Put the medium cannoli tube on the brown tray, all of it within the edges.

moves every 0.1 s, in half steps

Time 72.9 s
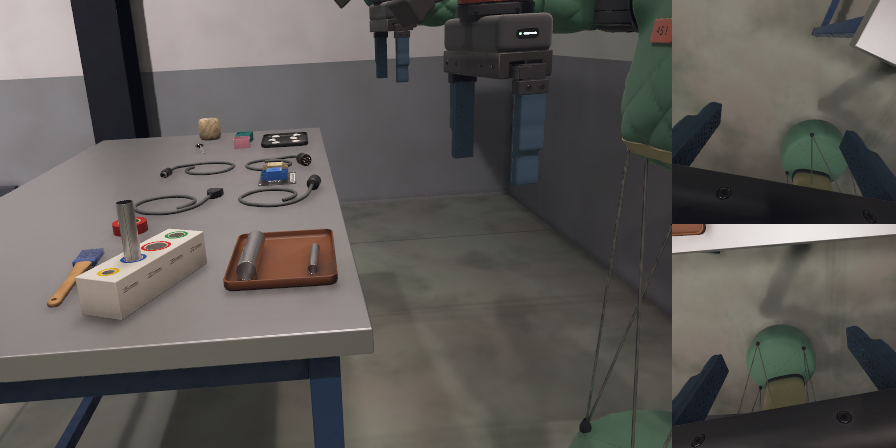C518 R523522525500600500479500598110e540483649 L531532381500600500479500598110e643491324

R501498503 L501496503
L483498510502504505500
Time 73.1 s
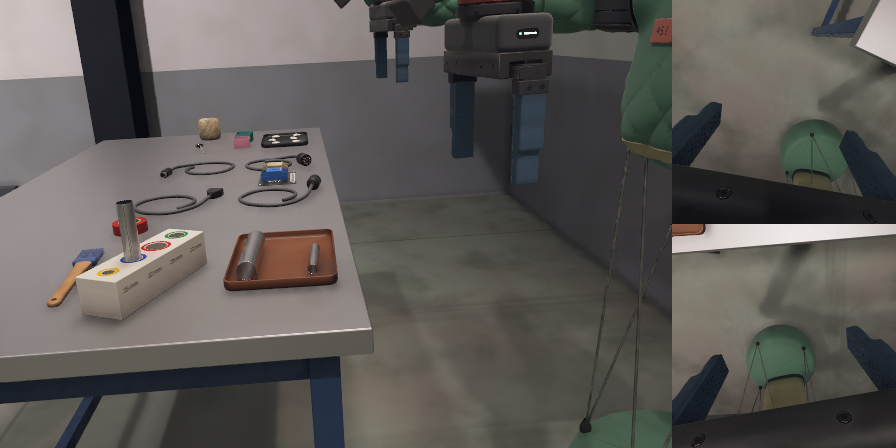C518 R522522525500600500479500598110e540483649 L531532381500600500479500598110e643491324

L451502521503510514500
L420508533504518523500
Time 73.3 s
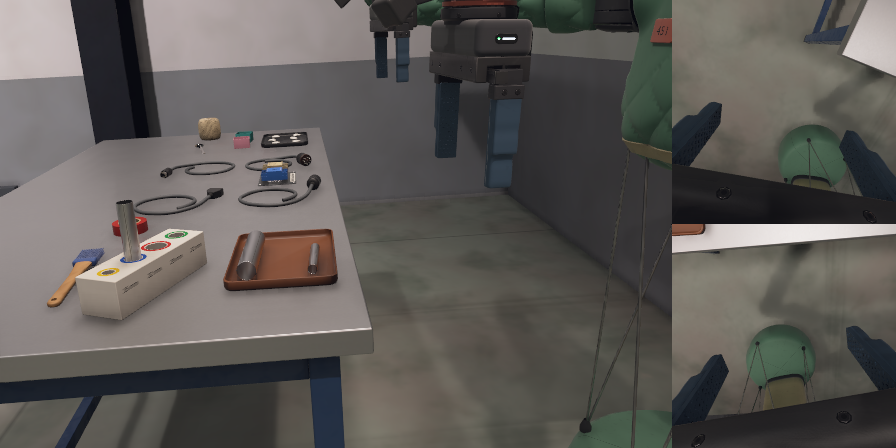C518 R523522525500600500479500598110e540483649 L525533383494600502483497599110e641492325

L402510541505522530491
L393510544506524533500e438516521
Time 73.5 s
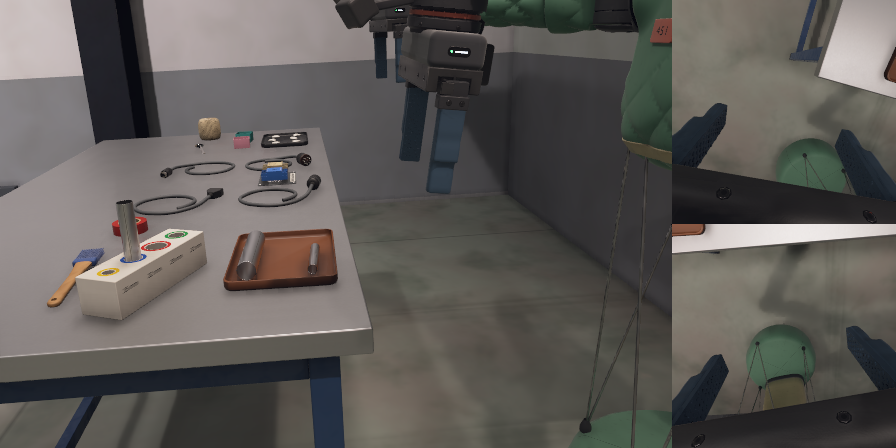C518 R522522525500600500479500598110e540483649 L514534387484599505492494600101e636494326

L393510544506522533489
L393508544506524533500
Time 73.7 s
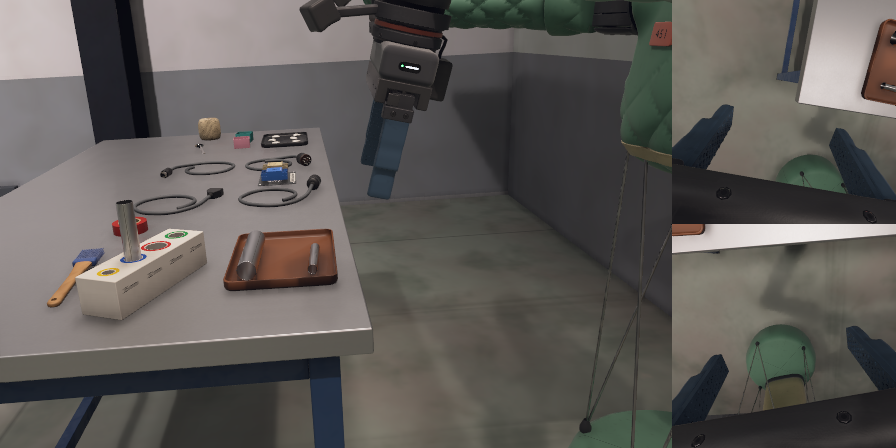C518 R522522525500600500479500598110e540484649 L502536392474596509501491600090e630495328

L394508546508524533489
L394510546508524533500
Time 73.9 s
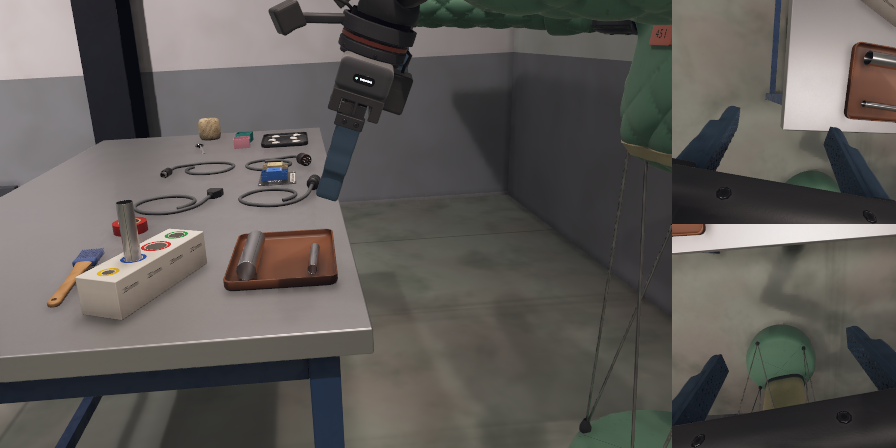C518 R522522525500600500479500598110e540484649 L491537396464592515511489599079e625498331

L393512548508524535490
L395512549506524535500e437536535
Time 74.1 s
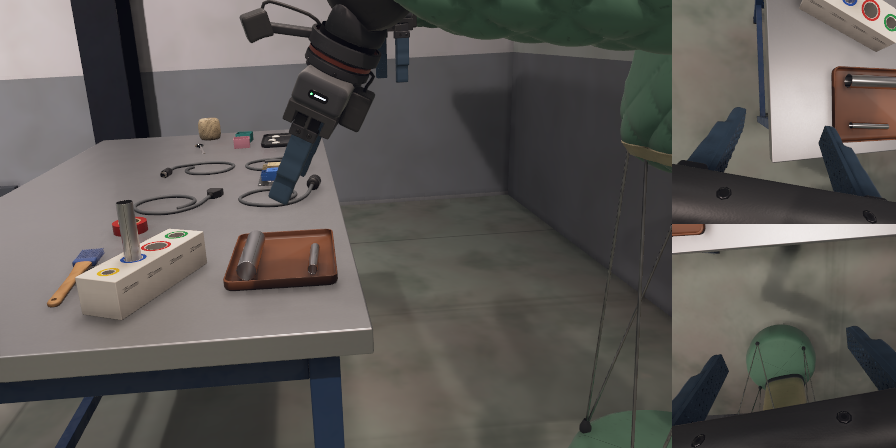C518 R522522525500600500479500598110e540484649 L480538401456587521521488597069e619501333

L397512550506522533491e435536539
L396514551508522533500e434542543
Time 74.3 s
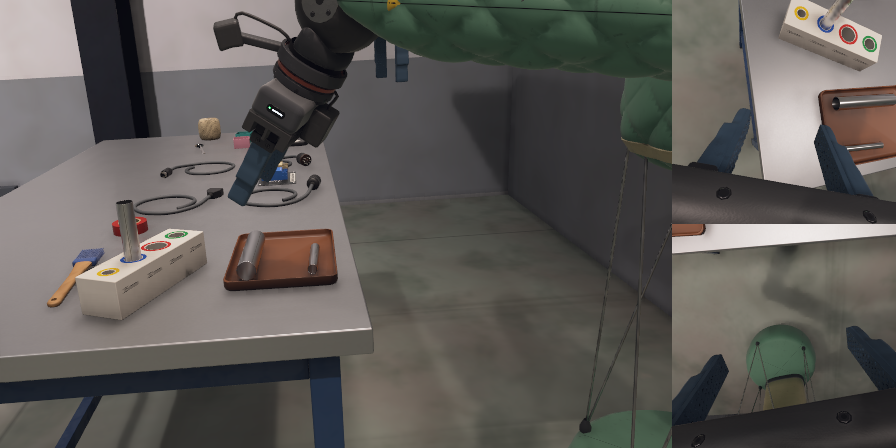C518 R522522525500600500479500598110e540483649 L469540406448581526530488595060e614504337

L396516551508524535500e432550546
L398520552508524535500e433554551
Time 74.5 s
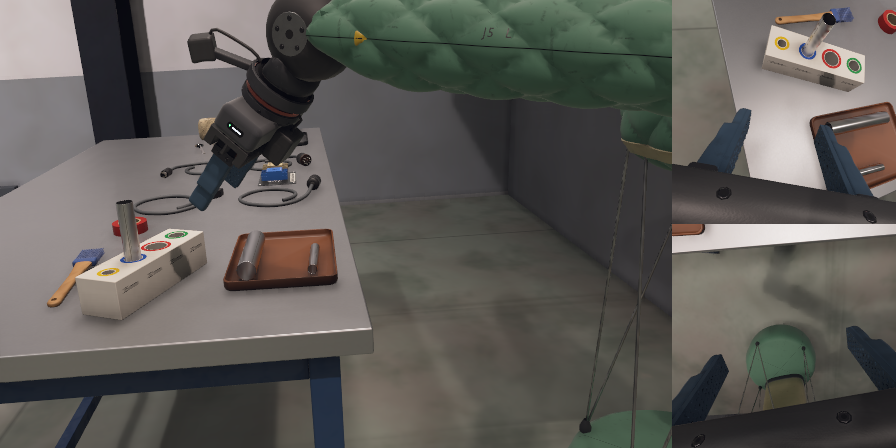C518 R522522525500600500479500598110e540483649 L458542411442574534540490591060e608509341

L402520552506524535500e433556555
R504496501 L404524557508524535500e433562562
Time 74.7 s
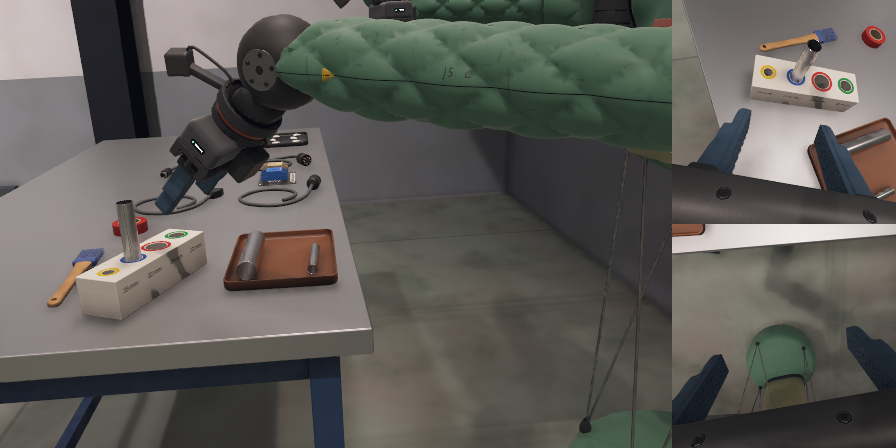C518 R522522525500600500479500598110e540483649 L450544415438568539547492588060e602513345

L411526557508522533500
L424526552507520531500
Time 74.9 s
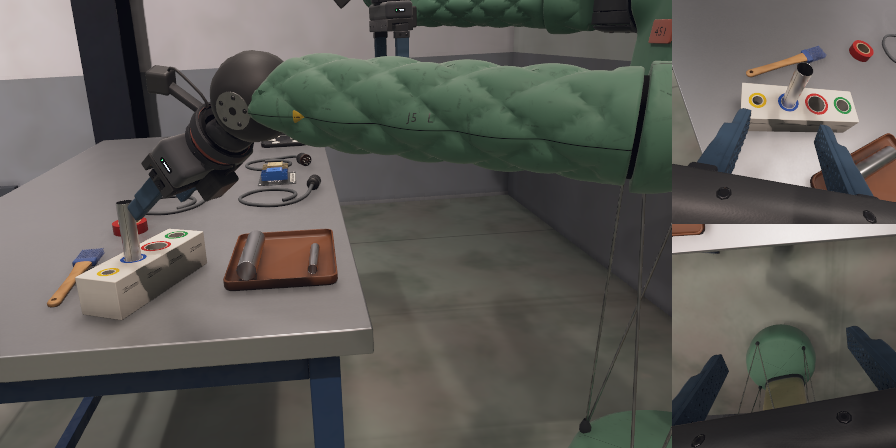C518 R522522525500600500479500598110e540483649 L439548423434558548556496583060e596519351

L439526545505516526500
L462518530504510517500
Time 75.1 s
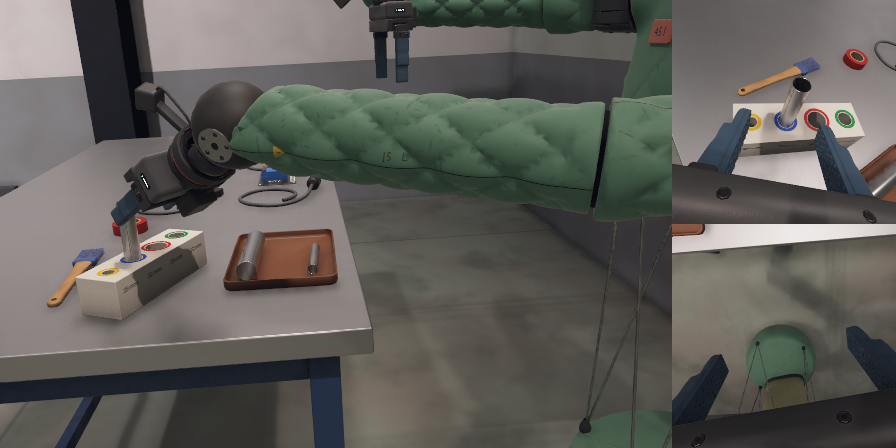C518 R522522525500600500479500598110e540483649 L433551427432552553561499579060e592525357

L486506514
L499496502500500504500
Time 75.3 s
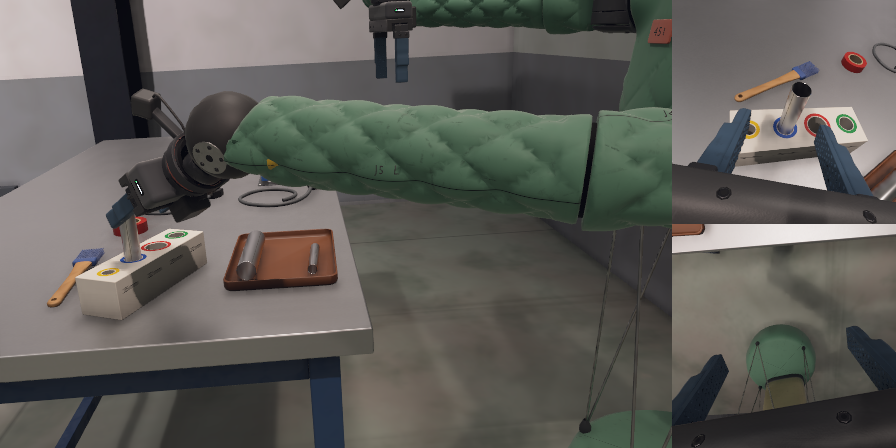C518 R522522526500600500479500598110e540483649 L432551428432550553562500579060e590528359

L504496501499500502500
L502498501500500500491
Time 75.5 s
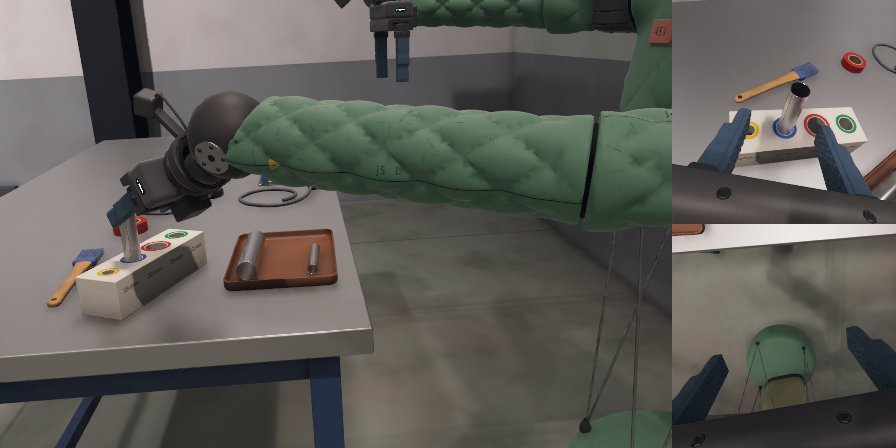C518 R523522526500600500479500598110e540483649 L432551428432550553562500579060e591528359

L495504513
L483516532500500500484
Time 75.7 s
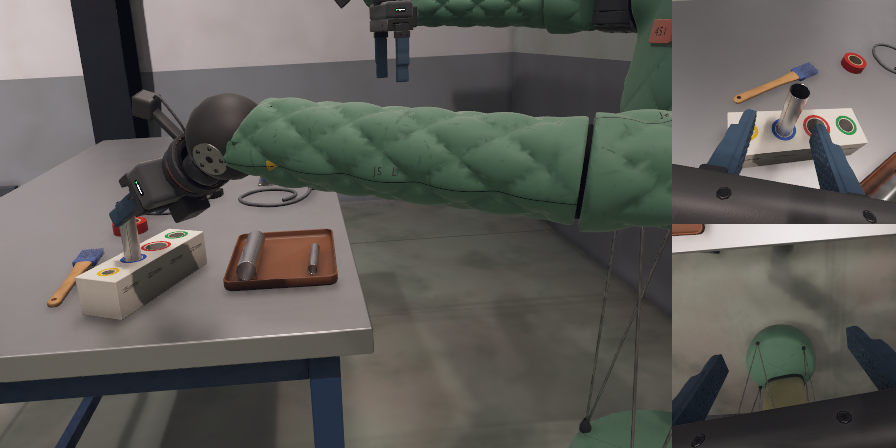C518 R523522526500600500479500598110e540483649 L431552429432550554562500579044e590528360

L474522544
L471524542500500500496
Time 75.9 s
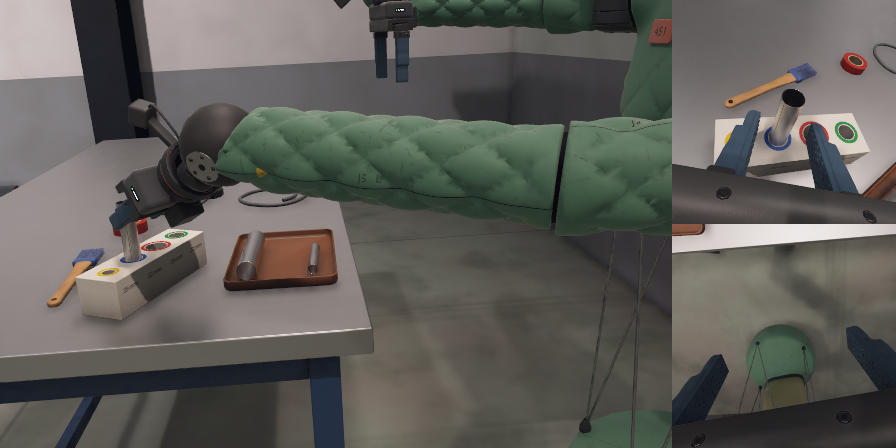C518 R522522525500600500479500598110e540483649 L428555434432550554562500579040e586530363

L473520530e460510547
L479516522499500502500e463512544
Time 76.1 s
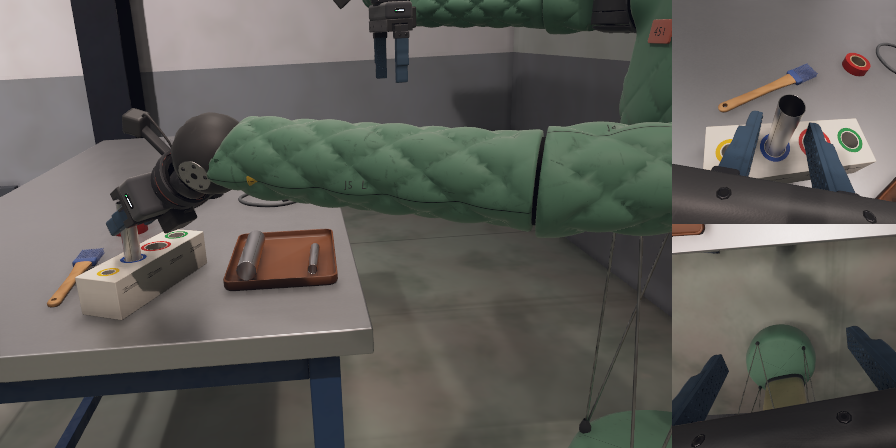C518 R522522525500600500479500598110e540483649 L425558437432550554562500579040e584530367

L487506512e473510535
hold
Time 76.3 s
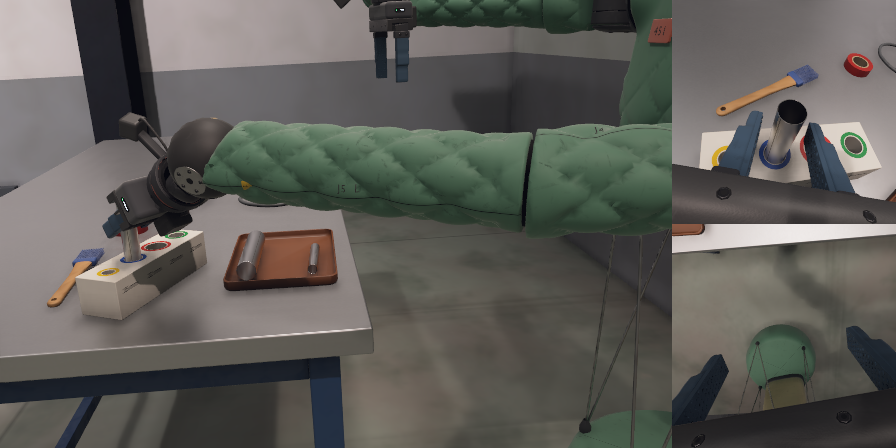C518 R522522526500600500479500598110e540483649 L423559438432550554562500578040e582531369

hold
L503496499500500500460
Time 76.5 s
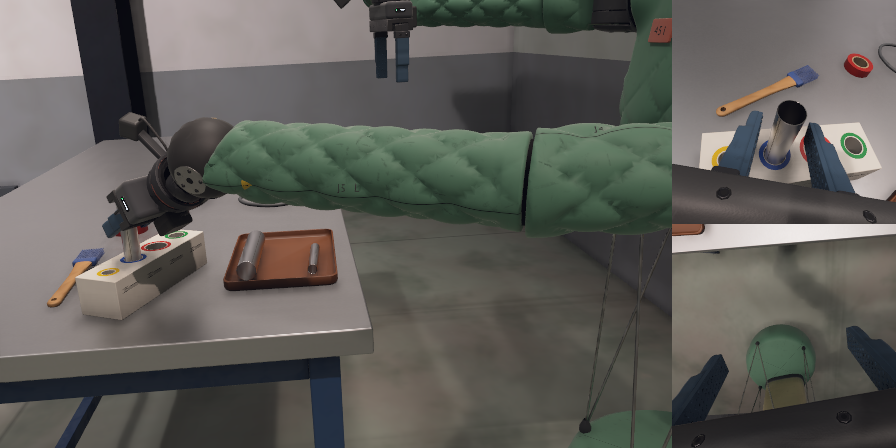C518 R523522526500600500479500598110e540483649 L423559438432550554562500579040e582531369

hold
hold
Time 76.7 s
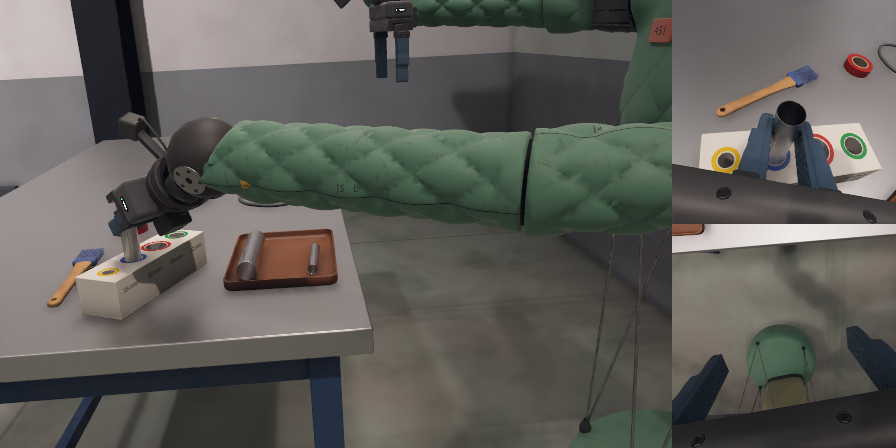C518 R522522526500600500479500598110e540483649 L423559438432550554562500578022e582531369

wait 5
L505494498
hold
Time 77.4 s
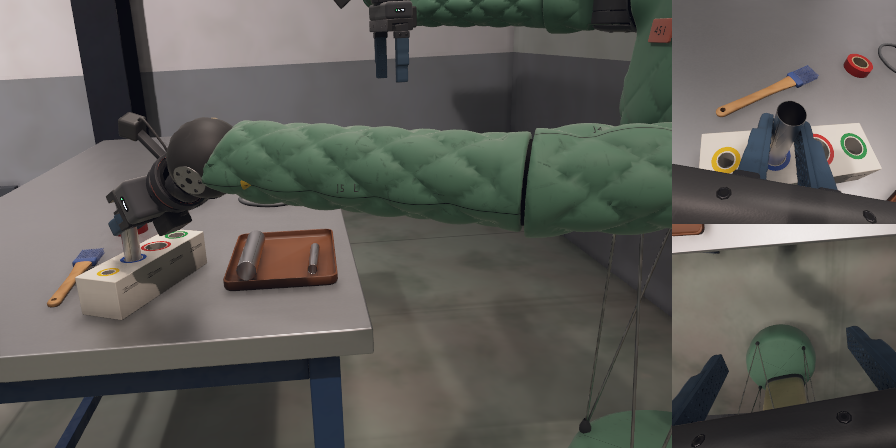C518 R522522526500600500479500598110e540483649 L423559438432550554562500578021e582531369

L505492498
hold
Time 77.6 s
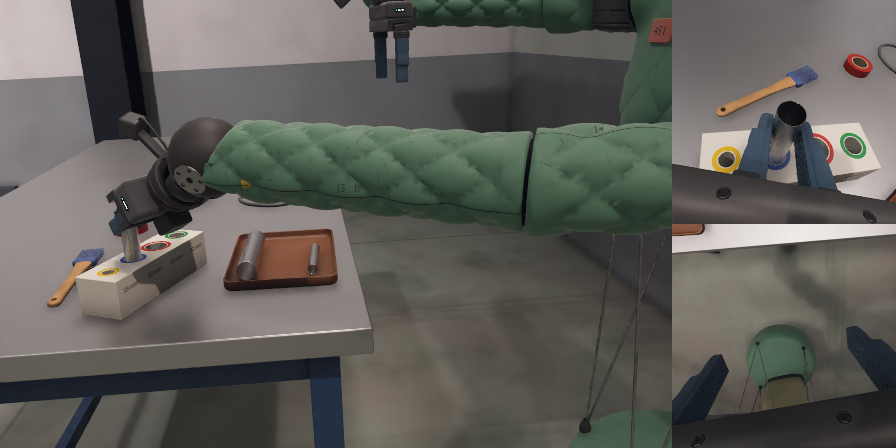C518 R522522526500600500479500598110e540483649 L423558438432550554562500578021e582531369

hold
hold
L504478500
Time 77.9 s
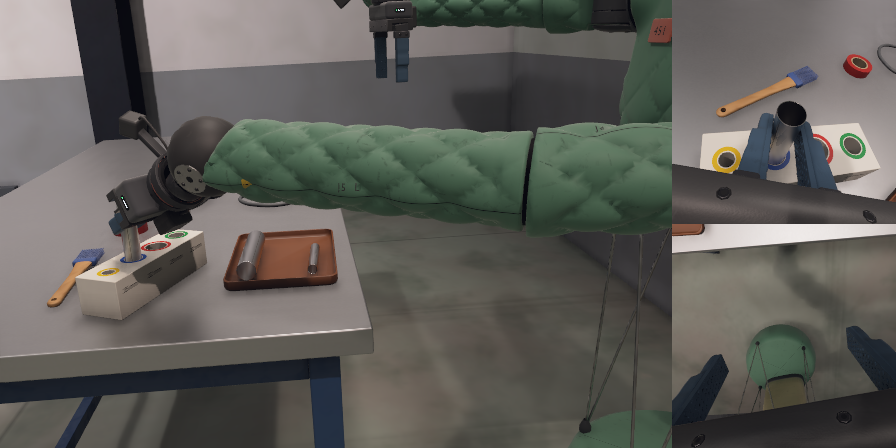C518 R522522526500600500479500598110e540483649 L423558438432550554562500578021e582531369

L504460500
L504442500
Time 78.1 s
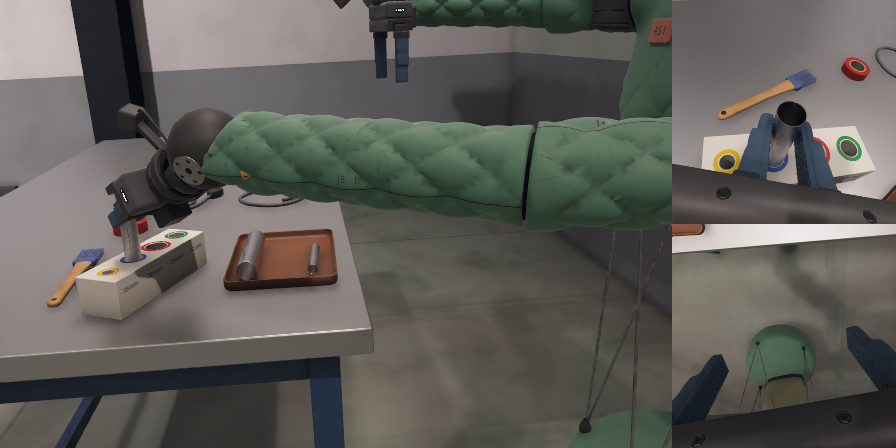C518 R522522526500600500479500598110e540483649 L424555438432550554562500579021e582529368

L504434500
L509424504498502499500
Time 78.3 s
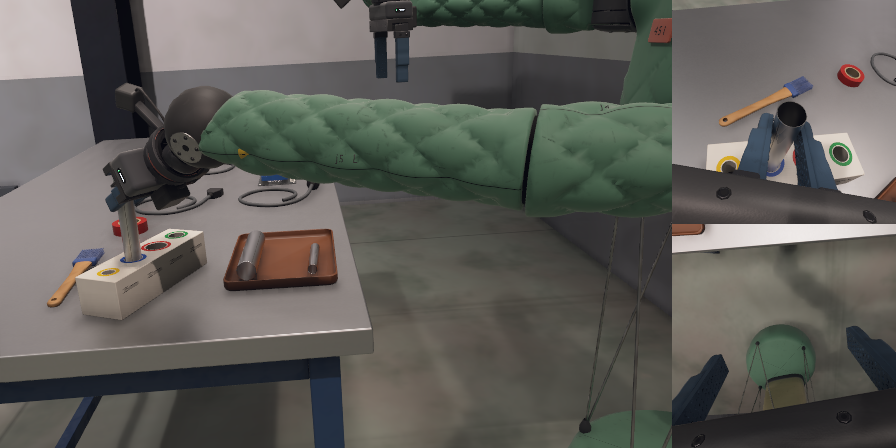C518 R523522526500600500479500598110e540483649 L424548438432550554562500579021e582526367

L519426512493504495500e484458502
L531446521484508492500e482448502
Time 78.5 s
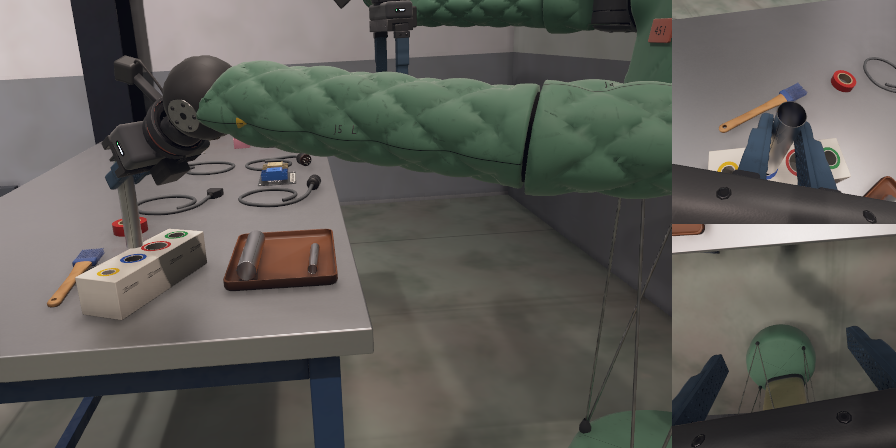C518 R522522526500600500479500598110e540483649 L425541439433552553563501578021e581522366

L543472528473512487500
L548492530468516483500
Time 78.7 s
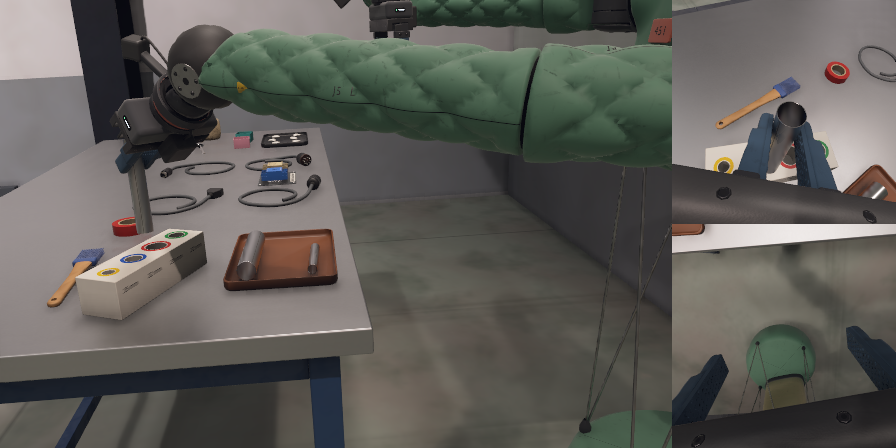C518 R523522526500600500479500598110e540483649 L429538442437559551566505575021e581516364

L548498530466516482500
L547502527466516482500
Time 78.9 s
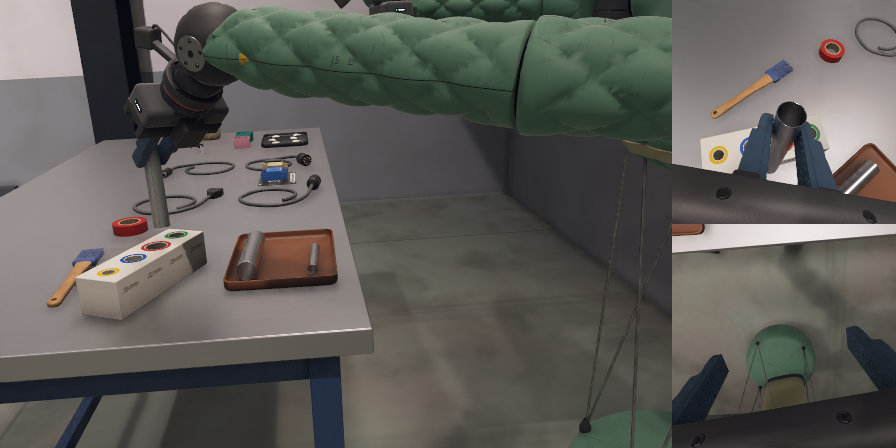C518 R523522526500600500479500598110e540483649 L434538445444568547571510570021e579511365

L548504530466516482500
L547506527468516483500
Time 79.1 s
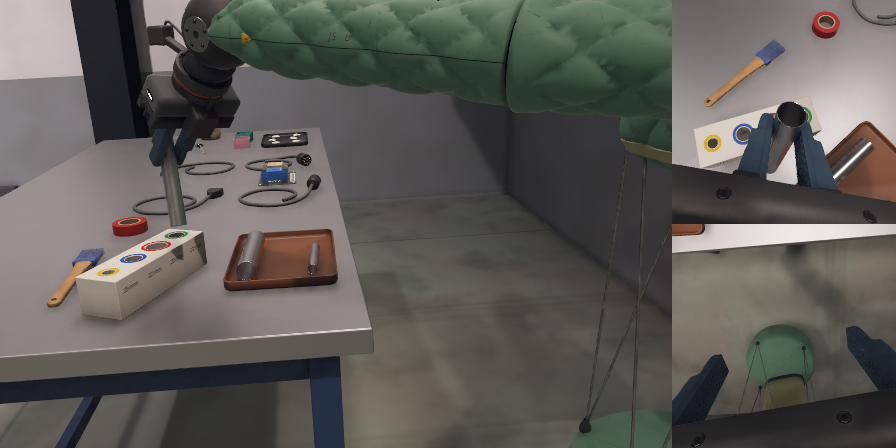C518 R522522526500600500479500598110e540483649 L439539447451577541575514565021e578506366

L547506529468516483500
L547510527466516482500e465462535
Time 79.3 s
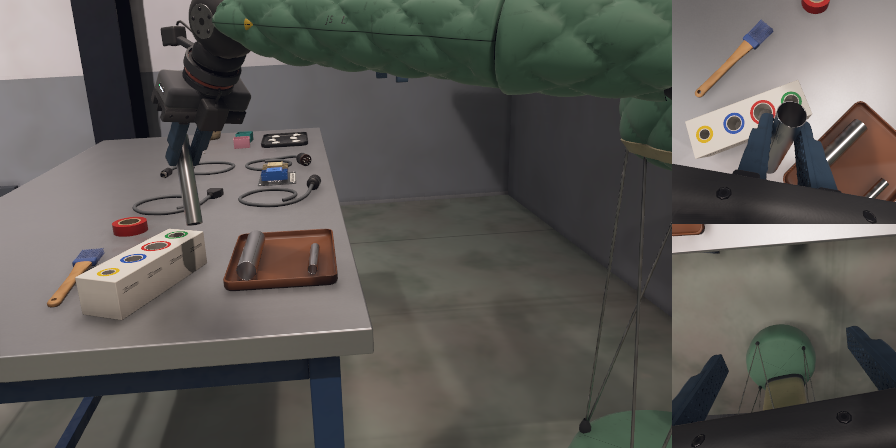C518 R522522526500600500479500598110e540483649 L443540450458584534579516559021e576503367

L547512527466516482500
L545512526466516482500
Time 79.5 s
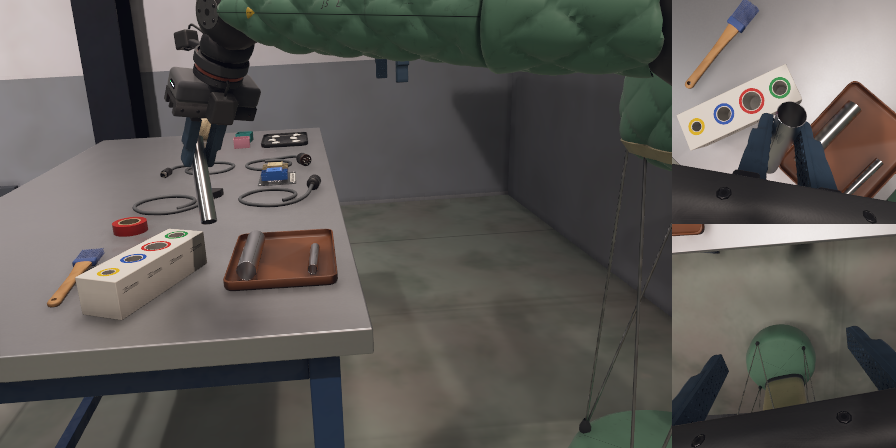C518 R522522526500600500479500598110e540483649 L448542453465590526584518552021e574498369

L545514526468516483500
L544516526468514483500
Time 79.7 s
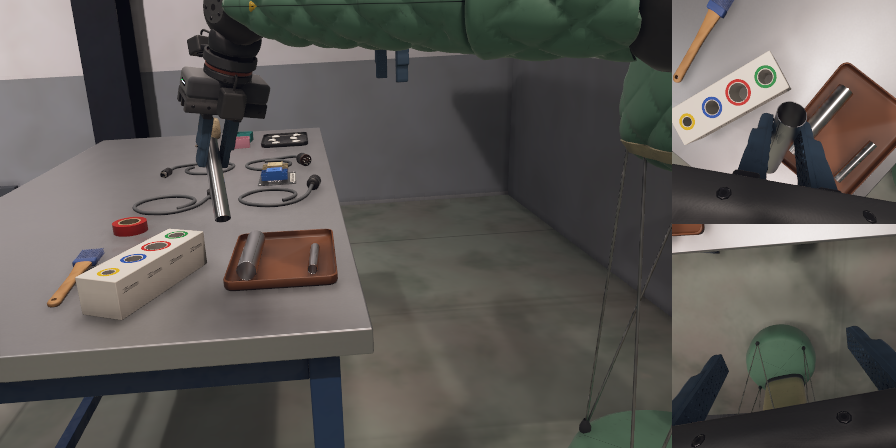C518 R522522526500600500479500598110e540483649 L452543456471594517587518545021e571495372

L546520525466516482500
L544522526466516482500e462476552
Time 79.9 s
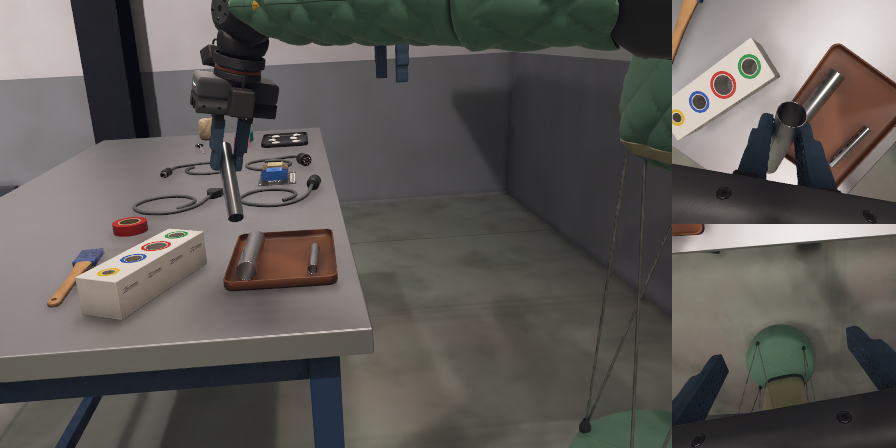C518 R522522526500600500479500598110e540483649 L457546459478597507591518538021e568492376

L542522523466516482500
L541524522466516482500
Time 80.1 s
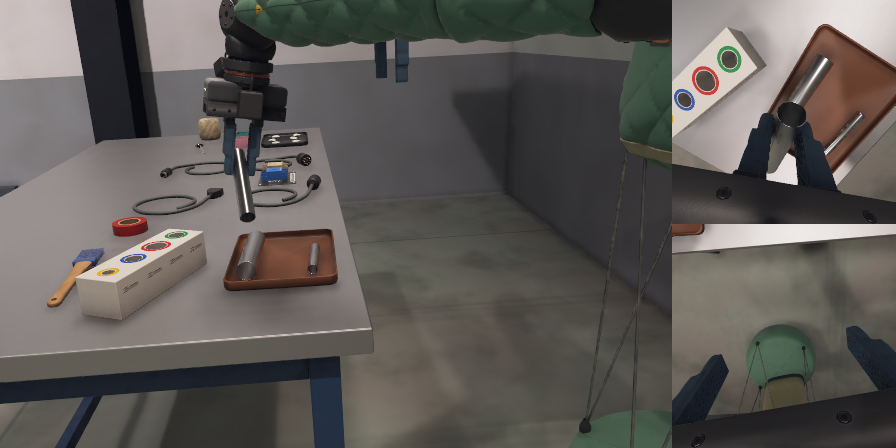C518 R522522526500600500479500598110e540483649 L461548461484599496594517530021e566489380

L539528522468516483500
L536530518467514485500
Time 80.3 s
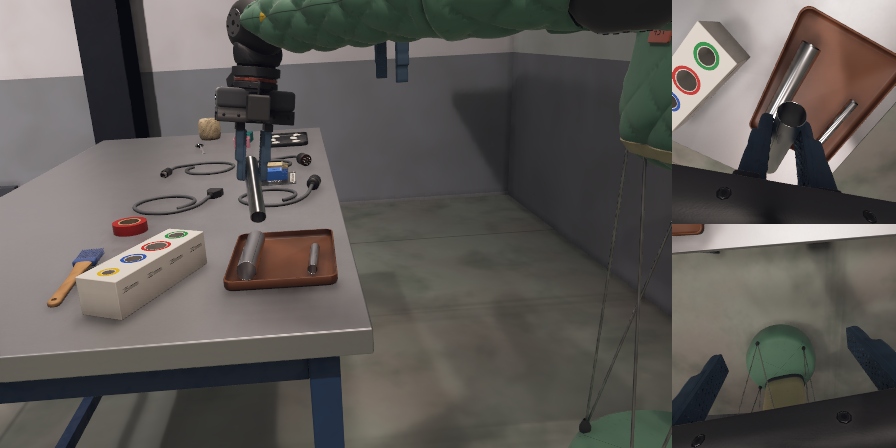C518 R522522526500600500479500598110e540483649 L464552464489598486596514523021e563488384

L536534518467516485500
L532538517468516483500
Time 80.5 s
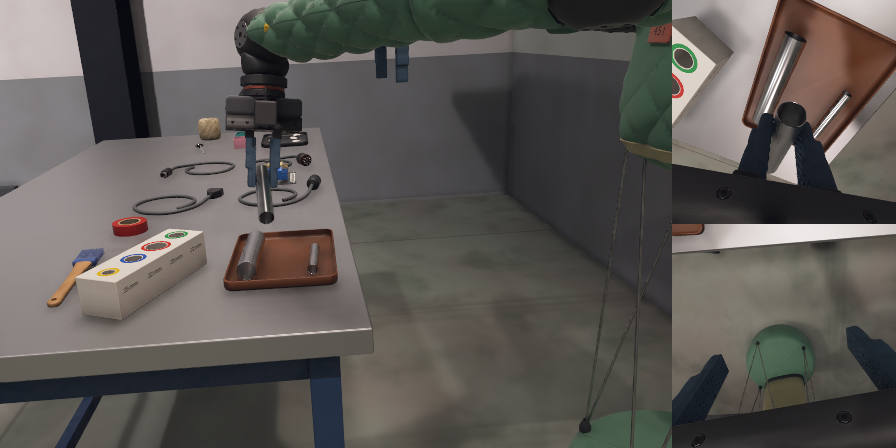C518 R522522526500600500479500598110e540483649 L468556466493596474598511516021e560487389

L529540514468514483500e464502570
L529550514468514483500
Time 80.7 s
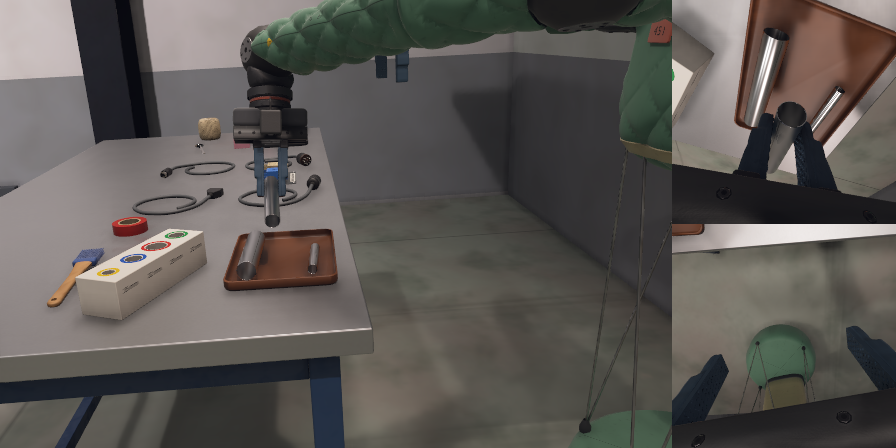C518 R522522526500600500479500598110e540483649 L471560467498593464599506510021e557486395

L525558512471514486500
L518562509480510490500
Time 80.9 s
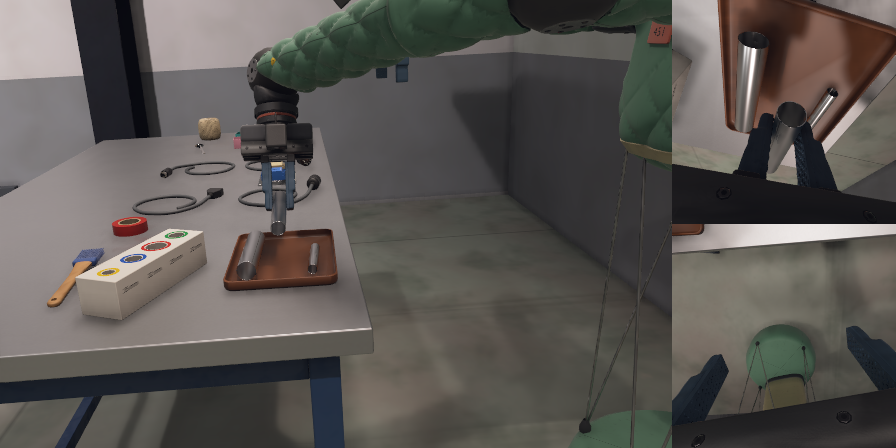C518 R522522526500600500479500598110e540483649 L473566469501589454600502504021e554487401

L510552502489504496500
L507532498
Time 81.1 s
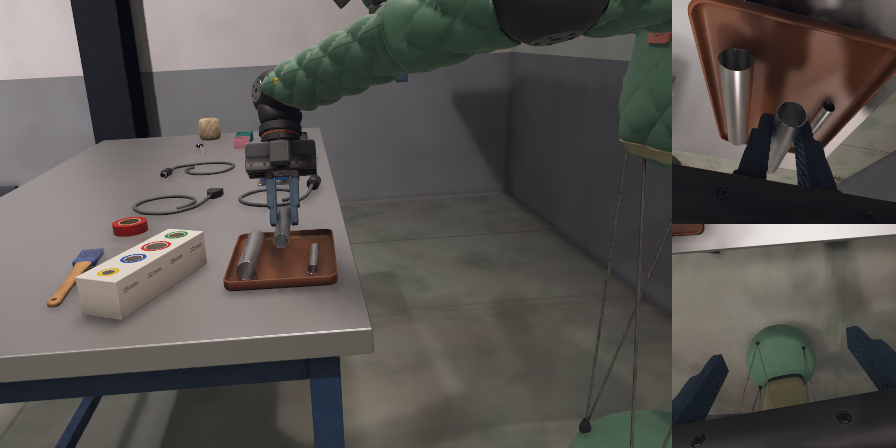C518 R522522526500600500479500598110e540483649 L474573469502587450600499502021e553490403

hold
hold
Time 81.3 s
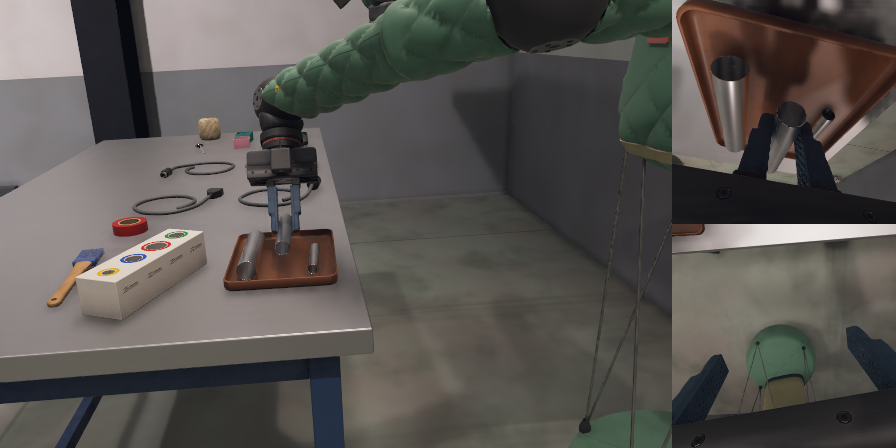C518 R522522526500600500479500598110e540483649 L474574469502586449600500502021e553491404

hold
L502498501
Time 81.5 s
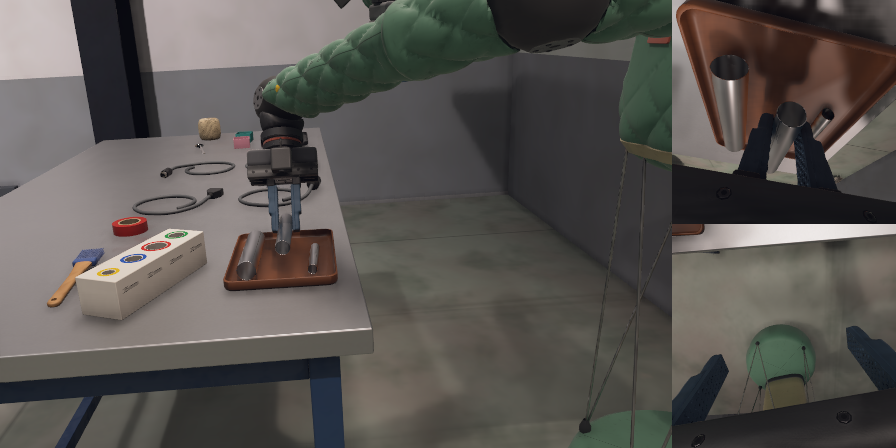C518 R523522526500600500479500598110e540483649 L474574469501586450600500502021e553491404

L500502500
L499508497
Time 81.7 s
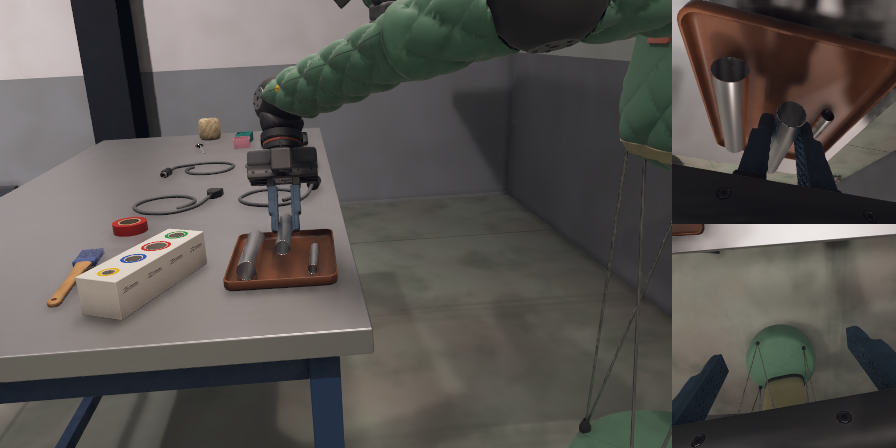C518 R522522526500600500479500598110e540483649 L474574469501586450600500502021e553492404

L499510497502502501500
L501508498
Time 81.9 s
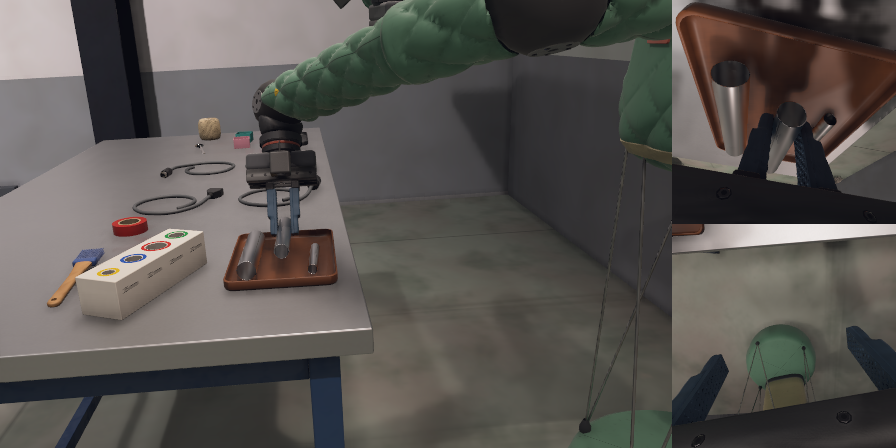C518 R522522526500600500479500598110e540483649 L474576469501586450600500502021e553492404

L501508498
L500508500
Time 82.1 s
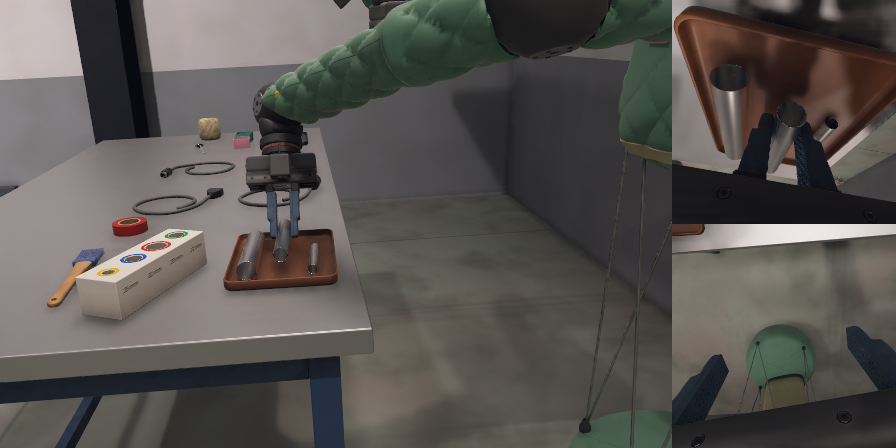C518 R522522526500600500479500598110e540483649 L473577469501587450600500502021e553493404

L500510500
L501508498
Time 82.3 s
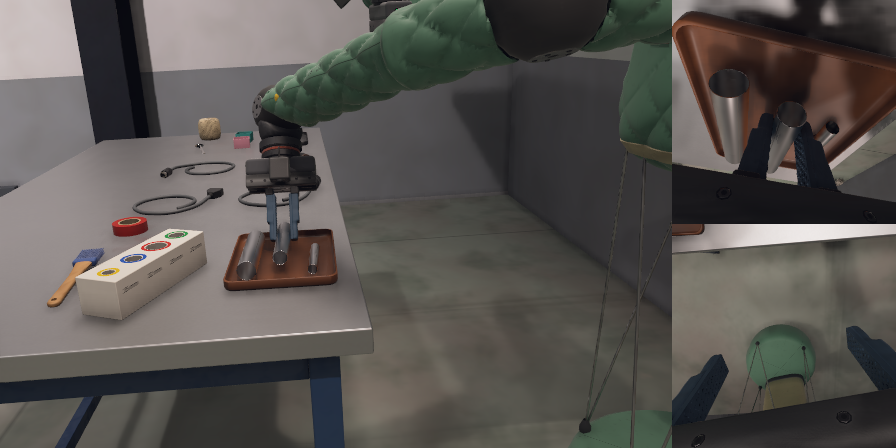C518 R522522526500600500479500598110e540483649 L473578469501587450600500502021e553494404

L503510499
L503508499e493508519
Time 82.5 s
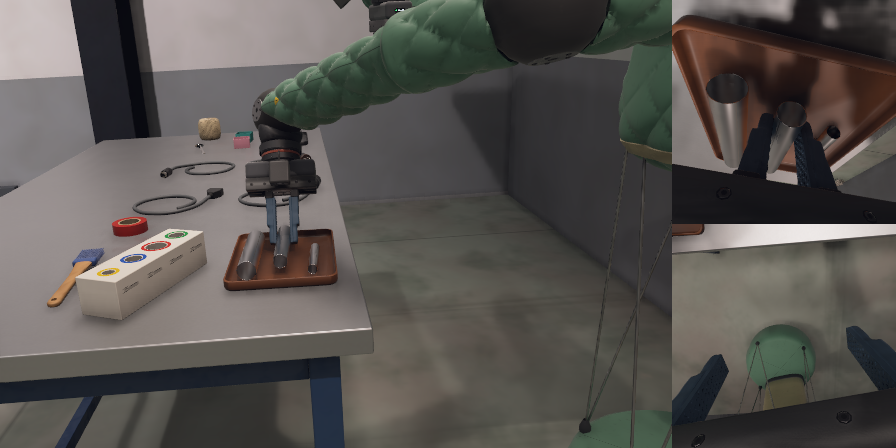C518 R522522526500600500479500598110e540483649 L473579469501587450600500502021e553495404

L503508499e493510519
L503506499
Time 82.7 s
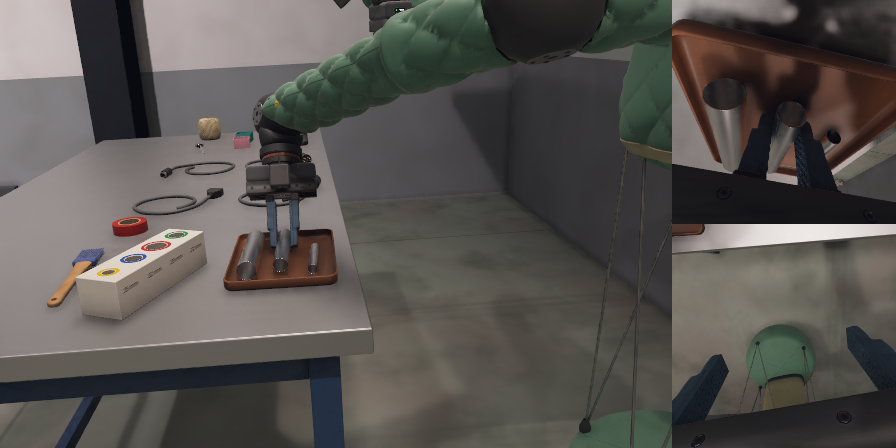C518 R522522526500600500479500598110e540483649 L473580469501587450600500502021e553494405

L503510499
L503506499
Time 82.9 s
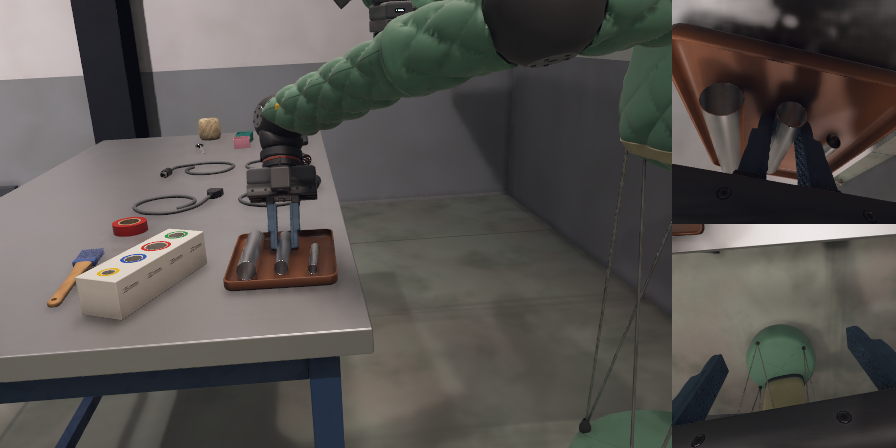C518 R522522526500600500479500598110e540483649 L473581469501587450600500502021e553495405

R503498499 L503496499
hold
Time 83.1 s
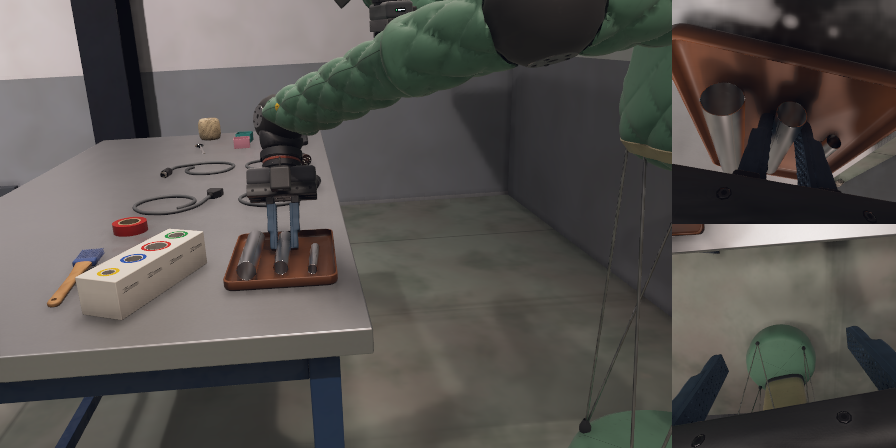C518 R523522526500600500479500598110e540483649 L473581469501587450600500502021e553495405

hold
hold
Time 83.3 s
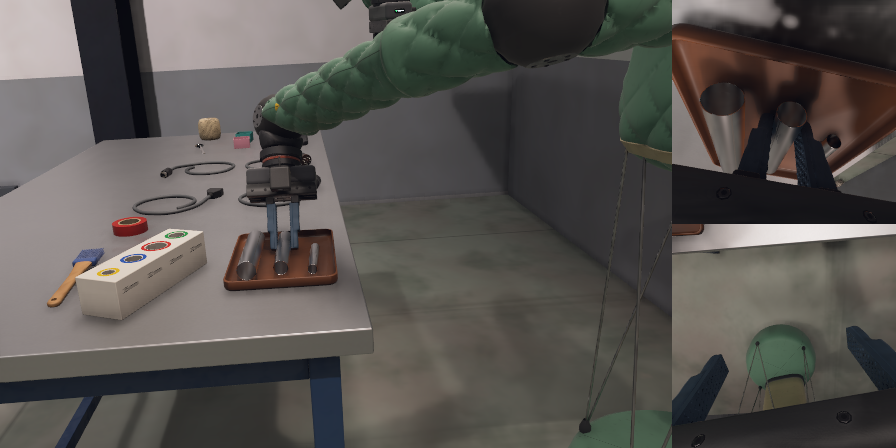C518 R522522526500600500479500598110e540483649 L473581469501587450600500502021e553495405

hold
hold
L503498499500500500515
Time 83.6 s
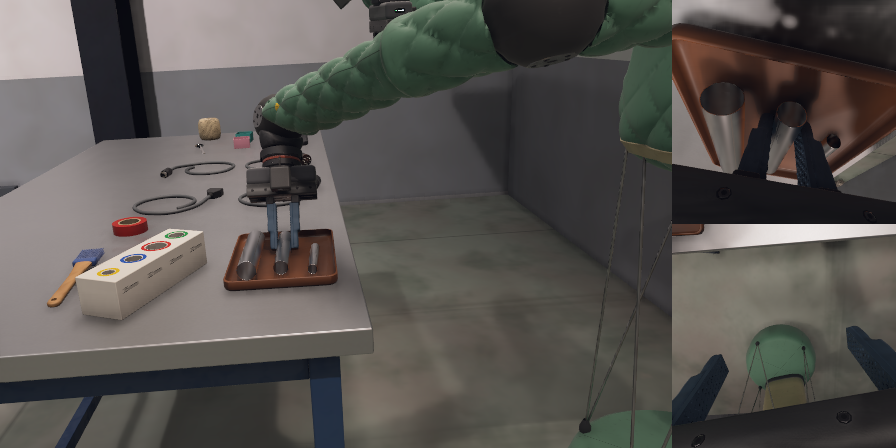C518 R522522526500600500479500598110e540483649 L473581469501587450600500502021e553495405

hold
hold
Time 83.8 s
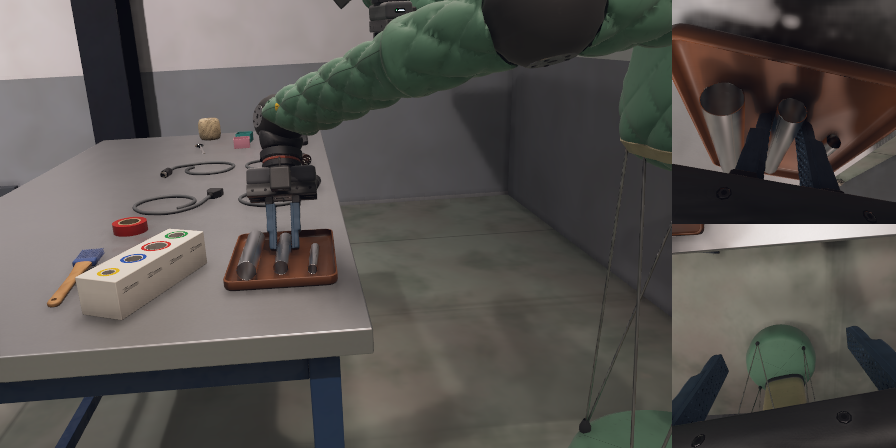C518 R522522526500600500479500598110e540483649 L473581469501587450600500502035e553495405

hold
L503492499
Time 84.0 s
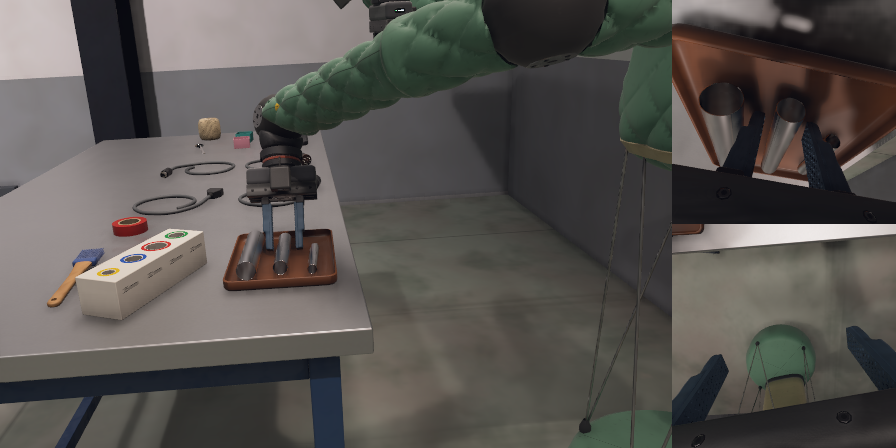C518 R522522526500600500479500598110e540483649 L473581469501587450600500502036e553495405

L503472499
L503444499500500500521
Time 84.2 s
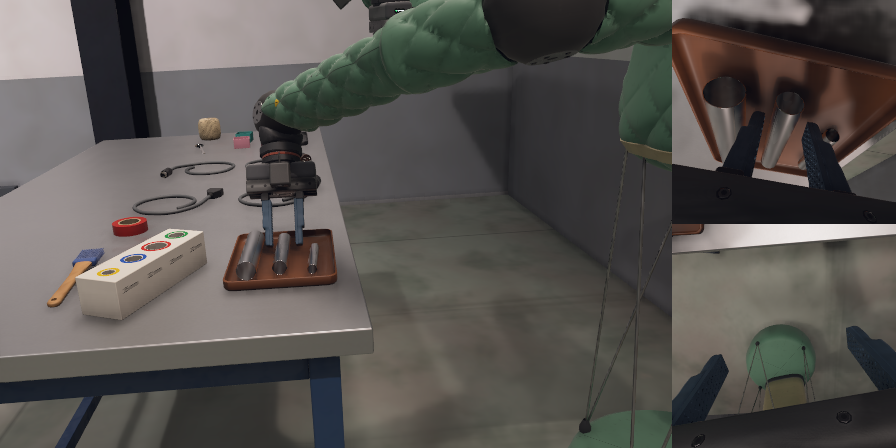C518 R522522526500600500479500598110e540483649 L473578469501587450600500501046e553494405

L505416498
Re498506495 L509404499500500500540e501458498
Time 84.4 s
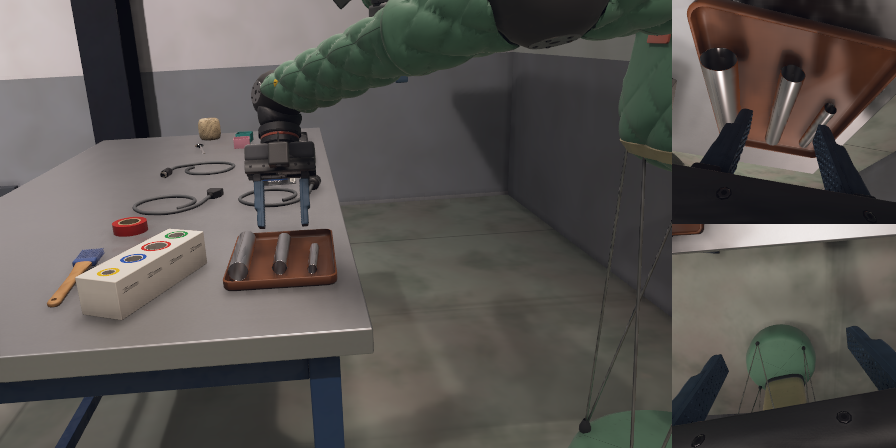C518 R522522526500600500479500598110e540483649 L474570469501587450600500502067e553490403

L519398501500500500540e504452495
L526398504500500500532e503448499
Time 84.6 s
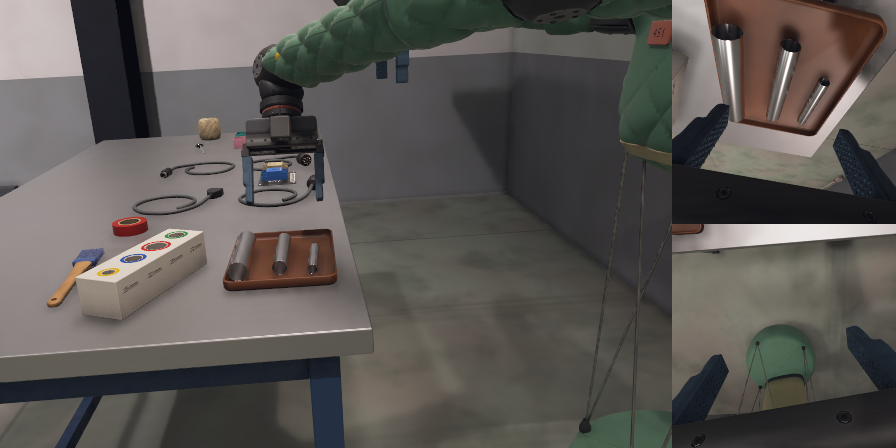C518 R522522526500600500479500598110e540483649 L475559470501587450600500501107e554484402

L535416505e506432500
L535440505e504442506
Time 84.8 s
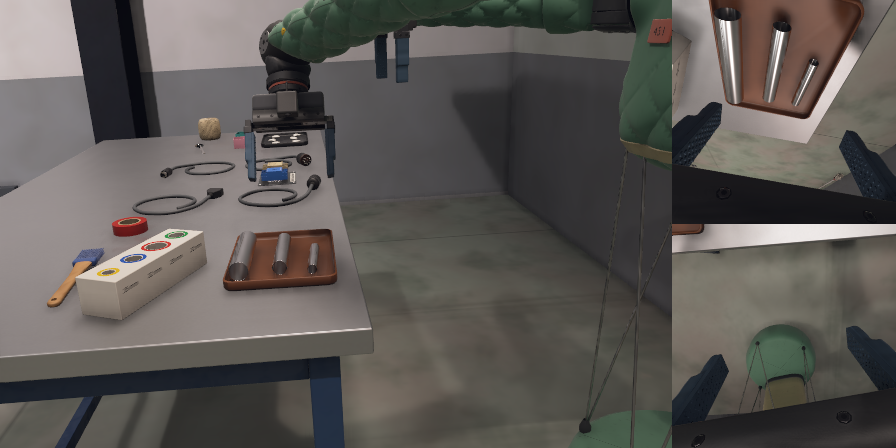C518 R523522526500600500479500598110e540483649 L478553470500587450600500501110e555477401

L523468502e498476510
Le496498509
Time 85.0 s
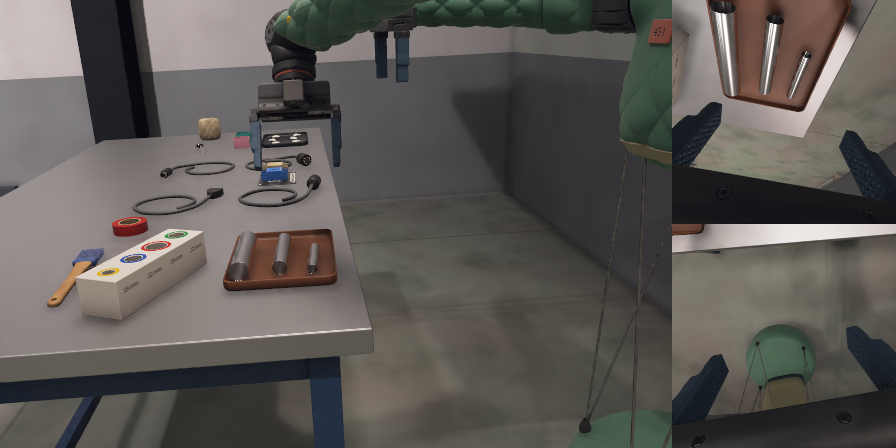C518 R523522526500600500479500598110e540483649 L481549471500587450600500501110e556472400

L503500499
hold
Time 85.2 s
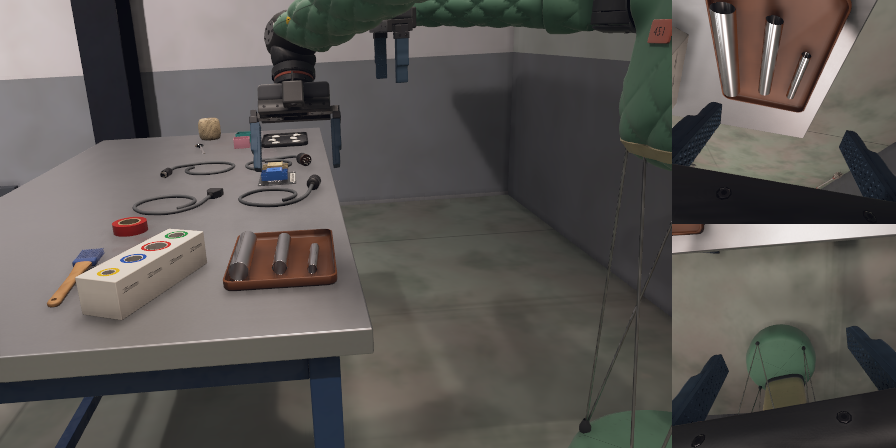C518 R522522526500600500479500598110e540483649 L480549471501587450600500501110e556471400

hold
hold
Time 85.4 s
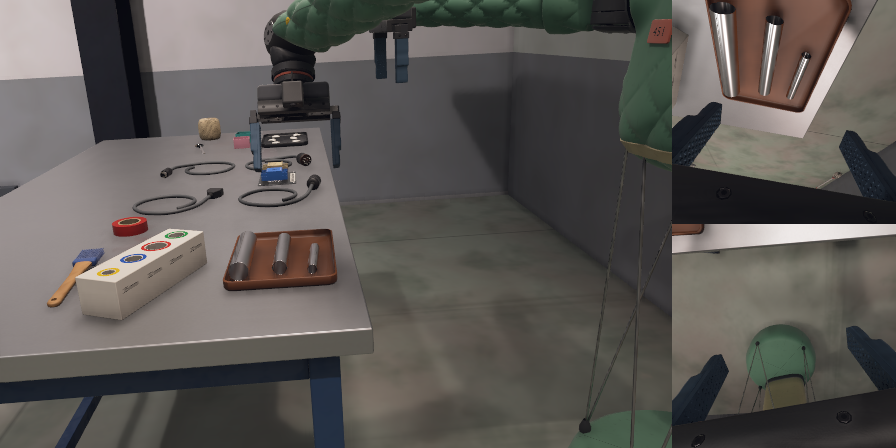C518 R522522526500600500479500598110e540483649 L480549471501587450600500501110e556471400

hold
hold
hold
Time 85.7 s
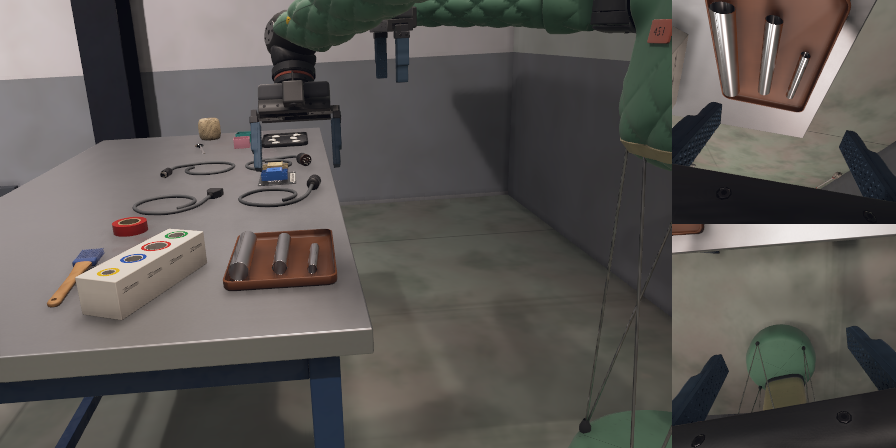C518 R522522526500600500479500598110e540483649 L481549471501587450600500501110e556471400

L503498497
hold
hold
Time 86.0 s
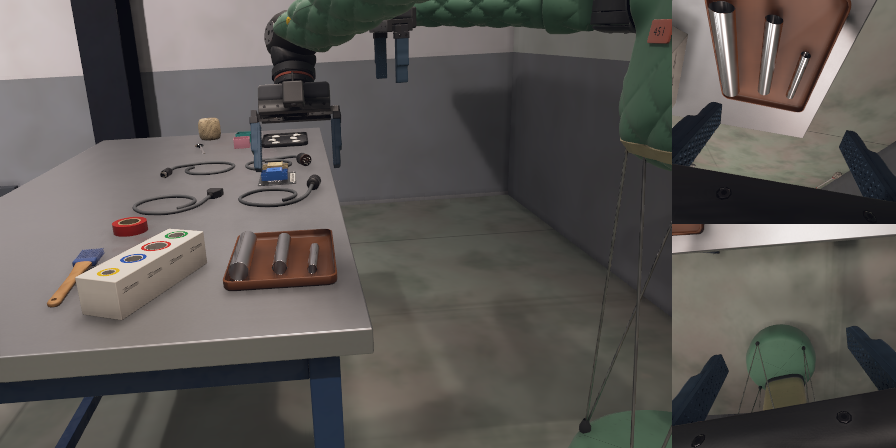C518 R522522526500600500479500598110e540483649 L481549471501587450600500501110e556472400

L503496499
hold
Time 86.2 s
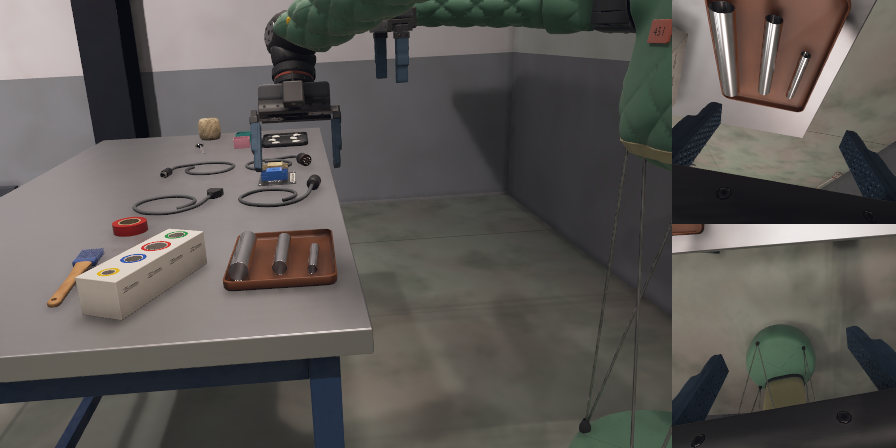C518 R522522526500600500479500598110e540483649 L481549471501587450600500501110e556471400

hold
hold
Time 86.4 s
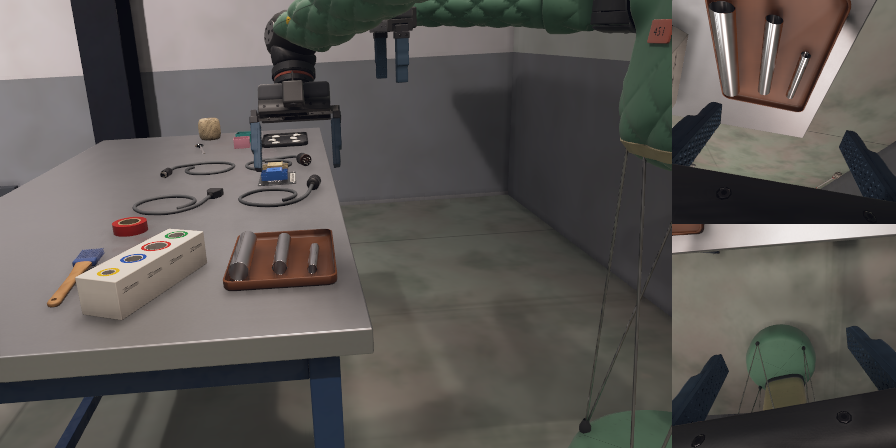C518 R522522526500600500479500598110e540483649 L481549471501587450600500501110e556471400

hold
hold
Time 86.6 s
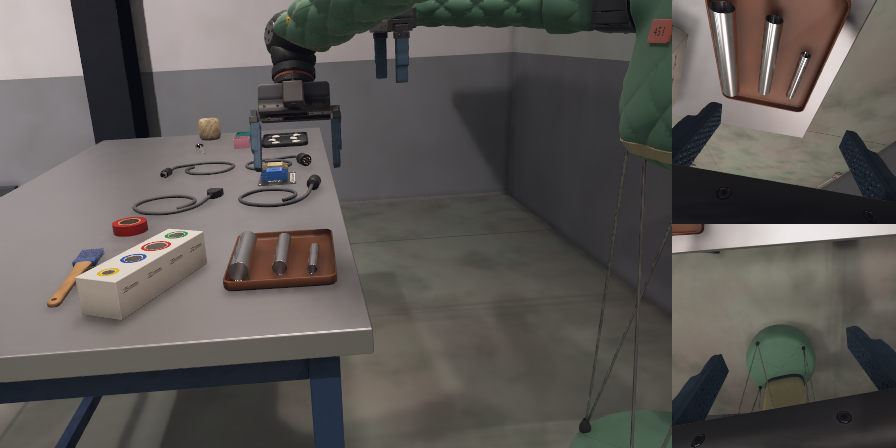C518 R522522526500600500479500598110e540483649 L481549471501587450600500501110e556471400

done
